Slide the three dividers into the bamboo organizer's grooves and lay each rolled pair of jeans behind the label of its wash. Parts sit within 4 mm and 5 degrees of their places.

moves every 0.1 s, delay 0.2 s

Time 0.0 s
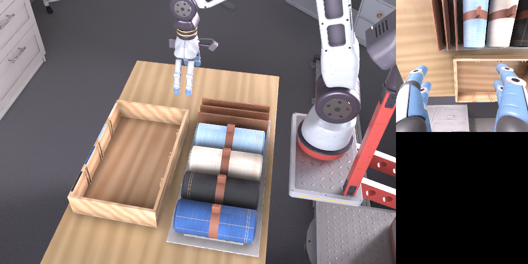C545 R492701510500600500482500402126t518426647i518574647m482574647r482426647e574596491

hold
R502501501t500504500i500496500m500496500r500504500
R504502502t500507500i500493500m500493500r500507500
R508504503t500510500i500490500m500490500r500510500
R512507505t500510500i500490500m500490500r500510500
R518510507t500509500i500490500m500490500r500510500
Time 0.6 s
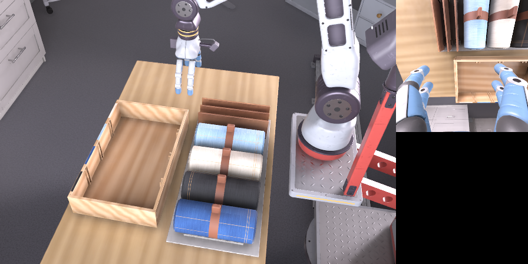C545 R494702511500600500482500402114t518435647i518565647m482565647r482435647e575596491

R521512509t500507500i500489500m500489500r500511500
R523513510t500505500i500489500m500489500r500511500
R524514510t500505500i500489500m500489500r500511500
R524514510t500506500i500489500m500489500r500511500
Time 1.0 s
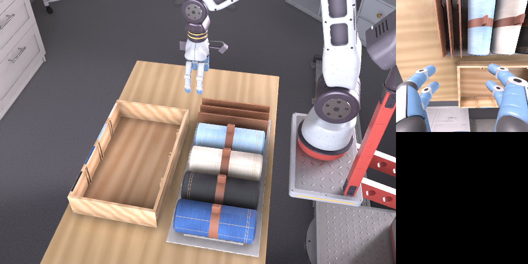C545 R501706515500600500482500402094t518443647i518554647m482554647r482446647e579595491

R524514509t500507500i500489500m500489500r500511500
R524514510t500508500i500489500m500489500r500511500
R524514510t500509500i500489500m500489500r500511500
R524515510500499500500t500509500i500488500m500488500r500512500
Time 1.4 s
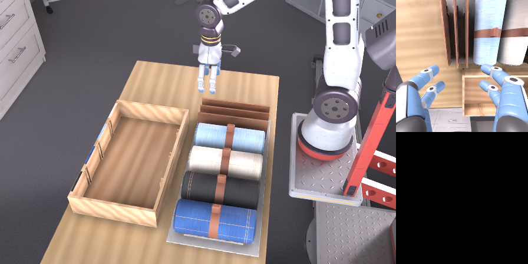C545 R513713519500600500482500402071t518453647i518539647m482539647r482461647e583594492

R524515509t500509500i500488500m500488500r500512500
R523515509t500509500i500488500m500488500r500512500
R523516509t500509500i500488500m500488500r500512500
R522517509t500510500i500488500m500488500r500512500
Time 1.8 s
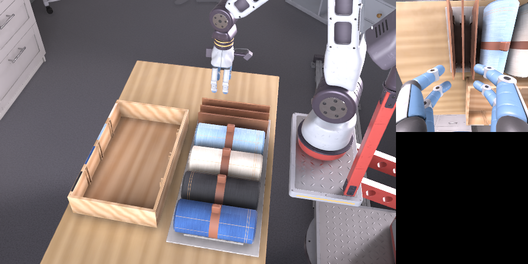C545 R521719523499600500483499401049t518463647i518527647m482527647r482473647e585594492

R520517508t500511499i500494499m500494499r500506499
R517517507t500511499i500495499m500495499r500505499
R514516506t500511500
R510514505t500501500i500498500m500498500r500502500
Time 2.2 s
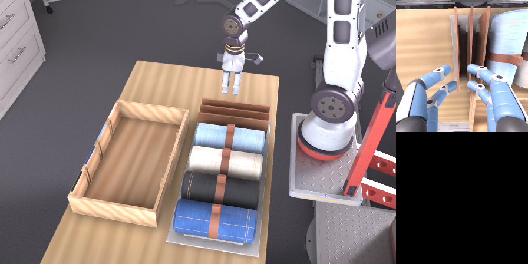C545 R530727527499600500483500401024t518477646i518517646m482517646r482483646e585594494

R507512503t500507497i500485495m500485495r500515495
R504509502t500502500i500499500m500499500r500501500
R503507501t500504501
R502505500
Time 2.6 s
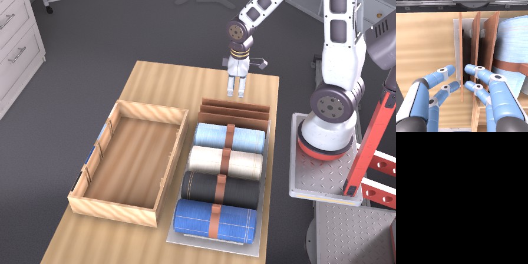C545 R533731528499600500483500401011t518483646i518510645m482510645r482490645e583594497

R500504500t500504498i500495498m500495498r500505498
Rt500502500i500501501m500501501r500499501
Ri500502501m500502501r500498501
hold
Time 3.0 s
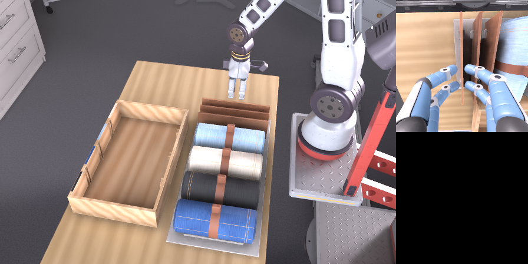C545 R533733528500600500483500401009t518486645i518511645m482511645r482489645e581595497

hold
hold
R500509500
R500519500
R500524500
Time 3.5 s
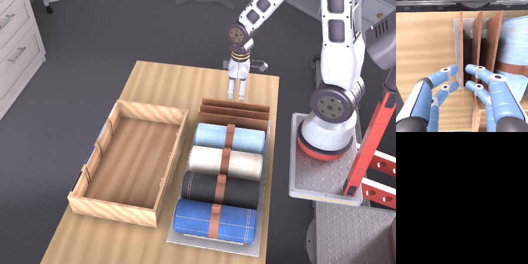C545 R533734528499600500483500401014t518485647i518515647m482515647r482485647e580595498

R501521500500500501500
R501516500
R500510500
hold
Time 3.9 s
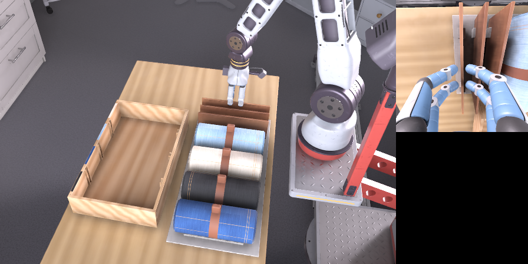C545 R533742528499600500483500401014t518485647i518515647m482515647r482485647e573598503

hold
hold
R500500500t500504500i500496500m500496500r500504500
Rt500505500i500495500m500495500r500505500
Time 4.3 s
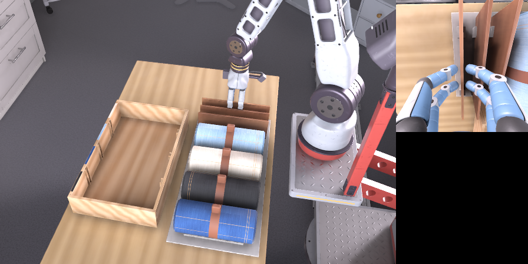C545 R533743528499600500483500401014t518485647i518515647m482515647r482485647e572598504

Rt500505500i500495500m500495500r500505500
Rt500505500i500495500m500495500r500505500
Rt500505500i500495500m500495500r500505500
Rt500501499i500498499m500499499r500501499
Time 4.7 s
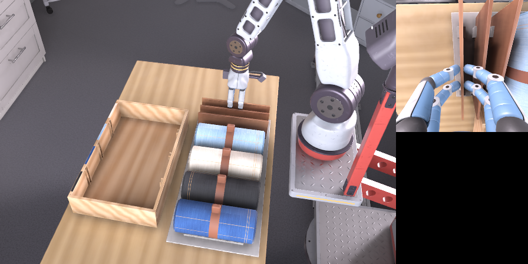C545 R533743528499600500483500401004t518491647i518510647m482510647r482490647e572598504

Rt500511494i500483491m500483491r500516491
Rt500522487i500469480m500469480r500531481
Rt500529481i500460471m500461471r500539471
Rt500528482i500461472m500462473r500538473
R500496500
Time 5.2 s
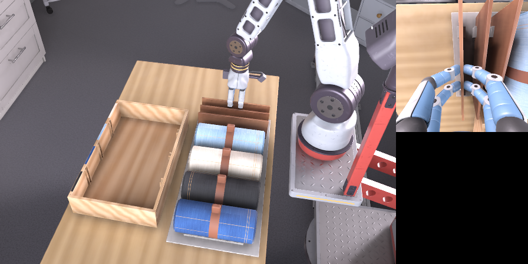C545 R533744528499600500483500401000t518493646i518508646m482508646r482493646e572598504

R500489500r500537474
R500480500
R500473500
R500467500
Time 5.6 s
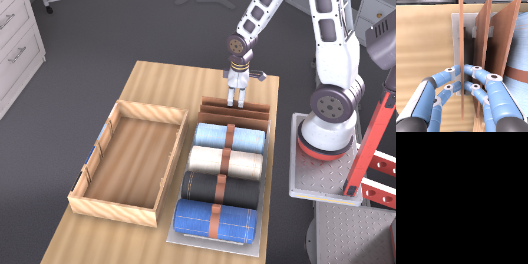C545 R533739528499600500483500401000t518493646i518508646m482508645r482493645e576597501

R500463500
R500466501
R500474500
R500483500
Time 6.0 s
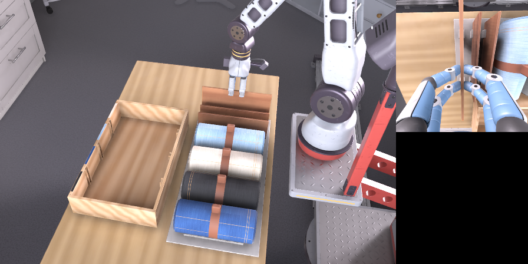C545 R533727528498600500483500401000t518493646i518508646m482508645r482493645e588593493

R500489500
R500494501
hold
hold
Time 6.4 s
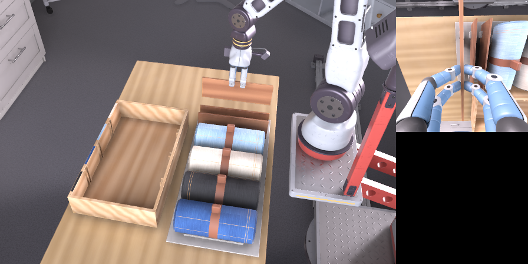C545 R533720528499600500483500401000t518493646i518508646m482508645r482493645e592593491

R499500500
hold
hold
hold
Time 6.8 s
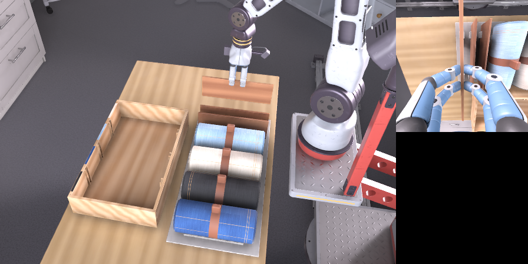C545 R533720528499600500483500401000t518493646i518508646m482508645r482493645e592593491

R491496496
R480493493500500499500
R464494488
R453497484500500499500
R446499480499501499500
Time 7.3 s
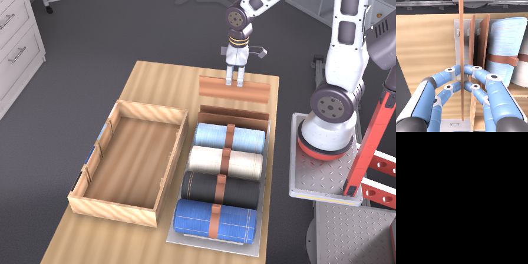C545 R525718525500600500483500401000t518493646i518508646m482508645r482493645e588593492

R445500480499501498500
R444502481
R444502481500500499500
R445502481499500499500
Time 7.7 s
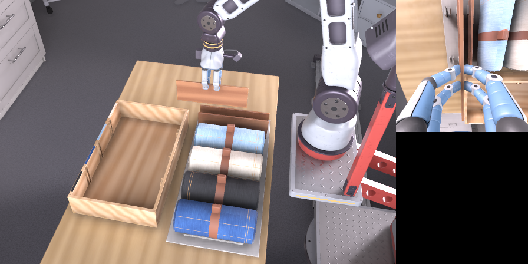C545 R505718518502600500482500402000t518493646i518508646m482508645r482493645e571597494

R445502481499501498500
R445502481
R445502480
R447503481500500500500
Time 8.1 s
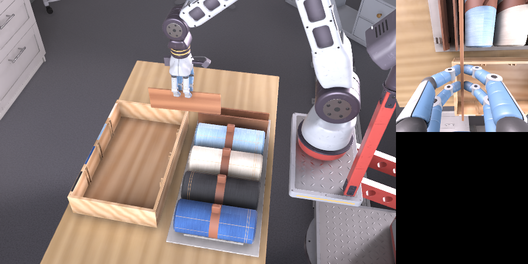C545 R479718509505600499482500402000t518493646i518508646m482508645r482493645e553604494

R449504482
R458504486
R468504489
R481504493
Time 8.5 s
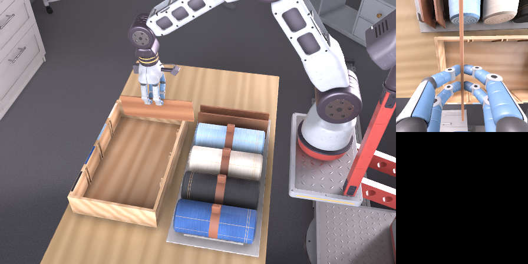C545 R461720502506600499482500402000t518493646i518508646m482508645r482493645e538614492

R490504496
R496501499
hold
hold
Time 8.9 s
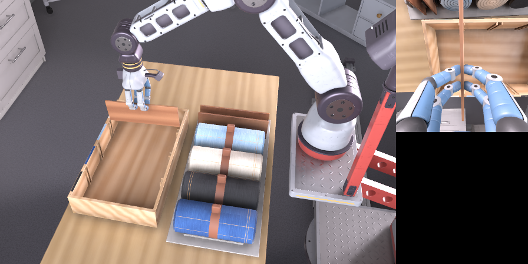C545 R453721500506600499482500402000t518493646i518508646m482508645r482493645e534617491

hold
hold
R500502501499500500500
R500504501
R500506501499500500500
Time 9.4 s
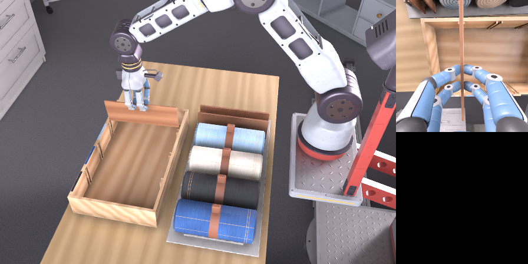C545 R453721500505600498482499402000t518493646i518508646m482508645r482493645e534617492

R500506500
R499507501
R498506501500500501500
R501507500501500503500
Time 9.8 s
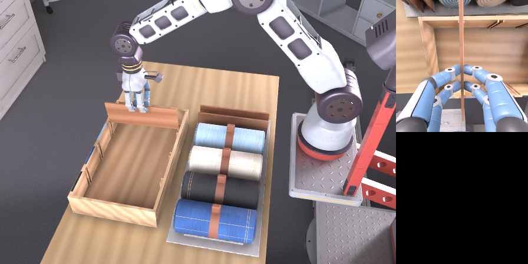C545 R453724500505600498482499402000t518493646i518508646m482508645r482493645e533618492

R504508499501500505500
R504511499501500504500
R502517500
R501524499
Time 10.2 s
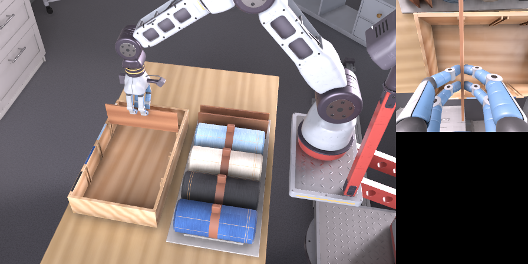C545 R454727500500600499482499402000t518493646i518508646m482508645r482493645e534617492

R501528500
R501528500
R501524500
R501518500500500501500
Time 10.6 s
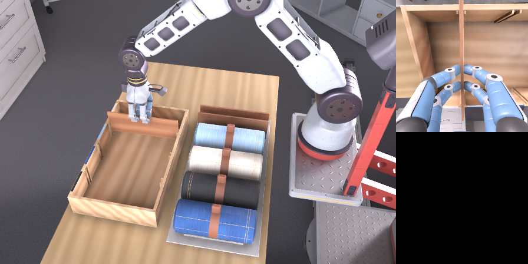C545 R454737500500600499482499402000t518493645i518508646m482508645r482493645e530620492

R501512500
R501507500
hold
hold
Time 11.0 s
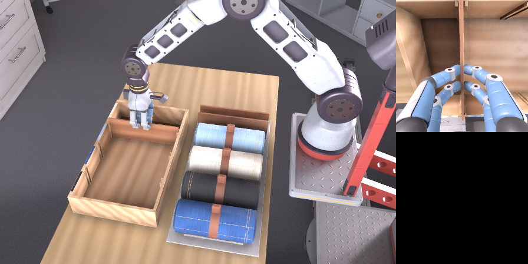C545 R454743500499600499482499402000t518493645i518508646m482508645r482493645e528622492

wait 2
Rt500514492i500478488m500479489r500520489
Rt500501500i500499500m500499500r500501500
Rt500499500i500501500m500501500r500499500
hold
Rt500500499m500500499
Rt500499499i500500499m500500499r500500499
Rt500496500i500503500m500503500r500497500
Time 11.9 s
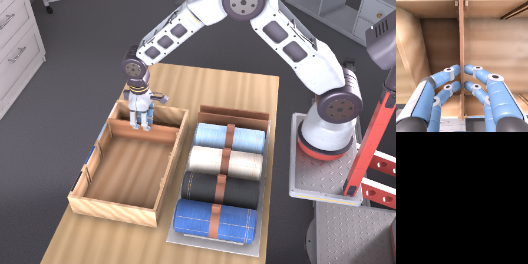C545 R454743500499600499482499402004t518491646i518511646m482510646r482490646e528622492

Rt500496500m500503500r500496500
Rt500498500i500503500m500503500
Rt500499500m500502500
R500496500t500499500
R500487500t500498501m500501501r500499501
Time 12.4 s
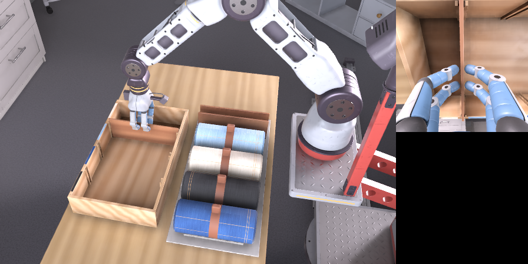C545 R454743500499600499482499402010t518487646i518513646m482513646r482487646e528622492

R503482501i500501501m500501501r500499501
R507484502r500499501
R519488504r500499500
R535491507
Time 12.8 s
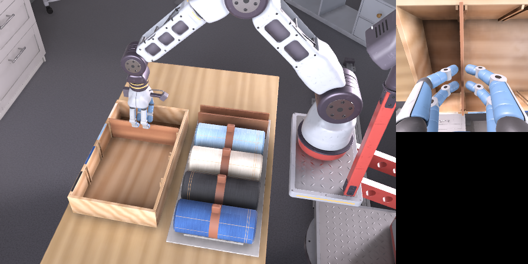C545 R455737500499600499482499402014t518485647i518515647m482515647r482486647e531619492

R547493510
R553496512
R555498513
R556498513500499499500
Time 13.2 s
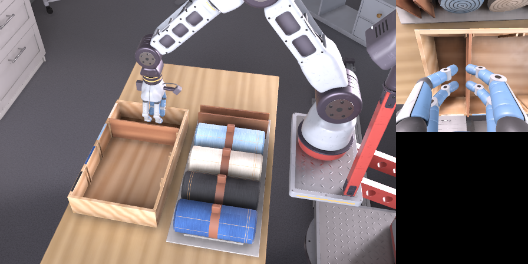C545 R470735503499600499482499402014t518485647i518515647m482515647r482485647e543610494

R556499513
R556499512
R556499512
R555499513
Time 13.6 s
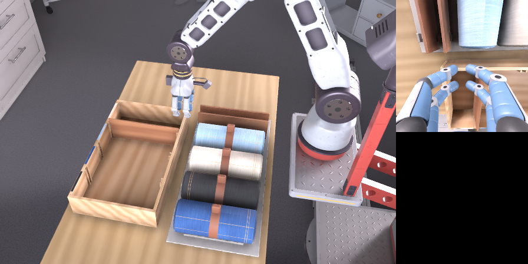C545 R493734509499600499482499402014t518485647i518515647m482515647r482485647e558602495

R554500513
R553500512
R548501510
R537502508
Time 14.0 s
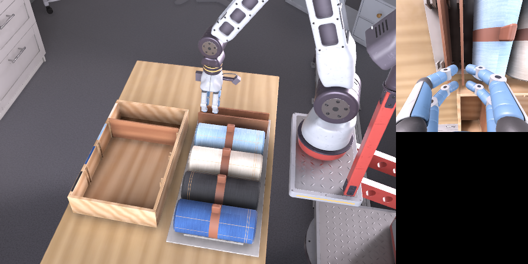C545 R516734514499600499482498402014t518485647i518515647m482515647r482485647e573597495

R525503506
R514503503
R507503501
hold
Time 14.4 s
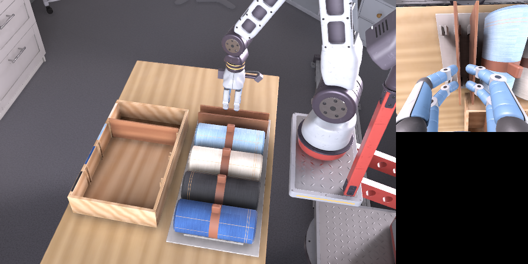C545 R530735517499600499482499402014t518485647i518515647m482515647r482485647e579595495

R501500501501500500500
R500500500
hold
hold
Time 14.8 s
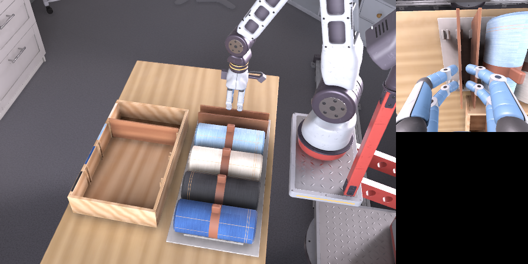C545 R531736517499600500482499402014t518485647i518515647m482515647r482485647e579595495

hold
R500507502500499500500
R500513504
R500516503500499500500
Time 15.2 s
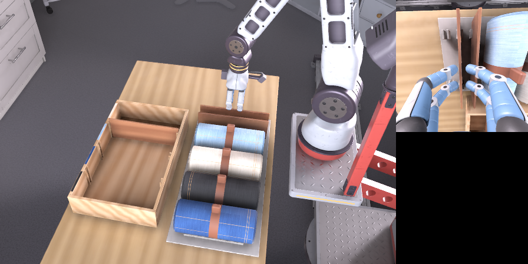C545 R531736517499600500483500402014t518485647i518515647m482515647r482485647e578595496

R500515501
R500512500
R500507500
R500503500
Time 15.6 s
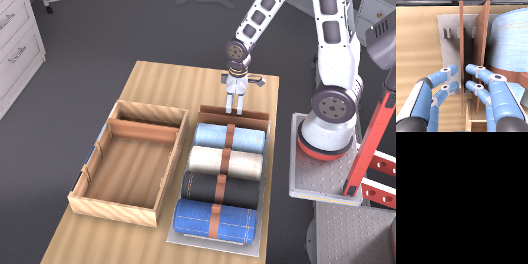C545 R531742519499600500484500401014t518485647i518515647m482515647r482485647e572597499

hold
hold
Rt500502500i500498500m500498500r500502500
Rt500505500i500494500m500495500r500505500
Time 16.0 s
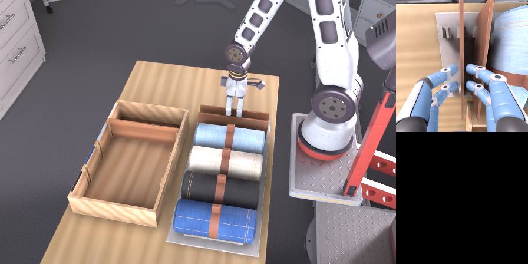C545 R531744519499600500484500401014t518485647i518515647m482515647r482485647e571598499

Rt500505500m500495500
Rt500505500i500494500m500495500r500505500
Rt500505500i500494500m500495500r500505500
Rt500501500i500499499m500495500r500505500
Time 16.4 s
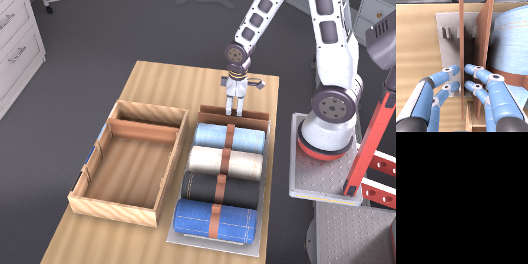C545 R531744518499600500484500401005t518490647i518510647m482511647r482489647e571598499

Rt500506497i500490495m500492496r500508496
Rt500517491i500474486m500476487r500523487
Rt500526484i500462475m500464475r500536475
Rt500528482i500460471m500461472r500538472
R500498500m500462472
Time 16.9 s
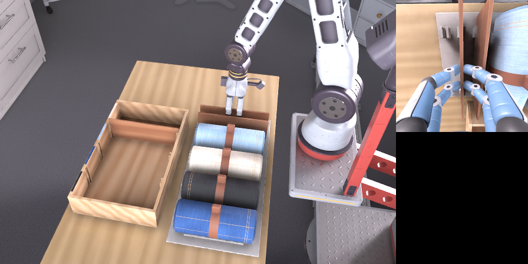C545 R531744519499600500484500401000t518492646i518508646m482508646r482492646e571598499

R500492500
R500484500
R499476500
R500470500
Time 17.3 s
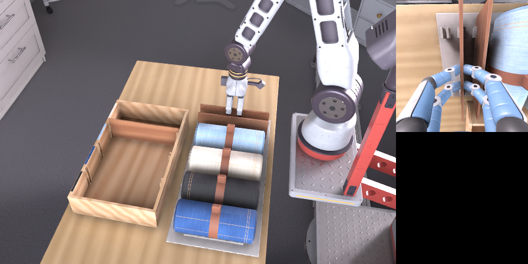C545 R531741518499600500484500401000t518493646i518508646m482507646r482492646e574597498

R500465500
R500464500
R499470500
R500478500
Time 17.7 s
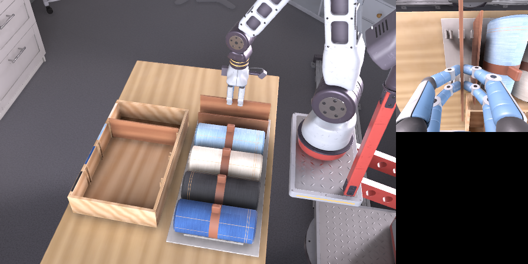C545 R531729518499600500484500401000t518493646i518508646m482507646r482492646e587593491

R499486501
R500491500
hold
hold
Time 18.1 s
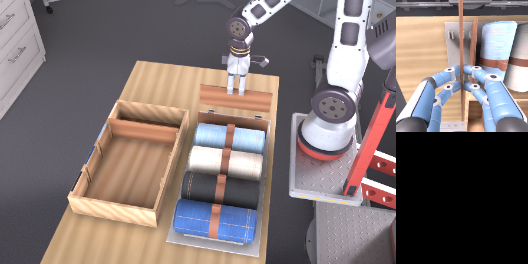C545 R531720519499600500484500401000t518493646i518508646m482507646r482492646e593592489

hold
hold
hold
R497491499
R492482496
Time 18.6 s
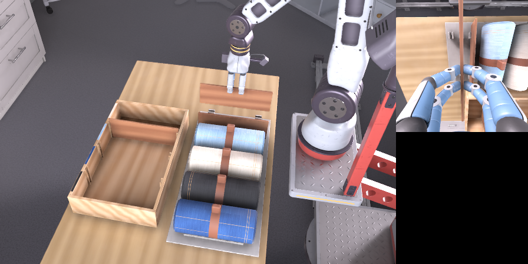C545 R531720518499600500484500401000t518493646i518508646m482507646r482492646e593592489

R479477489500500499500
R465480482
R455487477500501499500
R453493475499501499500
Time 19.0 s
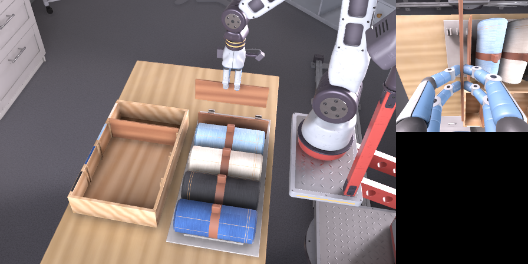C545 R523712514500600500484500401000t518493646i518508646m482507646r482492646e593592488

R451499474499500498500
R451501474
R451503474499501499500
R452503475499501499500
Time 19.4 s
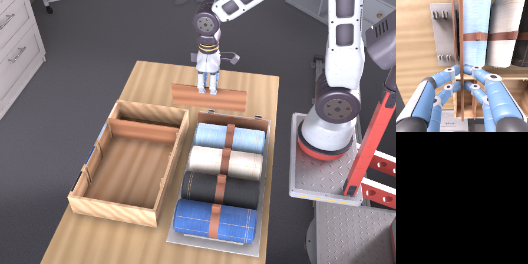C545 R500710502503600500483500401000t518493646i518508646m482507646r482492646e578595489

R451504475
R451503475499500499500
R452503475499501499500
R452504474
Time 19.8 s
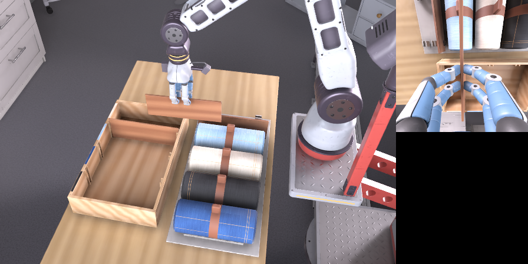C545 R483711493505600499482500402000t518493646i518508646m482507646r482492646e560601487

R452505474499500500500
R452506475
R454509476500500500500
R458512478
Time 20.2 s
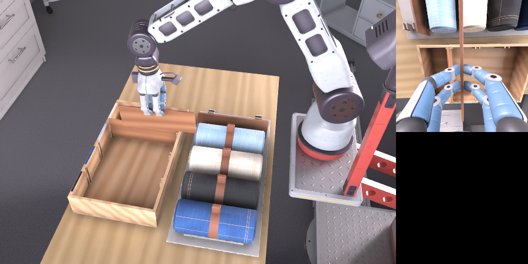C545 R463713482506600498482499402000t518493646i518508646m482507646r482492646e543610484

R468515483
R479514489
R489512494
R495508498
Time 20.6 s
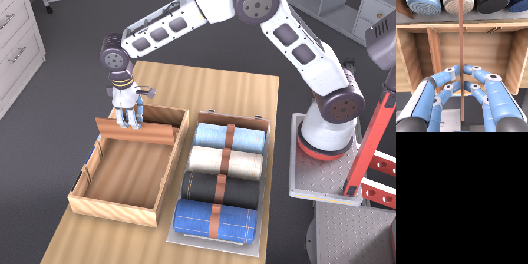C545 R448720474506600498482499402000t518493646i518508646m482507646r482492646e531619480

R499504500
hold
hold
hold
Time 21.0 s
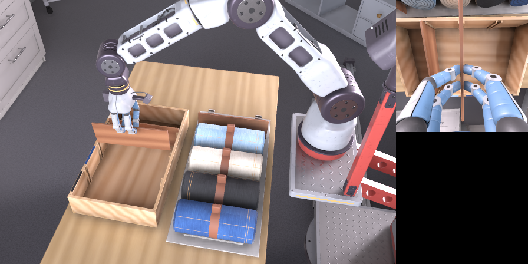C545 R448721474506600498482499402000t518493646i518508646m482507646r482492646e530621480

hold
R501502500499500500500
R501504500498500500500
R501506500
R500507500
R499506500
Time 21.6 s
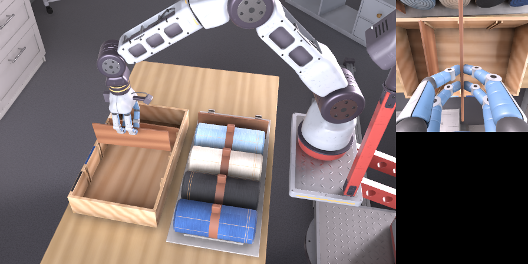C545 R448722474506600496482498402000t518493646i518508646m482507646r482492646e529621481

R498506500500500501500i500461472m500462472r500537474
R501507500501500503500
R504508500501500504500
R504511499501500504500
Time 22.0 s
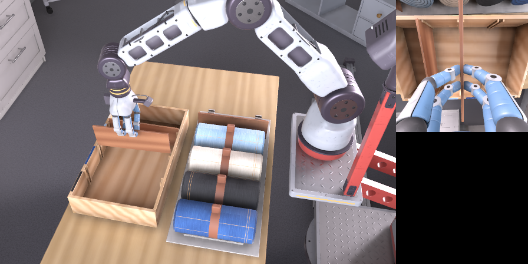C545 R447725474505600496482497402000t518493646i518508646m482507646r482492645e529621480

R502517500
R502524500
R501529500
R501528500
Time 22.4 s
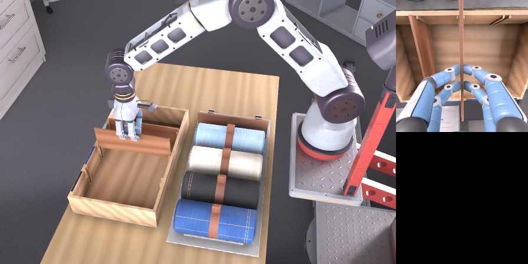C545 R449732474501600498482498402000t518493646i518508646m482507646r482492645e529621480

R501525500
R501518500
R501513500
R501507500
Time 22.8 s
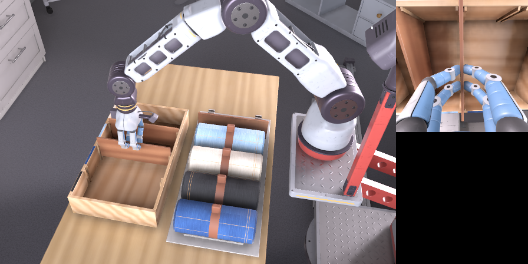C545 R448741474501600498482498402000t518493646i518508646m482507646r482492645e525625480

hold
hold
hold
hold
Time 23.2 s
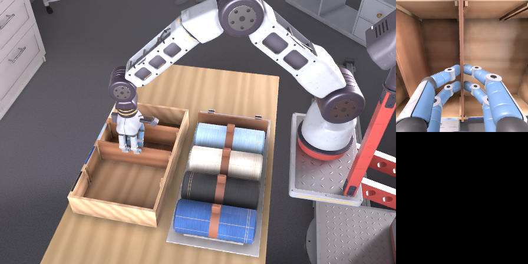C545 R449743474500600498482498402000t518493646i518508646m482507646r482492646e525626480

Rt500514493i500478489m500479489r500521490
Rt500499500i500499500m500499500r500501500
Ri500501500m500501500r500499500
R500501500500500500500
Rt500500499i500500499m500500499r500500499
Rt500499499i500500499r500500499
Rt500496500i500503500m500503500r500496500
Rt500496500i500504500m500504500r500496500
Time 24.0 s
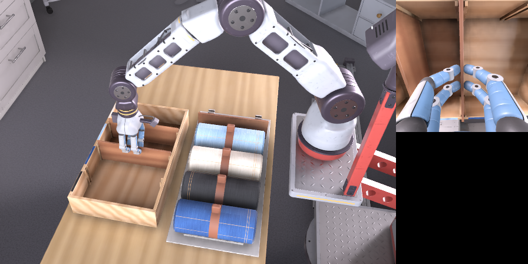C545 R449743474500600498482498402005t518490645i518511646m482510646r482490646e525626480

hold
R500500500t500499500m500503500
R500496500t500499501r500499501
R500488500i500501500
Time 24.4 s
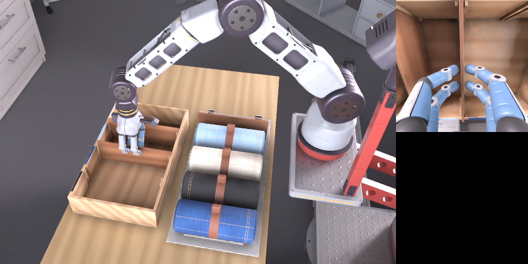C545 R449743474501600498482498402012t518486646i518514646m482514646r482486646e525626480

R501485500
R502488501
R510493504
R522494510
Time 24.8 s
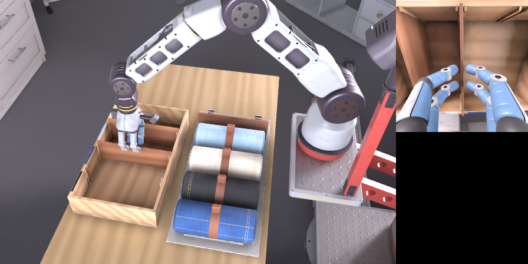C545 R449738474500600498482498402013t518486647i518515647m482515646r482486647e527623480

R536495516
R546495520t500499500
R551495522501500500500
R553495523
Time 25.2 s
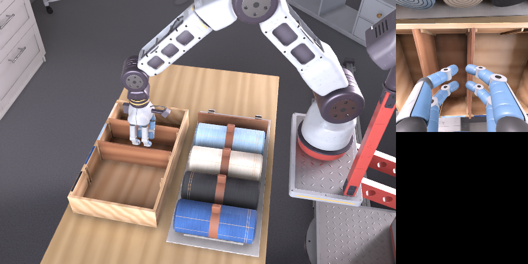C545 R462736480500600498482498402014t518485647i518515647m482515646r482486647e536615483

R553495523501499500500
R553495523
R553496523
R553496523501500500500
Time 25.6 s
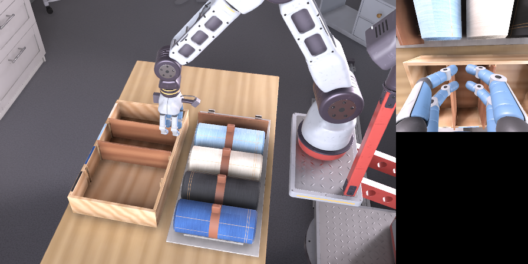C545 R487734491499600499482499402014t518485647i518515647m482515646r482486647e551605487

R553495523
R553496523
R552497523500500500500
R550499522
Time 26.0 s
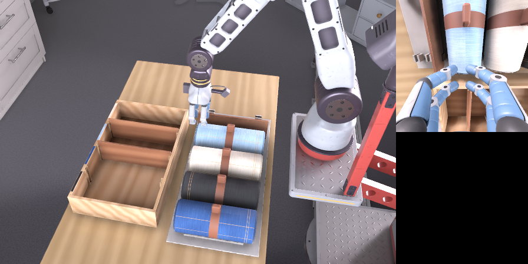C545 R506733499499600499482499402014t518485647i518515647m482515646r482486647e567598490

R545502519
R535505515
R523506510
R512507506
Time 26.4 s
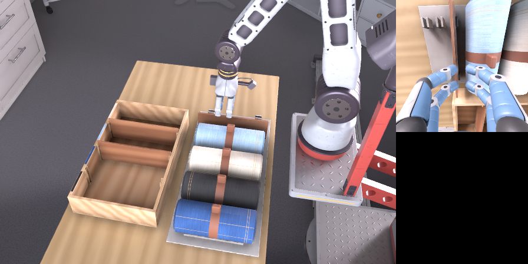C545 R525734507498600499482499402014t518485647i518515647m482515646r482486647e579595491

R504505503
R501503501
hold
hold
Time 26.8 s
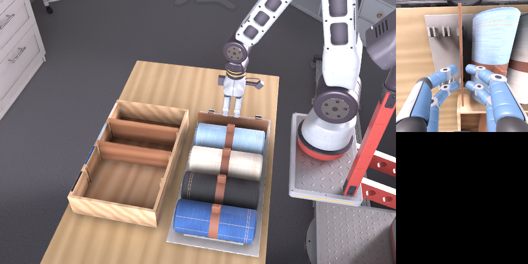C545 R528736509498600499482499402014t518485647i518515647m482515646r482486647e579595492

hold
hold
R500507500501499499500
R499515500
R499519500
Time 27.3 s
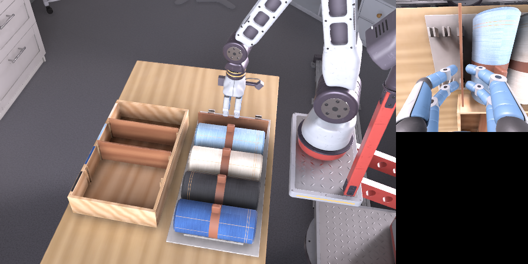C545 R528737509499600500483500401014t518485647i518515647m482515646r482486647e578595493

R500517500
R500513500
R500508500
hold
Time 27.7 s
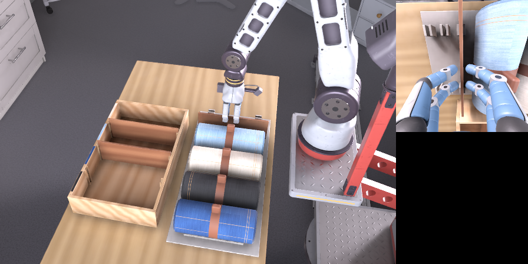C545 R528744509500600500483500401014t518485647i518515647m482515646r482486647e570598495

R500501500
hold
Rt500504500i500497500m500498500r500504500
Rt500505500i500495500m500496500r500505500
Rt500505500r500505500
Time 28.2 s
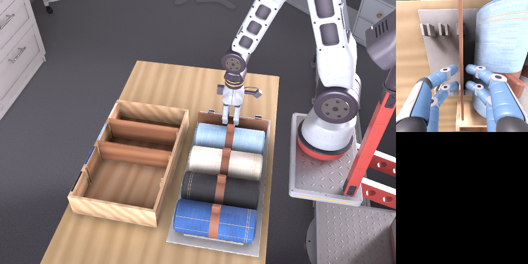C545 R528745509500600500483500401013t518485647i518515647m482514646r482486647e569598495

Rt500505500i500495500m500496500r500505500
Rt500505500i500495500m500496500r500505500
Rt500505500i500499500m500496501r500501500
Rt500505497i500491496m500493497r500508496
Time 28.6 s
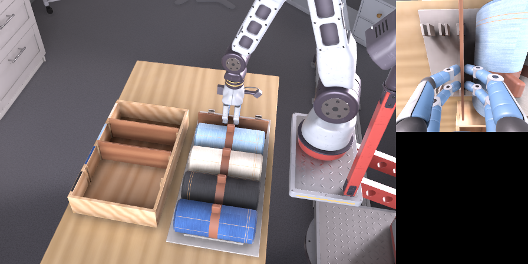C545 R528745509500600500483500401003t518491647i518510647m482510647r482491647e569598495

Rt500516491i500475486m500477487r500524486
Rt500525484i500463475m500464476r500537475
Rt500528481i500460471m500462472r500539471
R500496500t500527482i500461472m500463473r500538472
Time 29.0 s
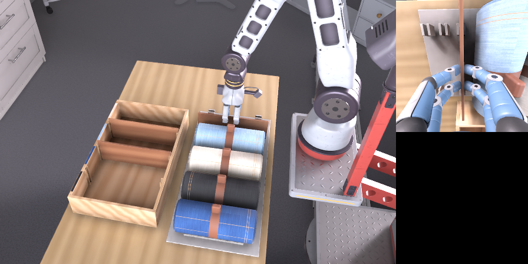C545 R528745509500600500483500401000t518493646i518509646m482508646r482493646e569598495

R500489500r500538473
R500480500t500526483
R500473500
R500467500
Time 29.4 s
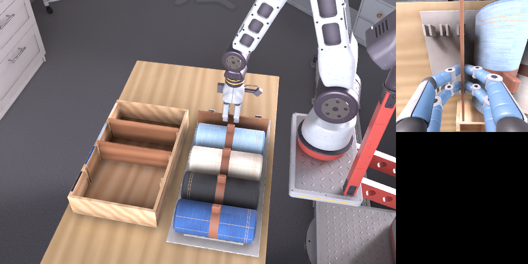C545 R528739509499600500483500401000t518494645i518509646m482508646r482493646e573596494

R500463500
R500466500
R499473500
R499483500
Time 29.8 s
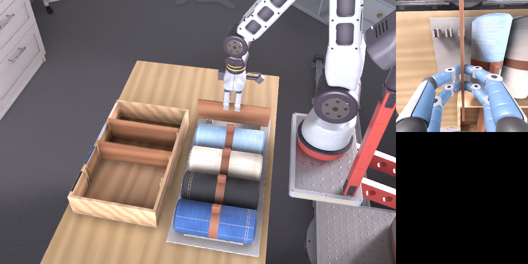C545 R528725509499600500483500401000t518494645i518509646m482508646r482493646e588593489

R500489500
R500495500
hold
hold
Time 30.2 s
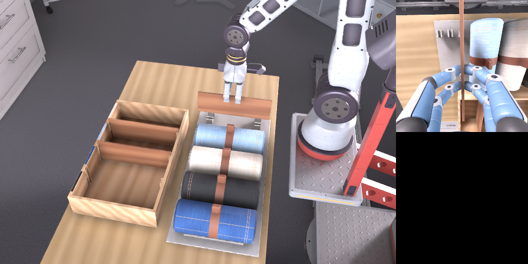C545 R528721509499600500483500401000t518494645i518509646m482508646r482493646e592592487

hold
R500499500
hold
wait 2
R498491499
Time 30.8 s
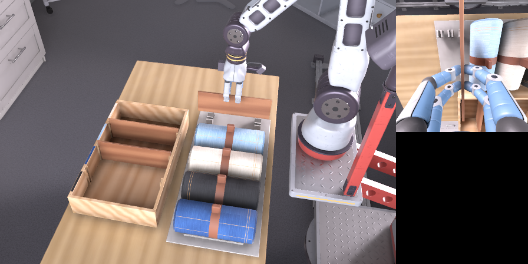C545 R528721509499600500483500401000t518494645i518509646m482508646r482493646e592592487

R494481496
R483475489
R471477481500500499500
R462484474
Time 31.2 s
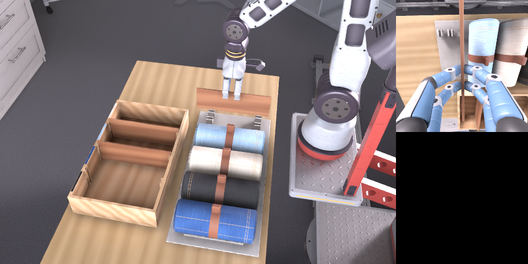C545 R525714507499600500483500401000t518494645i518509646m482508646r482493646e595592486

R457492470500500499500
R455500469499501499500
R455504469499501499500
R455506469499500499500
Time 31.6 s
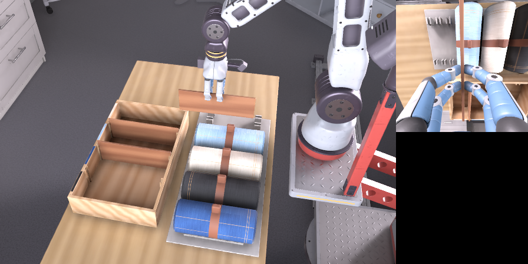C545 R508710495501600500483501401000t518494645i518509646m482508646r482493646e584594486

R455507469499500499500
R455507469
R456507469499501499500t500526484m500462472r500537474
R456507469
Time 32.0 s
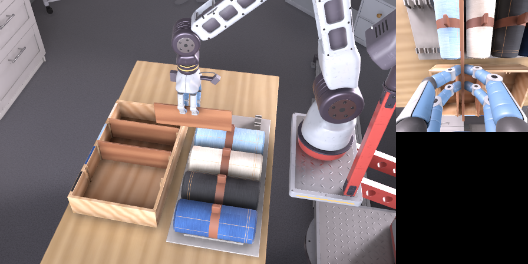C545 R489713482503600500482500402000t518494645i518509646m482508646r482493646e566598484

R455508470
R455507469499500500500
R455507469499500499500
R455507469
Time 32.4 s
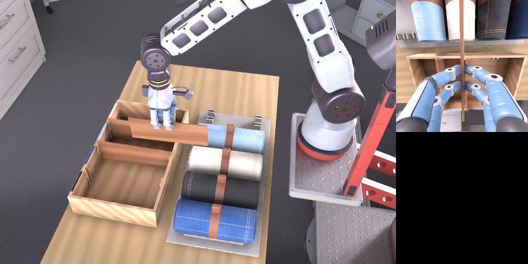C545 R468716467505600499482500402000t518494646i518509646m482508646r482493646e549606479

R456508470
R458508471
R460508473
R468508477
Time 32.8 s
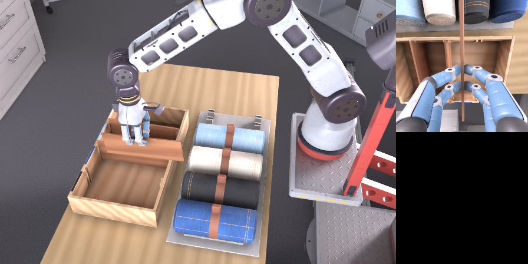C545 R451719455506600499482500402000t518494646i518509646m482508646r482493646e534618472

R476507484
R486505490
R492504495
R497502498
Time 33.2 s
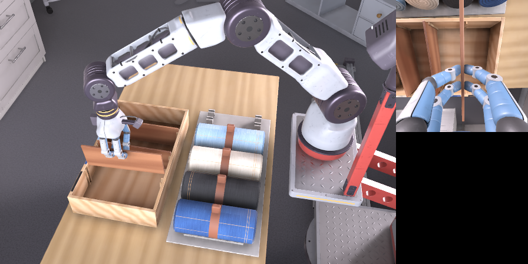C545 R442722449506600499482500402000t518494646i518509646m482508646r482493646e525627468

hold
hold
hold
hold
R501501501499501500500
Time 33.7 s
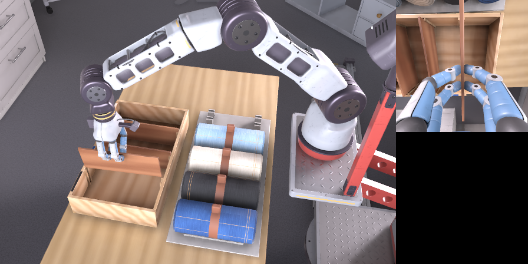C545 R441722449505600498482499402000t518494646i518509646m482508646r482493646e524628468

R502503501498501500500
R502506501
R500507500
R498507500
R498506500500500501500
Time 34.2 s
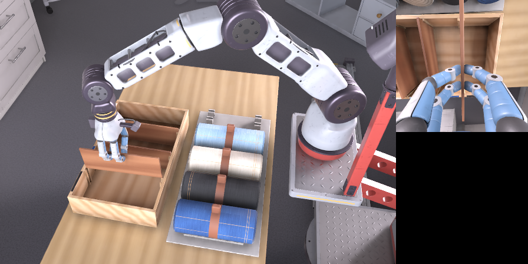C545 R442724449505600496481498402000t518494646i518509646m482508646r482493646e524628468

R501506500501500503500
R503508499501500504500
R504511499501500504500
R503517500
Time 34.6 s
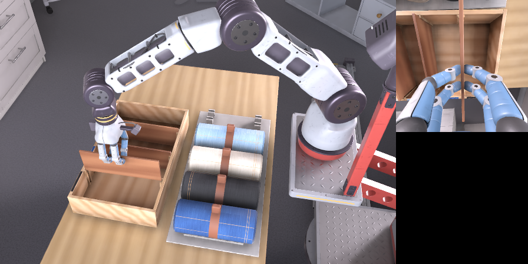C545 R442727449502600497481498402000t518494646i518509646m482508645r482493646e525627468

R502523500
R501529500
R501529500
R502526500
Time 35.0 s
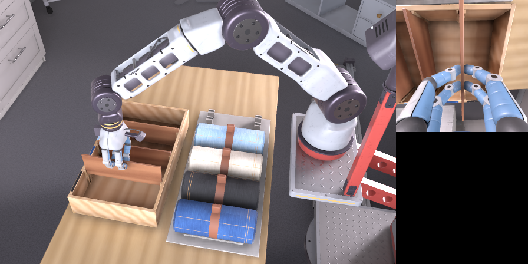C545 R442734449500600498481498402000t518494646i518508646m482508645r482493646e523629467

R501520500
R501513500
hold
R501503500
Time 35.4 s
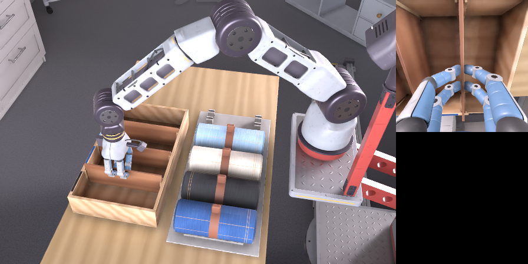C545 R442743449500600498481498402000t518494646i518508646m482508645r482493646e521632467

hold
Ri500461472m500462471r500536475
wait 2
Rt500514493i500478489m500478488r500520490
Rt500501500i500499500m500499500r500501500
Rt500499500i500501500m500501500r500499500
hold
Rt500500499i500500499m500500499r500500499
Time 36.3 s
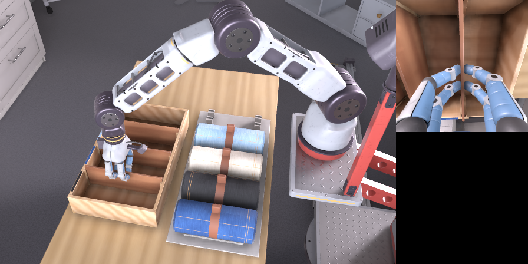C545 R442744449500600498481498402004t518491646i518511646m482511646r482491646e521632467

Rt500499499r500500499
Rt500496500i500503500m500503500r500496500
Rt500495500i500504500m500504500
Rt500497500
R500500500t500498500i500501500m500502500r500497500
R500496500t500497500i500503500m500503500r500495500
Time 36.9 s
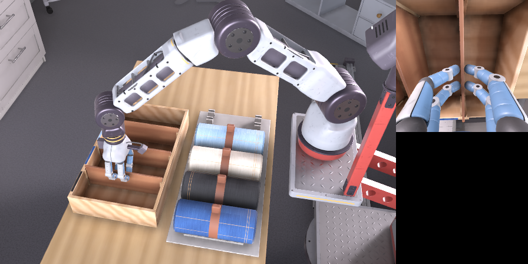C545 R442744449500600498481498402011t518487646i518514646m482514646r482488646e521632467

R500489500t500496501m500503501
R500485500t500496501i500503501
R501487500
R509490499i500501500m500501500
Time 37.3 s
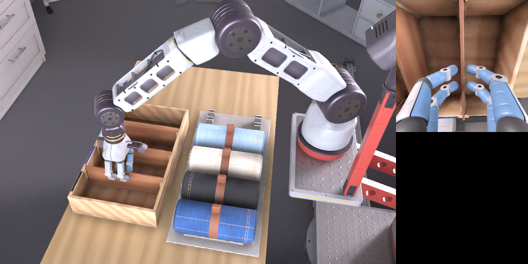C545 R442741449500600498481498402018t518483646i518517646m482517646r482483646e522630467

R522491498
R536490496500499500500
R546488494r500499500
R553487493501499500500
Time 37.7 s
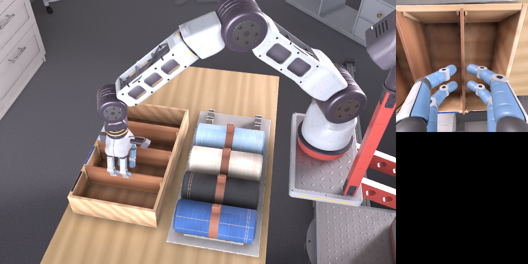C545 R451737448500600498481498402019t518482647i518517646m482518646r482483646e528624467

R555487494
R555487494
R554487494501499499500
R554487494
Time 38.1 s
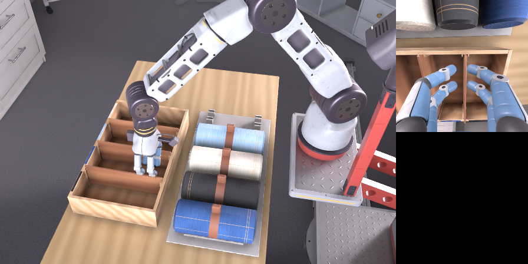C545 R473731445499600499482498402020t518482647i518518646m482518646r482482646e544611467

R555488494
R555489494
R553491495
R546494495
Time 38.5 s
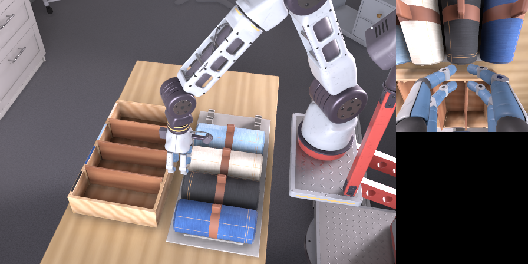C545 R493727443499600500483499401020t518482647i518518646m482518646r482482646e562601469

R536499496
R524503497
R513505499
R505504500
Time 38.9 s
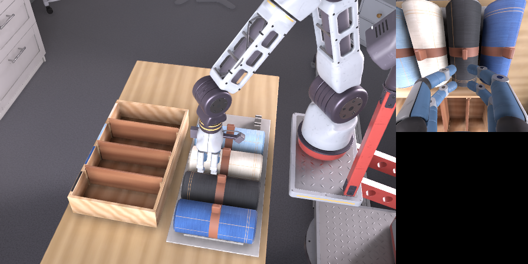C545 R510725441500600500483499401020t518482647i518518646m482518646r482482646e573597470

R501502500
hold
hold
hold
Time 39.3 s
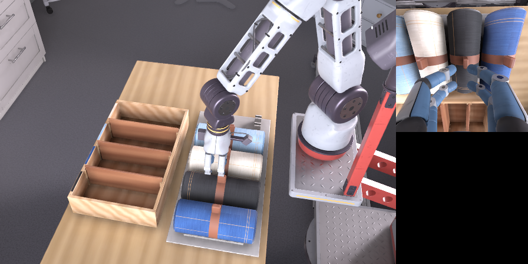C545 R513727441500600499483499401020t518482647i518518646m482518646r482482646e573597470

hold
R500507495501499501500
R500514492
R500519494
R500519498
R500515500
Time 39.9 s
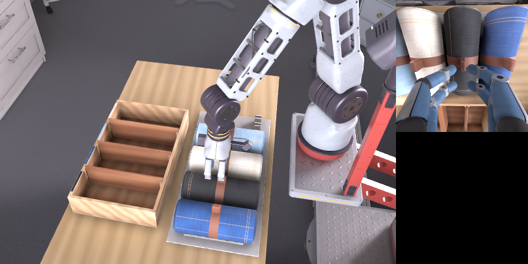C545 R513731439499600500484500401020t518482647i518518646m482518646r482482646e569599467

R500510500
hold
R500502500
hold
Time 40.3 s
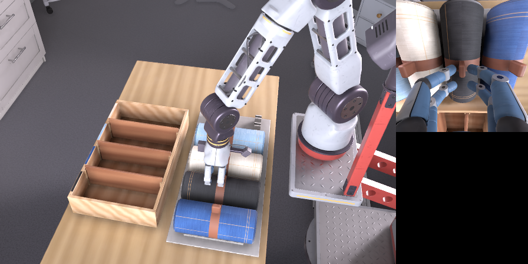C545 R513736439499600500484500401020t518482647i518518646m482518646r482482646e566600466

Rt500504500i500497500m500497500r500503500
Rt500505500i500496500m500495500r500504500
Rt500506500i500496500
Rt500505500i500496500m500495500r500504500
Rt500505500i500496500m500495500r500504500
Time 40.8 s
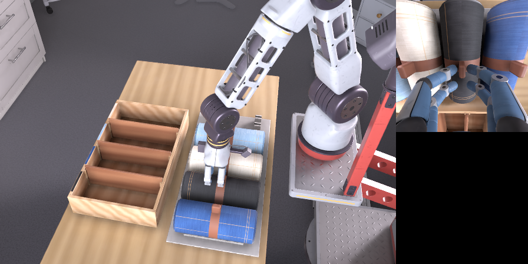C545 R513736439499600500484500401012t518487647i518514646m482514646r482485646e566600466

Rt500501499i500498500m500495500r500504500
Rt500500499i500501500m500495500r500504500
Rm500495500r500504500
Rm500495500r500504500
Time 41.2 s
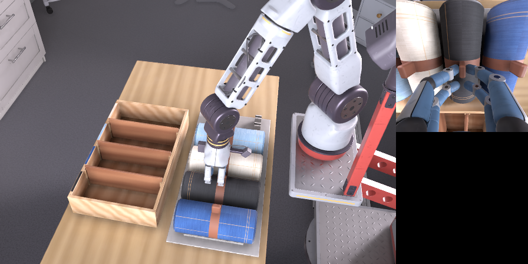C545 R513736439499600500484500401010t518488647i518514647m482509647r482489646e566600466

Rr500504500
Ri500499500r500505500
Rt500506497i500490496m500491495r500508496
Rt500517491i500475487m500476485r500523486
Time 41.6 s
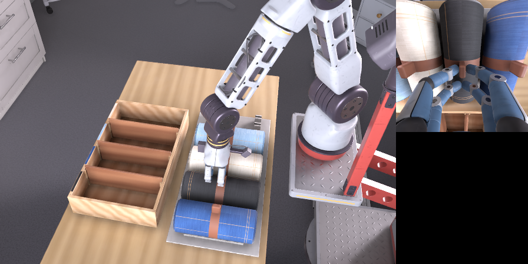C545 R513736439499600500484500401010t518488646i518514647m482506647r482493647e566600466

Rt500526485i500463477m500463473r500535475
R500495500t500528483i500462474m500462470r500537472
R500488500t500527484i500463475m500463471
R500478500m500463472r500536473
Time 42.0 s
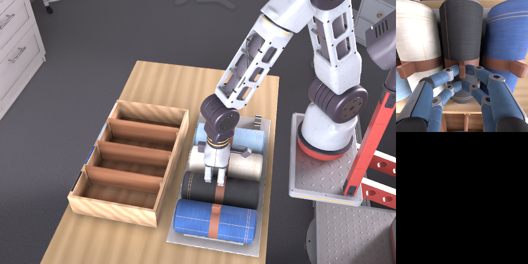C545 R513736439499600500484500401004t518491645i518511645m482503645r482494645e566600466

R499469500
R500463500
R499461499
R500464499
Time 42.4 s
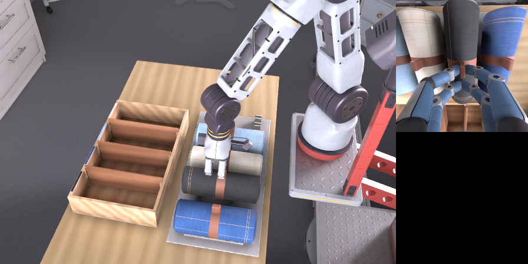C545 R513725439499600500484500401002t518492645i518510645m482503645r482494645e574597470

R500471500
R500480500
R499488500
R499493500
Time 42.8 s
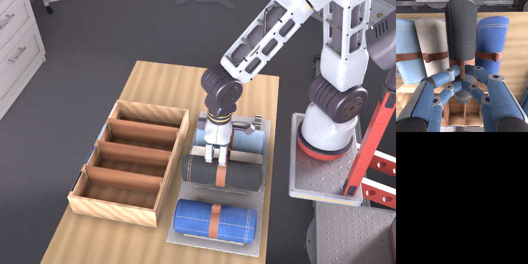C545 R513712439499600500484500401002t518492645i518510645m482503645r482494645e581595474

hold
hold
hold
hold
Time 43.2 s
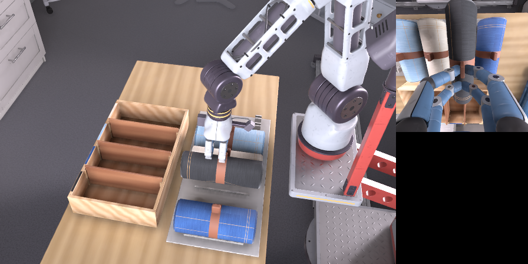C545 R512711439499600500484500401002t518492645i518510645m482503645r482494645e582594474

hold
R490499499
R478498499
R462498499
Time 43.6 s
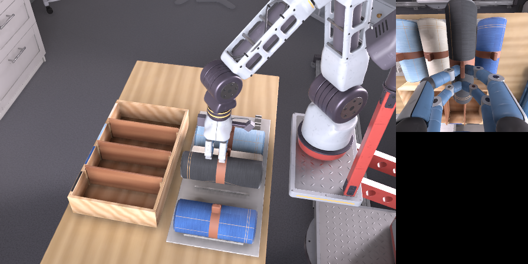C545 R511711439499600500484500401002t518492645i518510645m482503645r482494645e581595474

R451498498500501500500
R444499498
R443498498500501500500
R443498498500501500500
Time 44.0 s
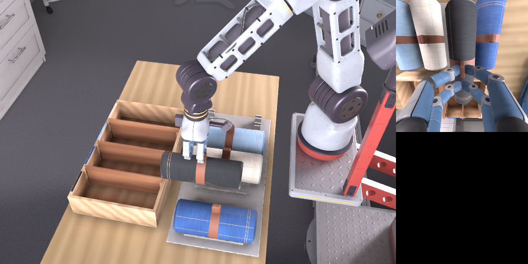C545 R493710438499600500483500401002t518492645i518510645m482503645r482494645e567599469

R443498497500501500500
R443498498
R443499498500501501500
R444500498
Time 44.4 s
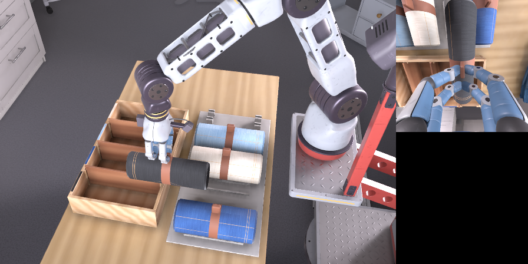C545 R469710437500600500482500402002t518492645i518510645m482503645r482494645e549608465

R444503497
R447508497
R452513498
R468519499
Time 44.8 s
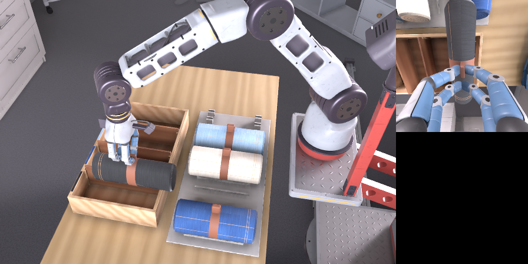C545 R446712436500600501481501402002t518492645i518510645m482503645r482494645e532621462

R484526499
R495530500
R499533500
R501530500
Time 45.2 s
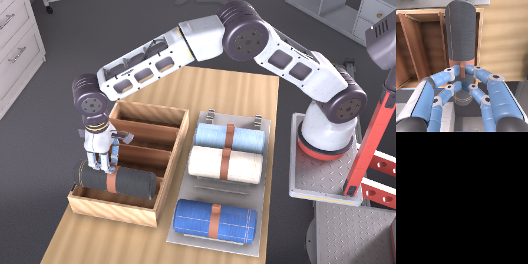C545 R436724436499600501481500402002t518492645i518510645m482503645r482494645e523631461

R501526500
R501518500
R500510500
hold
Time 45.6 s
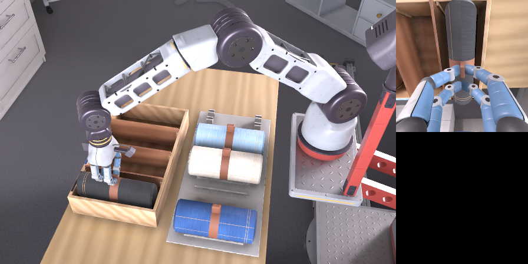C545 R437733436499600501481500402002t518492645i518510645m482503645r482494645e521634460

R500501500
hold
hold
hold
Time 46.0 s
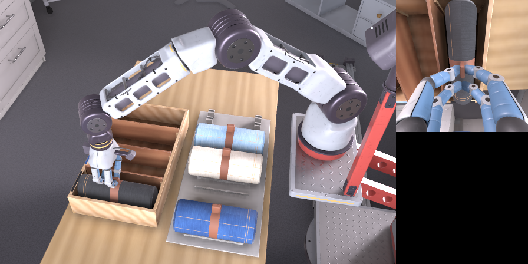C545 R437735436499600501481500402002t518492645i518510645m482503645r482494645e520635460

R500500500
R500502500
R500503500
R500503500t500519490i500472484m500471481r500529482
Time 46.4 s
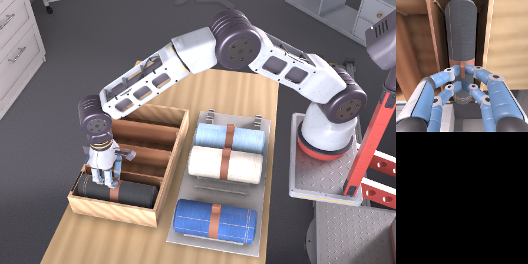C545 R437735436499600501481500402002t518492645i518510645m482503645r482494645e520635460

Rt500507497i500489496m500489495r500511495
Rt500499500i500500501m500500501r500500501
Ri500501500m500501500r500499500
R500502500500501500500t500500499
Rt500500499i500501500m500500499r500500499
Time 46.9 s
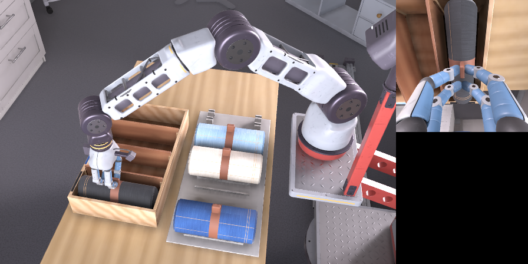C545 R436736436499600500481500402006t518490645i518511646m482506647r482492647e520635460

Rt500498500i500502500m500502499r500498499
Rt500493501i500507500m500508500r500492500
Rt500491501i500509500m500511500r500492500
Rt500492501i500506501r500493501
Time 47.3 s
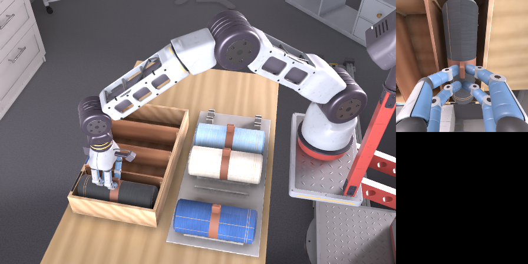C545 R436736436499600500480500402014t518486645i518516646m482510646r482488646e520636460

Rt500497501i500502501r500496501
Rt500501501i500499501
R500498500i500498500
R500490500r500499500
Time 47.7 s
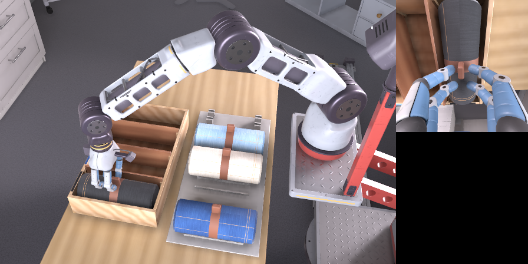C545 R436736436499600500480500402022t518481647i518519647m482517646r482483647e520635460

R501479500m500501501
R504466498
R510459496
R523465492
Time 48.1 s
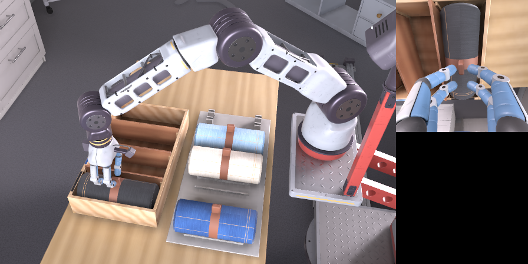C545 R438726435499600500480500402020t518482647i518518646m482518647r482482647e522632460

R537479489500499499500
R547493485
R551501484
R553505483499499500500
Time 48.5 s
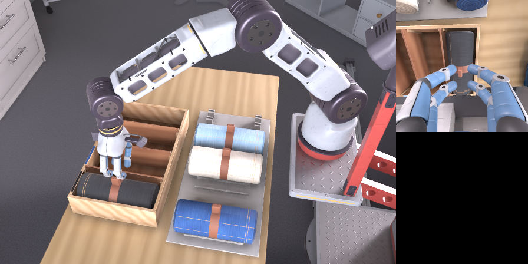C545 R451718431499600500481500402020t518482647i518518646m482518647r482482647e534621460

R553505483
R553506483
R552506483
R553505483500499499500
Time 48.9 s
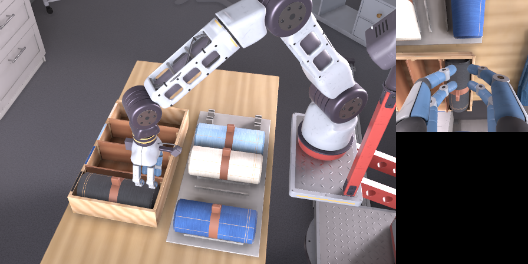C545 R473721424499600500482499402020t518482647i518518646m482518647r482482647e547611459

R553505483
R551506484
R547506485
R538506488
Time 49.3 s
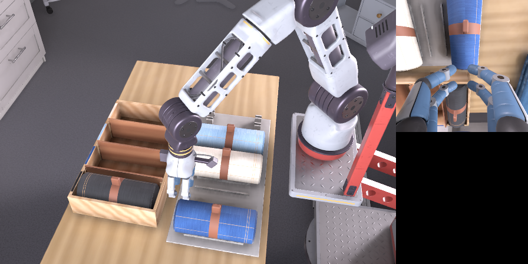C545 R497723416499600500483500401020t518482647i518518646m482518647r482482647e559605458

R529506491
R517506494
R509505497
R503504499
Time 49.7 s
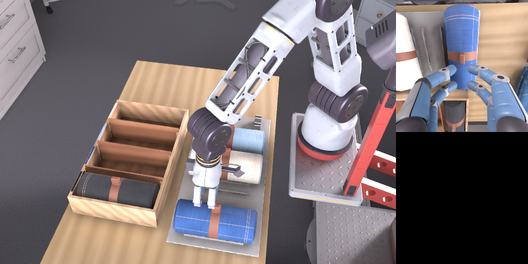C545 R507725413499600500483500401020t518482647i518518646m482518647r482482647e565602457

hold
hold
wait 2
R499508500
R499516501500499500500
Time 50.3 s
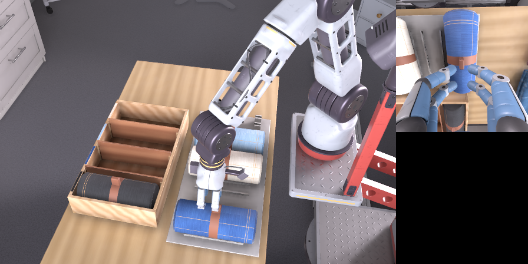C545 R508726413500600500483499401020t518482647i518518646m482518647r482482647e565603456

R499520501
R500517501
R500514500
R501509500
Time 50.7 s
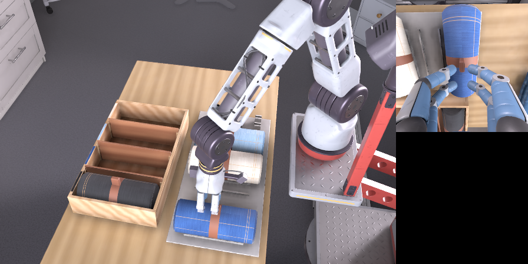C545 R508733413500600500484500401020t518482647i518518646m482518647r482482647e562605454

R500504499
hold
R500500500
Rt500502500i500499500m500497500r500502500
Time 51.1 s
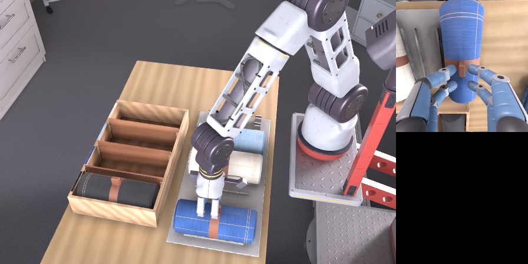C545 R508736413500600500484499401020t518482647i518518646m482518647r482482647e560606453

Rt500505500i500495500m500494500r500505500
Rt500505500
Rt500505500i500495500m500494499r500505500
Rt500505500i500495500m500494500r500505500
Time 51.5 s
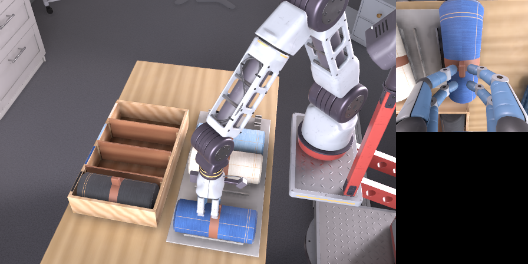C545 R508736413500600500484499401012t518487647i518515646m482513647r482486647e560606453

Rt500505500i500495500m500494500r500505500
Rt500500499i500500499m500495500r500505500
Rt500500499i500500499m500495499r500505500
Rt500502499i500498499m500498499r500503500
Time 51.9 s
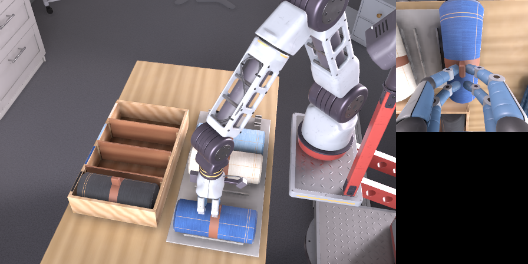C545 R508736413500600500484499401009t518489648i518513647m482508647r482491647e560606453

Rt500514495i500482493m500484492r500515492
Rt500524488i500468483m500470481r500529481
Rt500531481i500459472m500462471r500538471
R500499500r500536473
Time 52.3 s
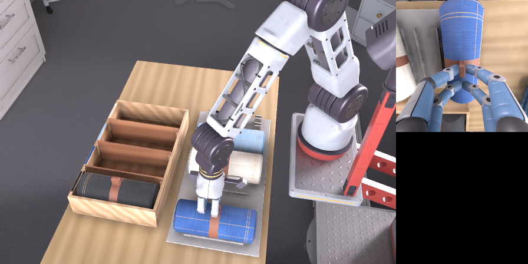C545 R508736413500600500484500401005t518491646i518512646m482504645r482495645e560606453

R500492500t500529482
R500483500m500464473
R500473500t500527483i500460473
R499466500
R499461500
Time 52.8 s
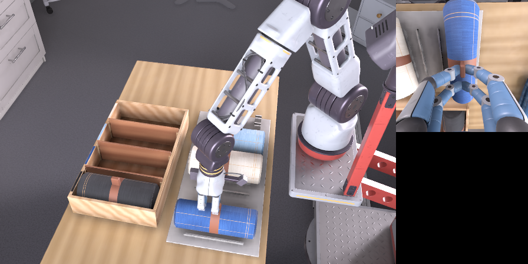C545 R508730413500600500484500401002t518492646i518510646m482504645r482495645e563604455

R500460499
R500467499
R500476500
R499485500
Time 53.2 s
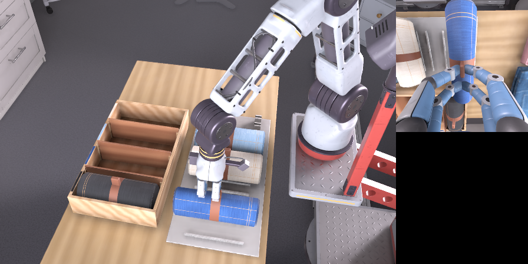C545 R508715413499600499484499401002t518492646i518510646m482504645r482495645e570600460

R500490500
hold
hold
R500499500
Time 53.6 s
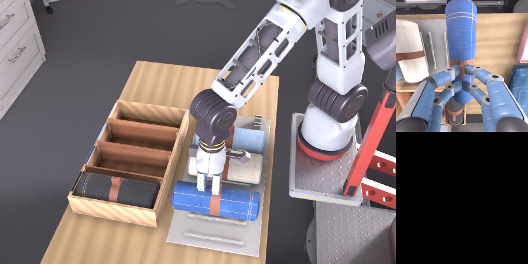C545 R508711413499600500484499401002t518492646i518510646m482504645r482495645e572599462

hold
hold
R492497506
R483495513
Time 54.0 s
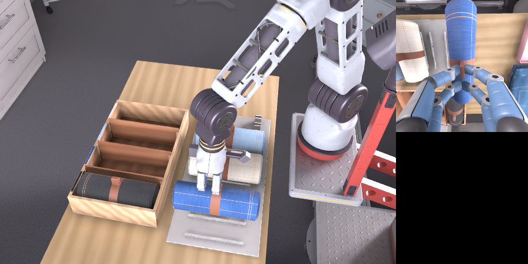C545 R508711413500600500484499401002t518492646i518510646m482504645r482495645e572599462

R471494522
R462493528500501500500
R456493532
R456492533500501500500
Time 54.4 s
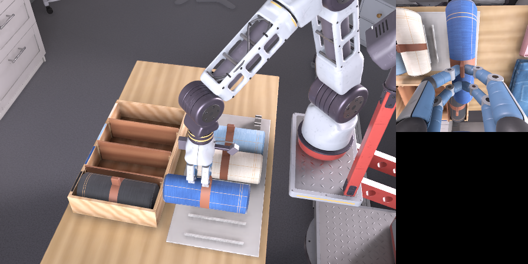C545 R495709423500600499483499401002t518492646i518510646m482504645r482495645e567600464

R455492533
R456492533500501500500
R455493533
R456492533
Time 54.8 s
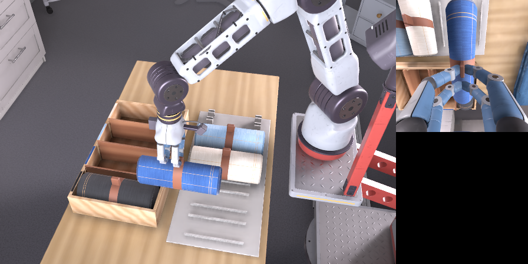C545 R478706435500600499482499402002t518492646i518510646m482504645r482495645e558603467

R455493533501501500500
R456495533
R455500533
R457505532
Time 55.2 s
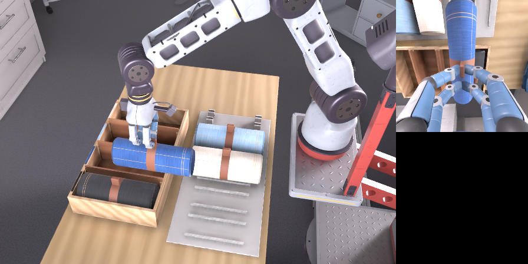C545 R460704449500600500481500402002t518492646i518510646m482504645r482495645e546609470

R462517528
R469527523
R481534514
R492536506
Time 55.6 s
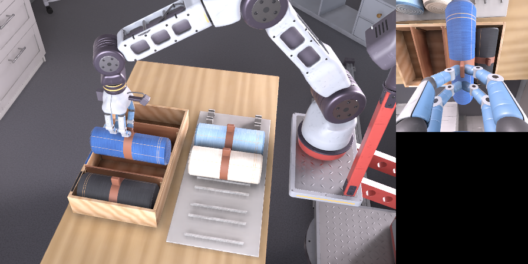C545 R444710460500600500481500402002t518492646i518510646m482504645r482495645e532619474

R499535501
R500533500
R501529500
R501525499
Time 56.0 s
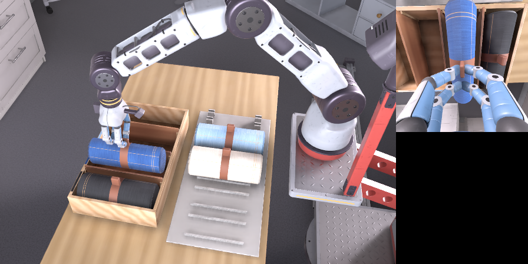C545 R441725462500600500481500402002t518492646i518510646m482504645r482495645e527624474

R501518499
R501510500
R500503500
hold
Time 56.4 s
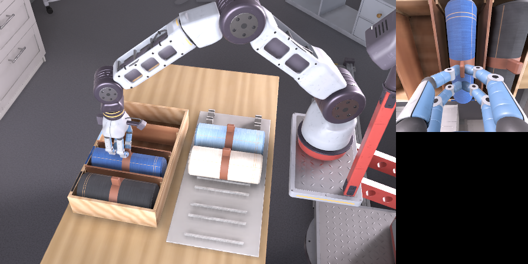C545 R442734462500600500481500402002t518492646i518510646m482504645r482495645e524627473

hold
hold
hold
R500500500499501500500
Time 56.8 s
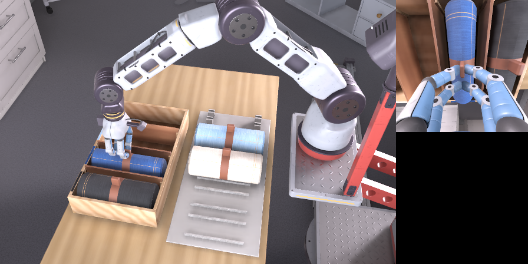C545 R441734462500600500481500402002t518492646i518510646m482504645r482495645e524627473

R500502499
R500503499
R500503499t500521488i500470482m500471481r500528482
Rt500508497i500489495m500489495r500511495
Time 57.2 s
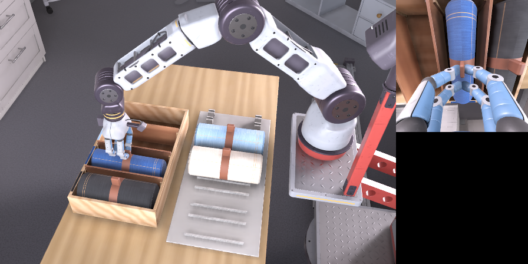C545 R441735462500600499480499402002t518492646i518510646m482504645r482495645e524627473

Rt500499500i500500501m500500501r500500501
Ri500501500m500501500r500499500
Rt500499499
Rt500500499i500500499m500500499r500500499
Rt500498499i500501499m500502499r500498499
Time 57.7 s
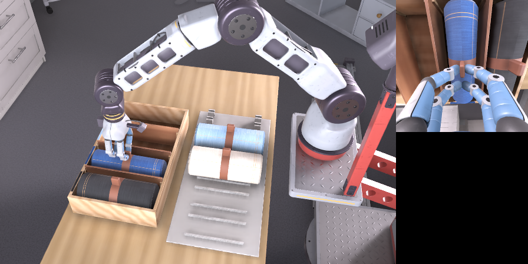C545 R441735462500600499480499402008t518489646i518513646m482506646r482492646e523627473

Rt500494500i500506500m500508500r500493500
Rt500492500i500508500m500510500r500491500
Rt500494500m500509501r500492501
Rt500498501i500503501m500506501
Ri500500501
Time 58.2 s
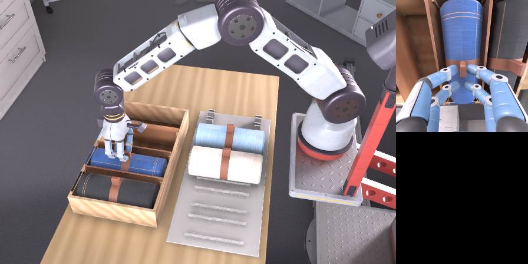C545 R441735462500600499480499402022t518482646i518520646m482515646r482484646e523628473

R500498500t500501500i500498500
R500490500
R501480500
R508470500i500499500
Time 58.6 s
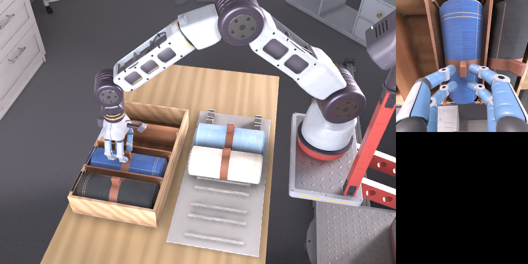C545 R441734462500600499480499402021t518482646i518519647m482518647r482483646e524627473

R517465501
R531469501500499500500
R544480502
R552490502500499500500
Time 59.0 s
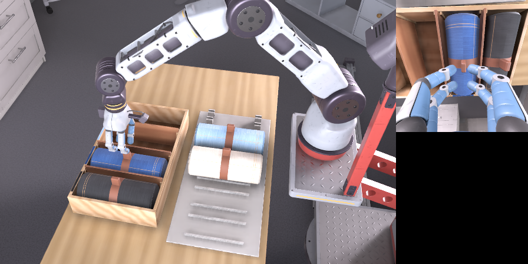C545 R446722462499600499480499402020t518482646i518519647m482518647r482483646e533618474

R554497502
R554502502500499500500
R554504502
R554506503500499499500
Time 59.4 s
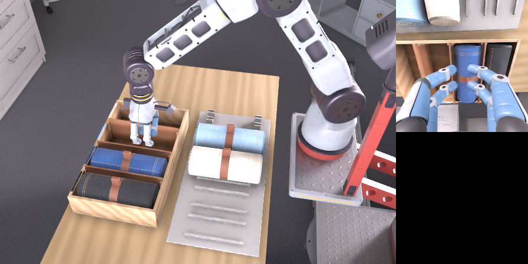C545 R467719463499600499482499402020t518482646i518518647m482518647r482483646e550606476

R554506502500499499500
R554506502
R554506502500499499500
R551507503
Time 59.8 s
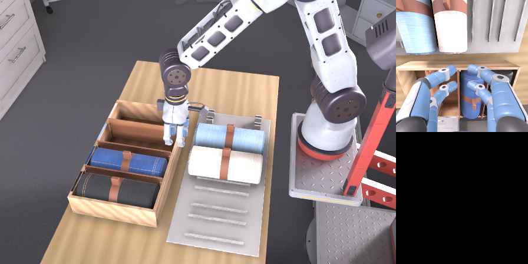C545 R493722464499600499483499401020t518482646i518518647m482518647r482483646e565599477

R547507502
R538506501
R529506501
R517505501
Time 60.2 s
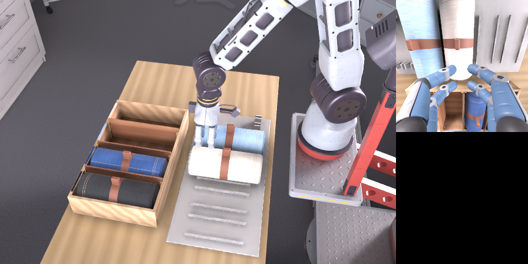C545 R511724465499600499484499401020t518482646i518518647m482518647r482483646e577595479

R509504500500500500500
R503502500
hold
hold
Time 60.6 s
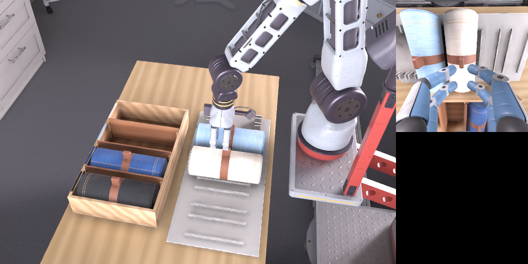C545 R517726465499600499484499401020t518482646i518518647m482518647r482483646e580594479

hold
hold
R500508500501499500500
R499516500
R499520500
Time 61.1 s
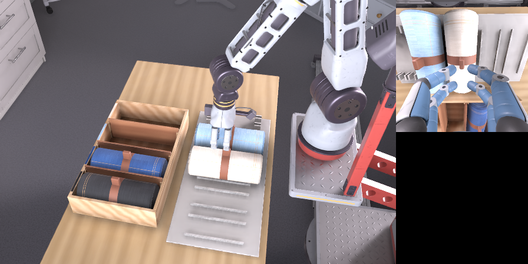C545 R517729465499600500484500401020t518482646i518518647m482518647r482483646e579595479

R500518500
R500514500
R500509500
R501504500
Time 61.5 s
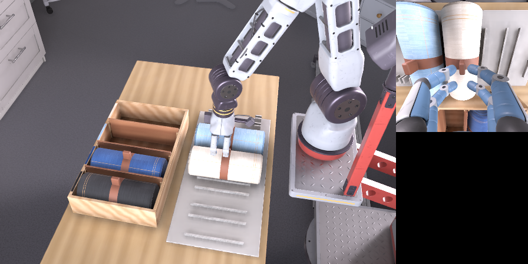C545 R517735465499600500485500401020t518482646i518518647m482518647r482483646e572597477

hold
R500500500
Rt500501500i500498500m500498500r500501500
Rt500504500i500495500m500495500r500505500
hold
Rt500504500i500495500m500495500r500505500
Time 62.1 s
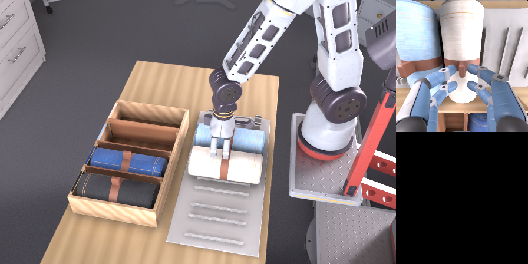C545 R517736465499600500485500401017t518484646i518517647m482516647r482484646e571597477

Rt500504500i500495500m500495500r500505500
Rt500504500i500495500m500495500r500505500
Rt500499500i500499500m500495500r500505500
Rt500499500i500500499m500495500r500505500
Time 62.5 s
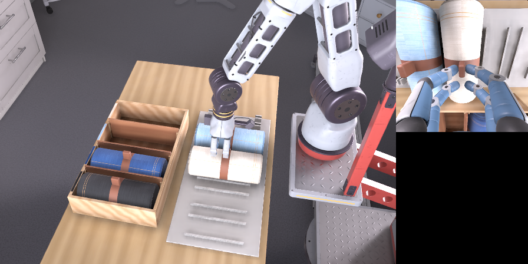C545 R517736465499600500485500401009t518488647i518513647m482510647r482490647e571597477

Rt500501500i500497499m500497500r500503500
Rt500513495i500482492m500485492r500515492
Rt500523488i500467482m500471481r500528481
Rt500529482i500459471m500463471r500537471
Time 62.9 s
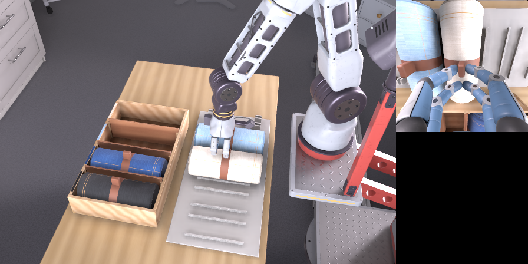C545 R517736465499600500485500401008t518488647i518512647m482506647r482494646e571597477

R500499500i500460472m500464473r500536473
R500492500
R500483500
R500474500t500527484
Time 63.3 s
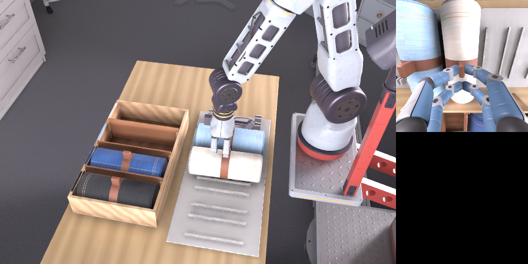C545 R517735465499600500485500401003t518490645i518510646m482505645r482495645e572597477

R499467500
R499462500
R500461500
R500467500
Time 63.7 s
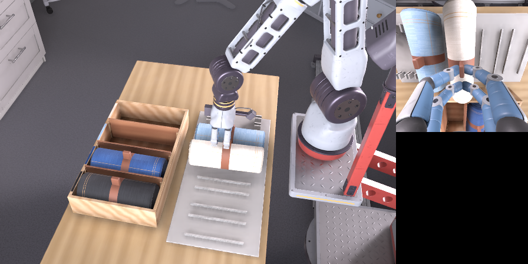C545 R517723465499600500485499401002t518491645i518509646m482505645r482495645e583594480

R500476500501500499500
R499485499
R500491499
R500495500
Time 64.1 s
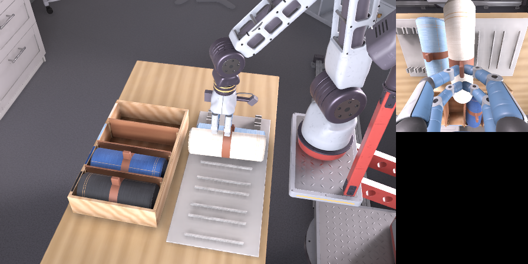C545 R517712465499600500485500401002t518491645i518509646m482505645r482495645e591593482

hold
hold
hold
hold
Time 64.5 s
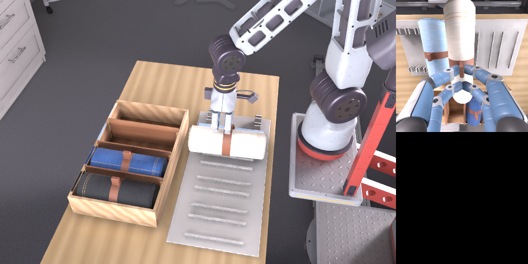C545 R517711465500600500485500401002t518491645i518509646m482505645r482495645e591593482

R492498506
R482496513
R470493521500501500500
R462491527
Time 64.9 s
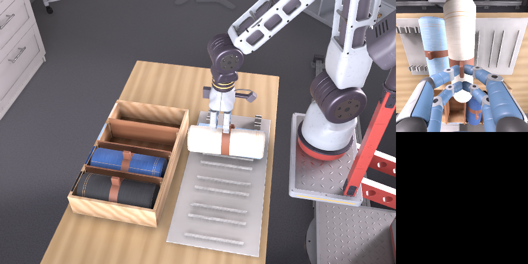C545 R514710467500600500485500401002t518491645i518509646m482505645r482495645e589593482

R457491532500501500500
R455491533500501500500
R455491533500502500500
R455491532
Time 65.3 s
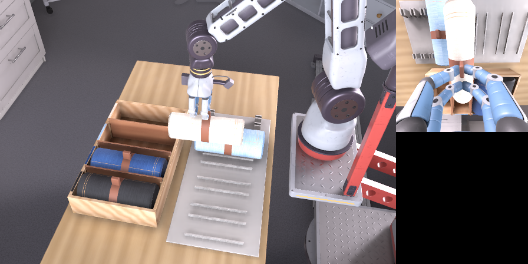C545 R494706481500600500483500401002t518491645i518509646m482505645r482495645e577595483

R455491532500501500500
R455491533501501500500
R456492533501502500500
R456495532
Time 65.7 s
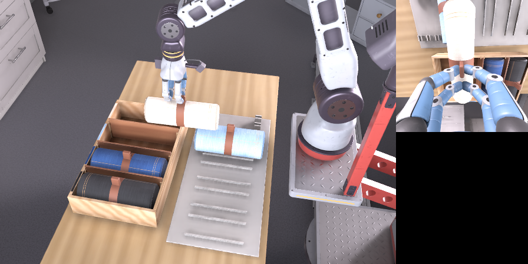C545 R478703493500600500481500402002t518491645i518509646m482505645r482495645e562600487

R455501532
R457508532
R463521527
R471533521
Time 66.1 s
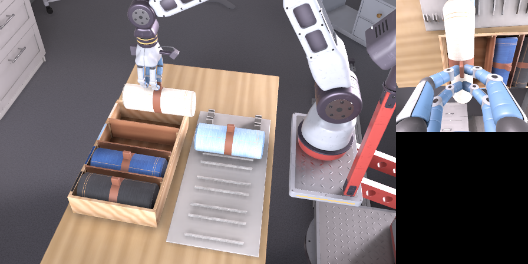C545 R460704507500600500480500402002t518491645i518509646m482505645r482495645e547608493

R483539512
R494537505
R500535500
R501534499
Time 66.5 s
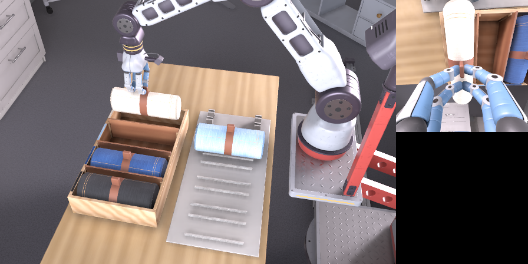C545 R451718513500600500480500402002t518491645i518509646m482505645r482495645e535616497

R501530499
R501525500
R500517500
R500510500
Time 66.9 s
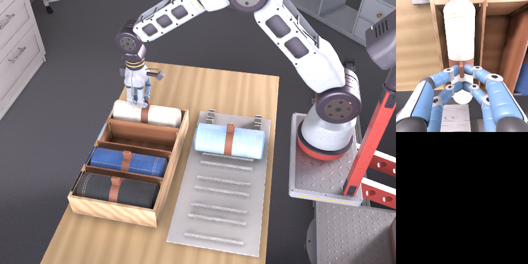C545 R451732513500600500480500402002t518491645i518509646m482505645r482495645e531620497

hold
Rt501525485i499461472
R500499500
hold
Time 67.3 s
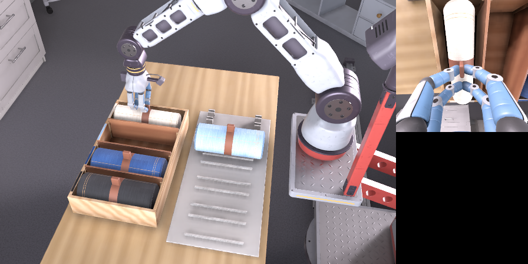C545 R451734513500600500480500402002t518491645i518509646m482505645r482495645e530621498

hold
hold
R500501499500501500500
R501503499
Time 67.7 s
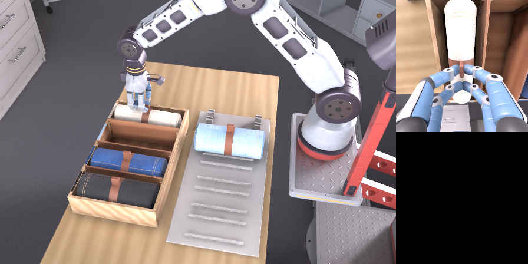C545 R451734513500600500480500402002t519491645i518509646m482505645r482495645e530621498

R501503499
R500503500t500520490i500469481m500472482r500528482
Rt500507497i500488495m500489495r500510495
Rt500499500i500500501m500500501r500500501
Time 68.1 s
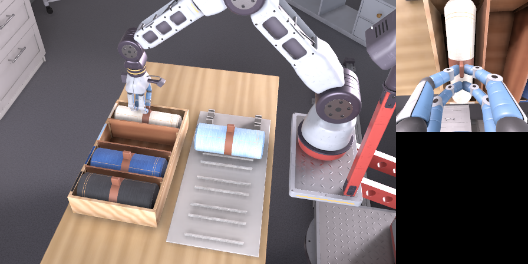C545 R452735512500600500479500402002t519491645i518509646m482505645r482495645e529622498

Ri500501500m500501500r500499500
Rt500500499
Rt500500499i500500499m500500499r500500499
Rt500498499i500502499m500502499r500498499
Rt500494500i500506500m500508500r500492500
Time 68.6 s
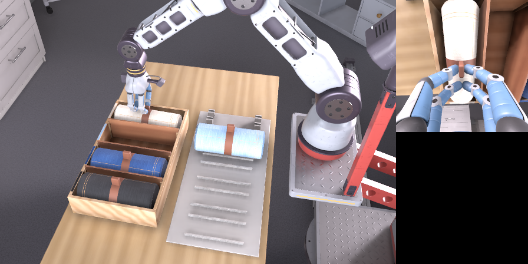C545 R451735512500600500479500402008t519488645i518511646m482507646r482493646e529622498

Rt500492501i500508500m500509501r500491501
Ri500506500m500508501r500492501
R500498500t500497501i500502501m500505501r500495501
R500490500t500501501
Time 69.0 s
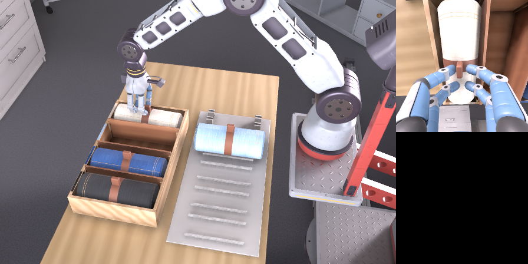C545 R451736512500600500479500402023t519480646i518518646m482516646r482484646e529622498

R501479500t500502500
R504466499t500502500
R510459497
R523466493
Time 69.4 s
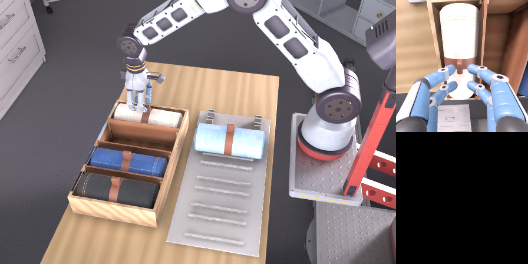C545 R452728512500600500479500402021t519481646i518518647m482517647r482483646e533619497

R536479489500499500500
R545492486
R550501484499499500500
R552506484499499500500
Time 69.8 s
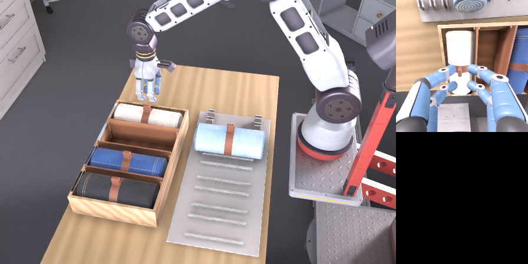C545 R465718508499600501480500402020t519482646i518518647m482517647r482483646e546608494

R553506484
R552506484500499500500
R552506483
R552506483500499499500
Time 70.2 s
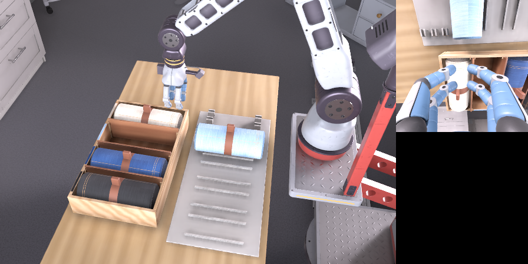C545 R487721501498600500481500402020t519482646i518518647m482517647r482483646e562600490

R552505484500499499500
R550505485499499500500
R547506485499499500500
R538507488
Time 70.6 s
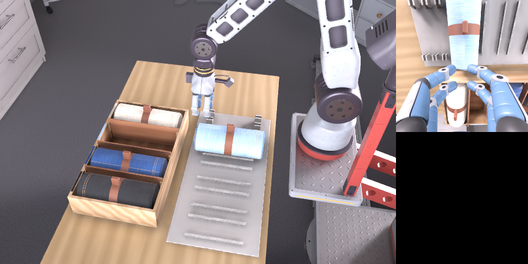C545 R509723495498600500483499402020t519482646i518518647m482517647r482483646e577595487

R528506492
R516506495
R508505497
R502503499
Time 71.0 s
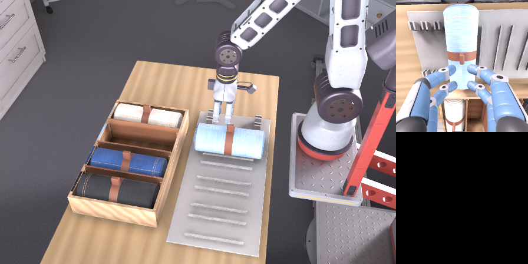C545 R521726491498600499483499401020t519482646i518518647m482517647r482483646e585593486

R501501500
hold
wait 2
R500508500501500499500
R500516500
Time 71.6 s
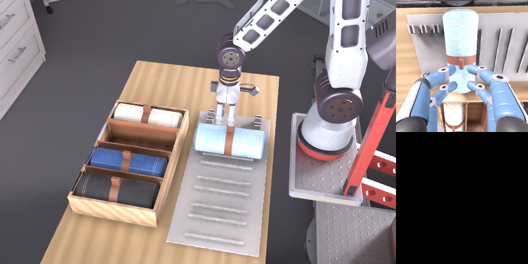C545 R522727491499600499483499401020t519482646i518518647m482517647r482483646e585593486

R500520500
R500518501
R500514500
R500509500
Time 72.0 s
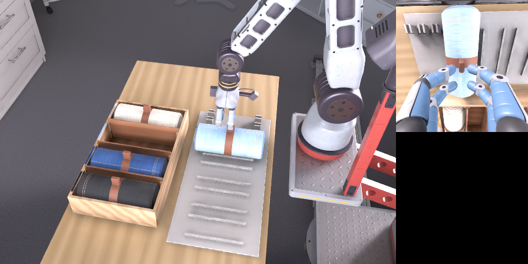C545 R522733491500600500483500401020t519482646i518518647m482517647r482483646e577595486

hold
hold
hold
Rt500503500i500496500m500496500r500503500
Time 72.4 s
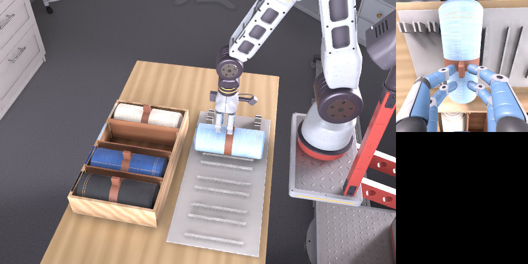C545 R522736491500600500483500401020t519482646i518518647m482517647r482483646e575596486

Rt500505500i500494500m500495500r500504500
Rm500495500r500505500
Rt500505500i500494500m500495500r500505500
Rt500505500i500494500m500495500r500505500
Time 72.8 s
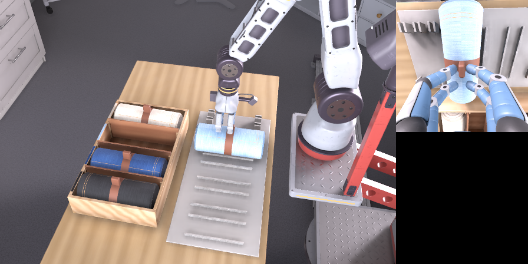C545 R522736491500600500483500401012t519486646i518513647m482513647r482486646e575596486

Rt500502500i500499499m500495500r500505500
Rt500499500m500495500r500505500
Rm500495500r500505500
Rt500502499i500497499m500499499r500501500
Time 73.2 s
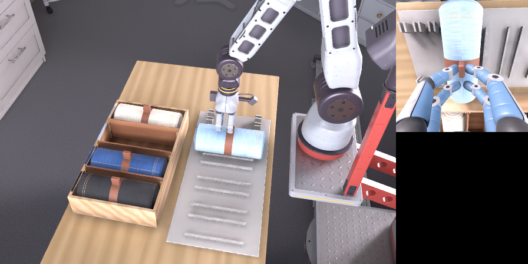C545 R522736491500600500483500401010t519487647i518513647m482507647r482492647e575596486

Rt500513494i500482492m500484491r500515492
Rt500524488i500467482m500470481r500529481
Rt500529483i500459472m500462472r500537472
R500496500m500464473
R500488500
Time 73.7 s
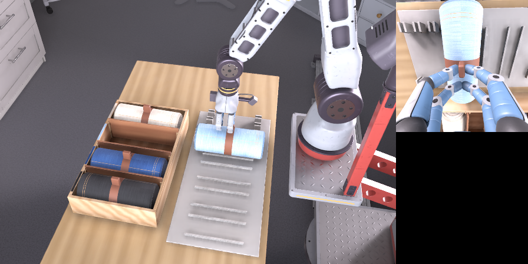C545 R522736491500600500483500401005t519490646i518510646m482504645r482495645e575596486

R500478500
R500471500
R500464500
R499460500
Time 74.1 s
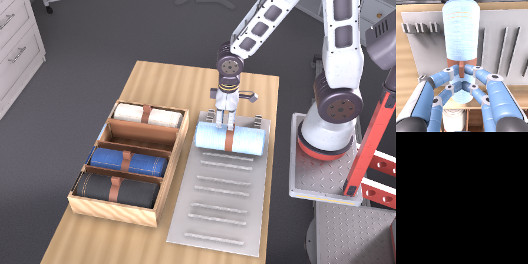C545 R522729491499600500483500401002t519491645i518509646m482504645r482495645e583594486

R500463500
R499472500
R500481500
R500488500
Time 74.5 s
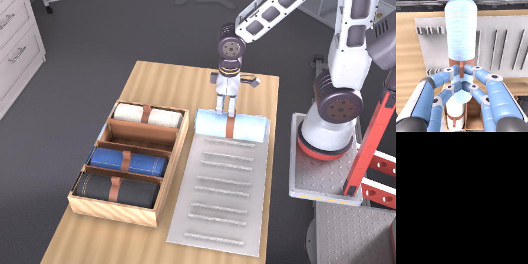C545 R522714491499600500483500401002t519491645i518509646m482504645r482495645e595592485

R500493500
hold
hold
hold
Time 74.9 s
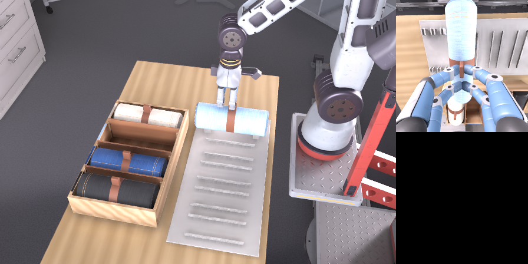C545 R522711491499600500483500401002t519491645i518509646m482504645r482495645e597592485

hold
hold
R490499500
R478498499
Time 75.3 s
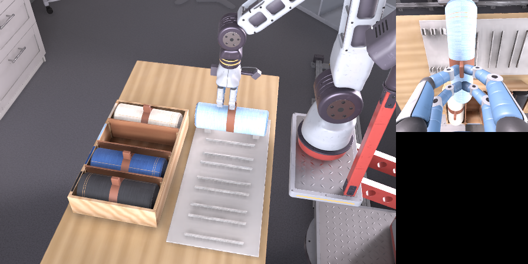C545 R522711491499600500483500401002t519491645i518509646m482504645r482495645e597592485

R462498498
R451497497
R444498497
R444498497
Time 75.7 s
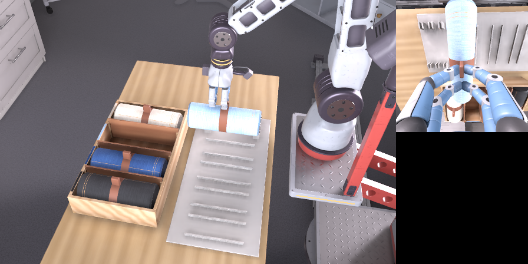C545 R511711490500600500483500401002t519491645i518509646m482504645r482495645e585593485

R443498498
R444498498500501500500
R444498497
R443499497
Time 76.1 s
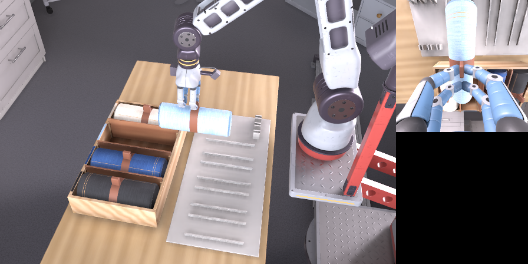C545 R487710489500600500483500401002t519491645i518509646m482504645r482495645e565599486

R443500497
R444503498
R448507497
R454513498
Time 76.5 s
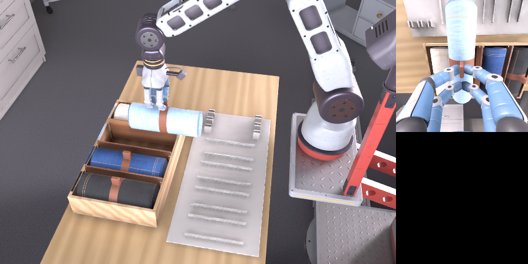C545 R464710488500600500482500402002t519491645i518509646m482504645r482495645e546608486

R469520498
R484526499
R495530500
R500533500
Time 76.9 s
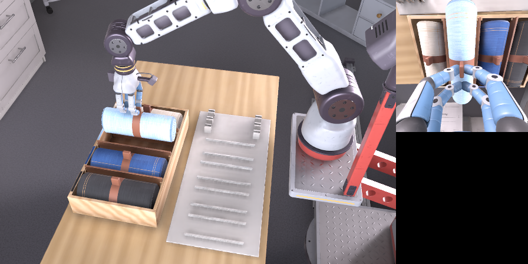C545 R447718487500600500482500402002t519491645i518509646m482504645r482495645e533618485

R501531500
R501526500
R500518500
R500510500
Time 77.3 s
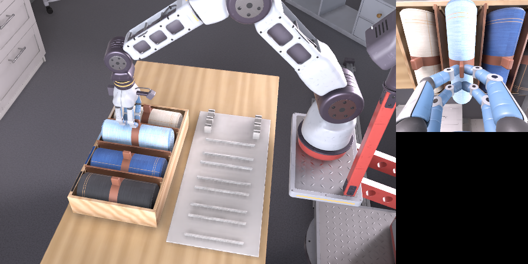C545 R446731487500600500482500402002t519491645i518509646m482504645r482495645e528622485

hold
hold
hold
hold
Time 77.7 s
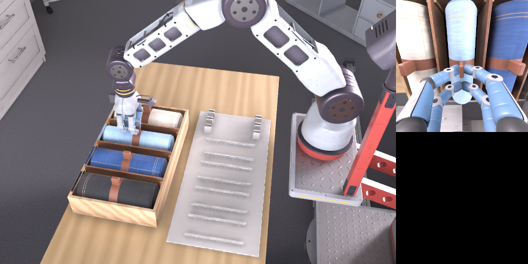C545 R446734487500600500482500402002t519491645i518509646m482504645r482495645e527623485

hold
R501501501
R501504501
R501504501
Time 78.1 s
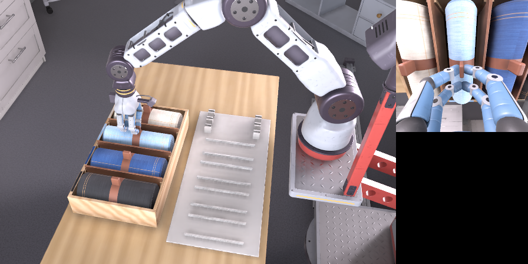C545 R446734487500600500482500402002t519491645i518509646m482504645r482495645e527623485

R500504500t500520490i500469481m500472482r500528482
Rt500507497i500489495m500489495r500511495
Rt500499500i500500501m500500501r500500501
Ri500501500m500501500r500499500
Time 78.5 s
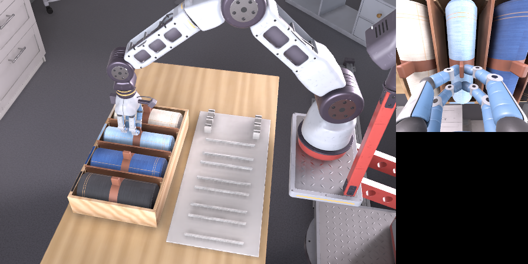C545 R447736487500600500482500402002t519491645i518509646m482504645r482494645e527623486

hold
Rt500500499i500500499m500500499r500500499
Rt500498499i500502499m500502499r500498499
Rt500493500i500506500m500508500r500492500
Rt500492500i500507500m500510500r500491500
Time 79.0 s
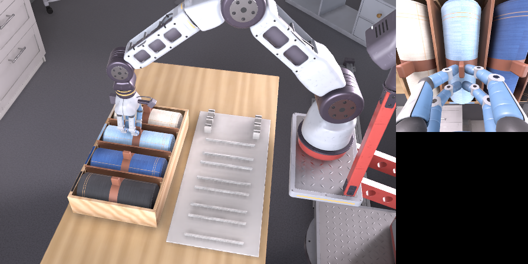C545 R446735487500600500482500402008t519488646i518512646m482507646r482492646e527623486

Rt500493501m500509501r500492501
R501498500t500498501i500502501
R500491500t500502501m500503501
R500481500
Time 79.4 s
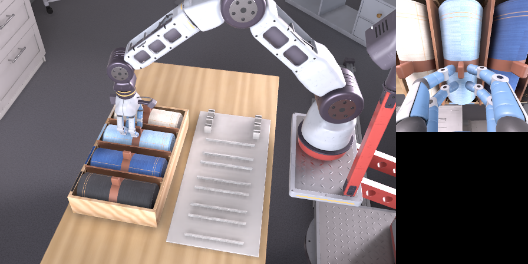C545 R447736487500600500482500402023t519480646i518518646m482516646r482484646e527623486

R500467500
R503457499
R510456498
R517462497t500498500i500501499m500502500r500498500
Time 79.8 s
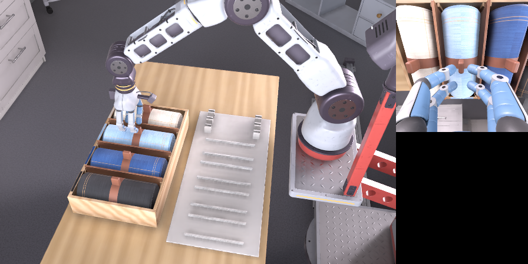C545 R447723487500600500482500402020t519482647i518518647m482518647r482483646e532619485

R520472497500501500500t500495500i500505499m500505500r500495500
R518482497t500492500i500508500m500509500r500491500
R513490498t500490500i500511500m500511500r500489500
R507495498t500492500i500509500m500509500
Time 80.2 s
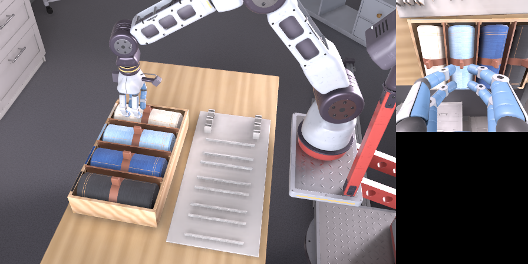C545 R454712486499600500482500402025t519479647i518520646m482520647r482480646e541611485

R503498499
hold
Rr500499500
hold
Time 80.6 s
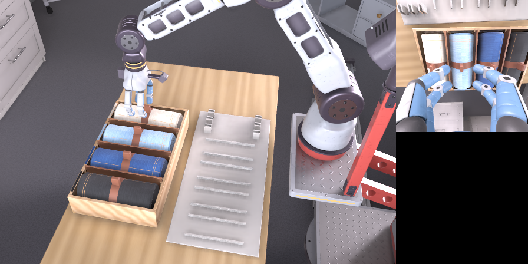C545 R457710485500600500481500402045t519470647i518530646m482531647r482470646e543610485

hold
R495504493t500504500i500497500m500496500r500503500
R490509484t500507500i500493500m500493500r500507500
R483516472t500510500i500490500m500490500r500510500
R478520464t500505500i500490500m500495500r500510500
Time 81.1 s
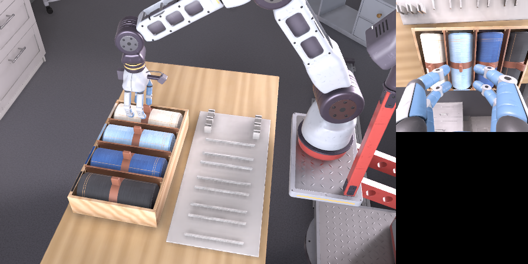C545 R455711482500600500481500402039t519473647i518528646m482528647r482472646e541611483

R476525461t500505500i500496500m500495500r500504500
R478524463t500501500m500498500
R482520470t500508498i500491497m500488497r500509497
R487516478t500502500i500499500m500499500r500501500
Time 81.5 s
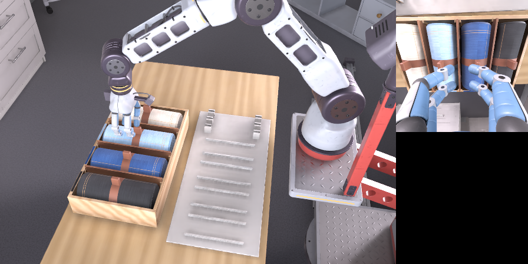C545 R446721467500600500481500402024t519480647i518520646m482521647r482480646e531620476

R492511488t500503499i500496499m500496499r500504499
R496508494t500498501i500502502m500503502r500497502
Ri500501501m500501501
hold
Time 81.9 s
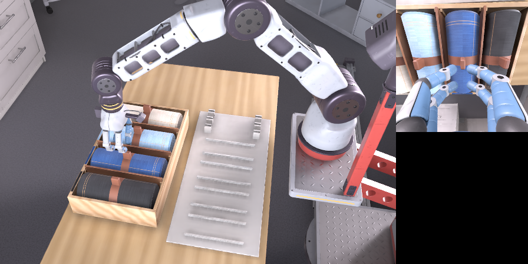C545 R442726461500600500481500402017t519484646i518517646m482517646r482484646e527624473

R500500500
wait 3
R500508500
R500515500499501501500
R500520500
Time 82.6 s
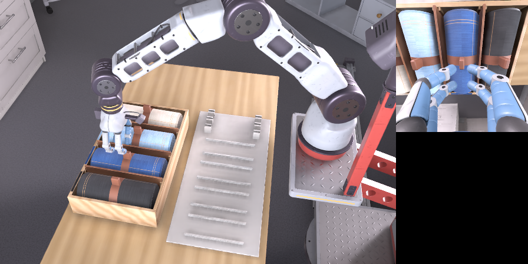C545 R441727461500600500481500402020t519482647i518518646m482518647r482482647e526625473

R501517501
R500513500
R500508500
hold
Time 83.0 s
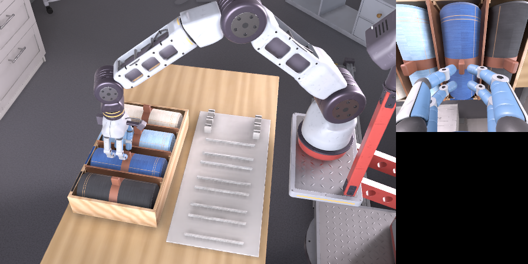C545 R441734461499600499480499402020t519482647i518518646m482518647r482482647e524627473

R500502500
hold
Rt500504500i500497500m500496500r500504500
Rt500505500i500495500m500495500r500506500
Rt500505500m500495500
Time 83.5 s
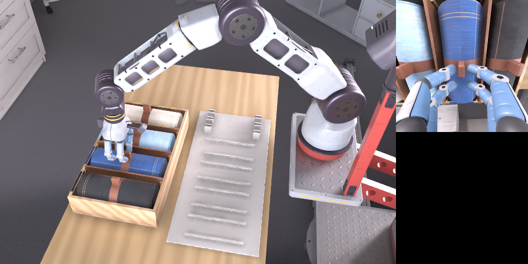C545 R441735461499600499481499402019t519483647i518517646m482517647r482482647e524627473

Rt500505500i500495500m500494500r500506500
Rt500505500i500495500m500494500r500506500
Rt499500500i500495500m500494500r500506500
Ri500500499m500494500r500506500
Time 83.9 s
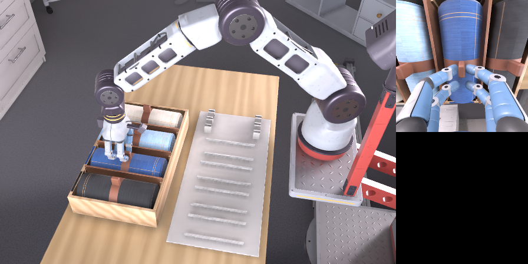C545 R441735461499600499481499402009t519488647i518513647m482511647r482489647e524627473

Rt500508497i500491497m500493497r500508497
Rt500520491i500476488m500478487r500522487
Rt500529484i500463477m500466475r500534475
R500499500t500530481i500459471m500464472r500537471
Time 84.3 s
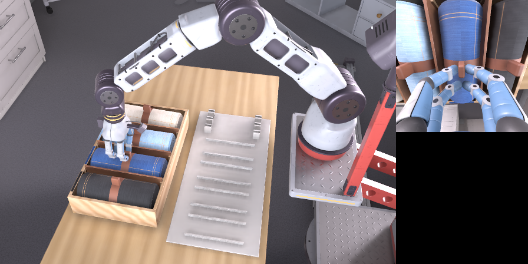C545 R441735461499600499481499402007t518489647i518512647m482506647r482494647e524627473

R500496500m500464473
R500494500r500536473
R500494500t500528483
R500496500i500460472
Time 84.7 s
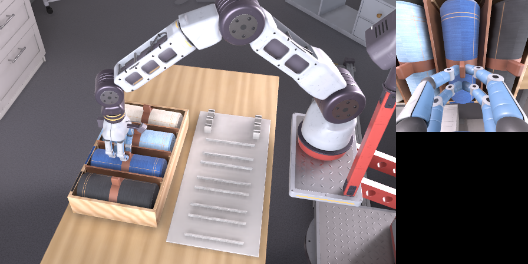C545 R441734461499600499481499402003t518492646i518510646m482505645r482495645e524627473

hold
R500497500
hold
R500498500500500499500
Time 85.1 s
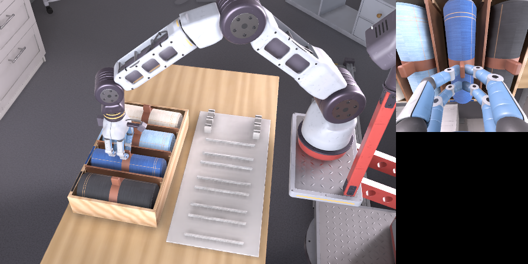C545 R441734461499600499481499402002t518492646i518510646m482505645r482495645e525626473

hold
hold
hold
R500502501
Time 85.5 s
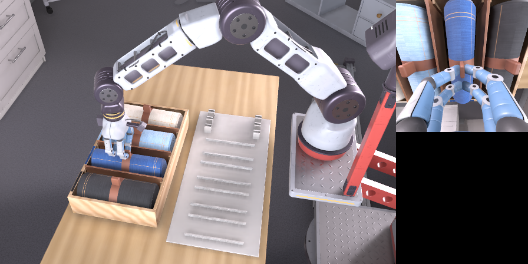C545 R441733461499600499481499402002t518492646i518510646m482505645r482495645e524627473

R500505502
R500505502
R500504501t500521488i499469481m500472481r500529481
Rt500507497i500488495m500489495r500511495
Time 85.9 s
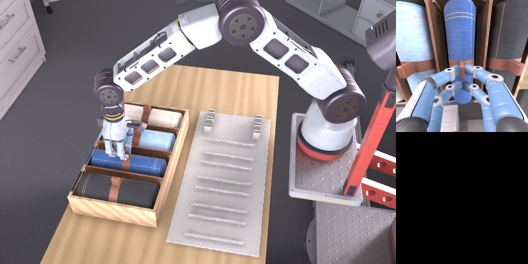C545 R441735462499600499480499402002t518492646i518510646m482505645r482495645e524627473

R500501500500500500500t500499500i500500501m500500501r500500501
Ri500501500m500501500r500499500
Rt500500499
Ri500501500m500500499r500500499
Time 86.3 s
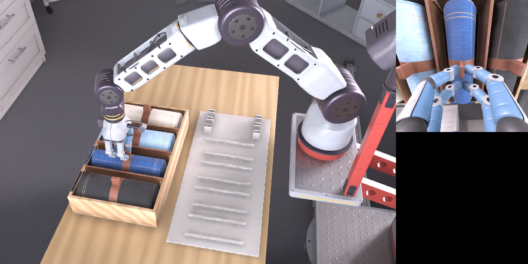C545 R441735462499600499480499402006t518489646i518512647m482507646r482493646e524627473

Rt500498499i500502499m500502499r500498499
Rt500494500i500506500m500508500r500492500
Rt500491501i500508500m500509501r500490501
Rt500492501i500506500m500508501
Rt500497501i500502501m500505501
Rt500501500i500499500
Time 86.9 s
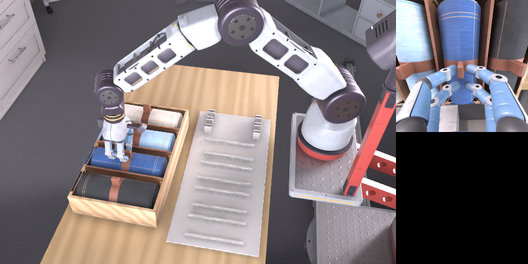C545 R441736462499600499481499402020t518482646i518518646m482514646r482486646e523628473

R500498500
R500491500r500499500
R500481500
R501467500
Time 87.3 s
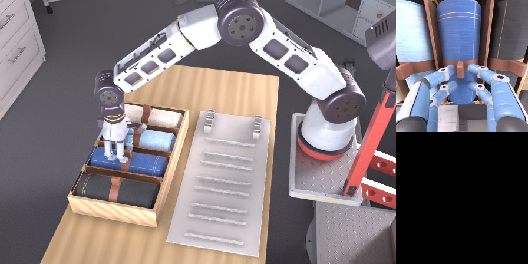C545 R441734462499600499481499402021t518482646i518518647m482517647r482483647e524627473

R503458500
R510455498
R517462496t500498500i500502500m500503500r500498500
R520472496t500495500i500505500m500506500r500494500
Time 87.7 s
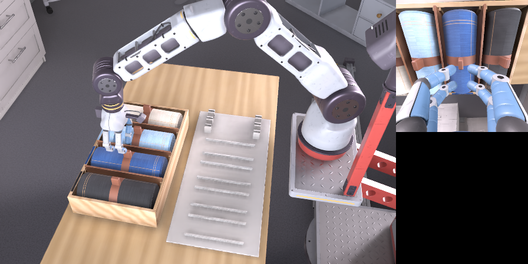C545 R443719461499600499481499402021t518482646i518518646m482517647r482482647e530621474

R518483497t500491500i500509500m500509500r500491500
R513490498t500490500i500511500m500511500r500489500
R507494499i500508500
R503498500t500496500
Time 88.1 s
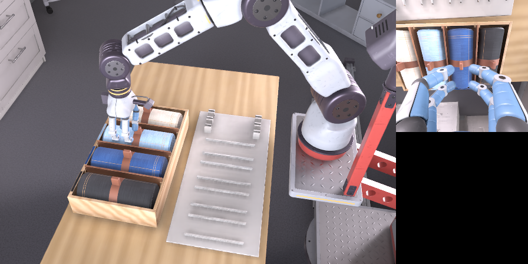C545 R451710460499600499480499402037t518474646i518526647m482526647r482474647e538614474

hold
hold
hold
hold
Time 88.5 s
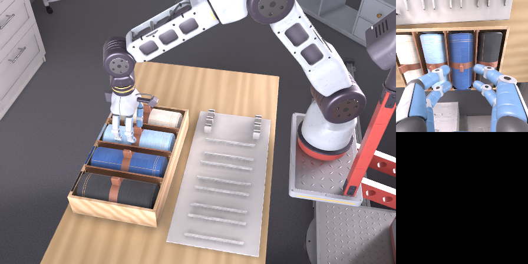C545 R451710460499600499480499402045t518470646i518530647m482530647r482470647e539613474

hold
hold
hold
hold
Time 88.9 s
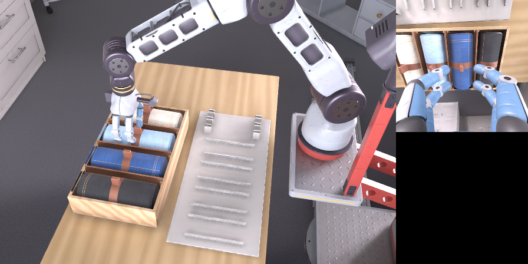C545 R451710460499600499481499402045t518470646i518530647m482531647r482470647e539614474

hold
hold
hold
hold
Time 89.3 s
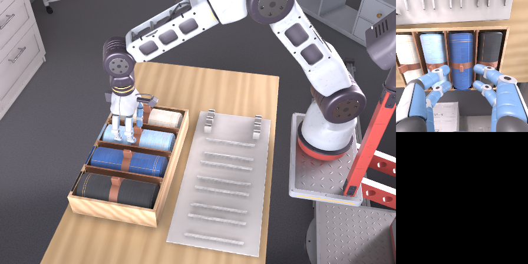C545 R451710460499600499481499402045t518470646i518530647m482531647r482470647e539614474

done
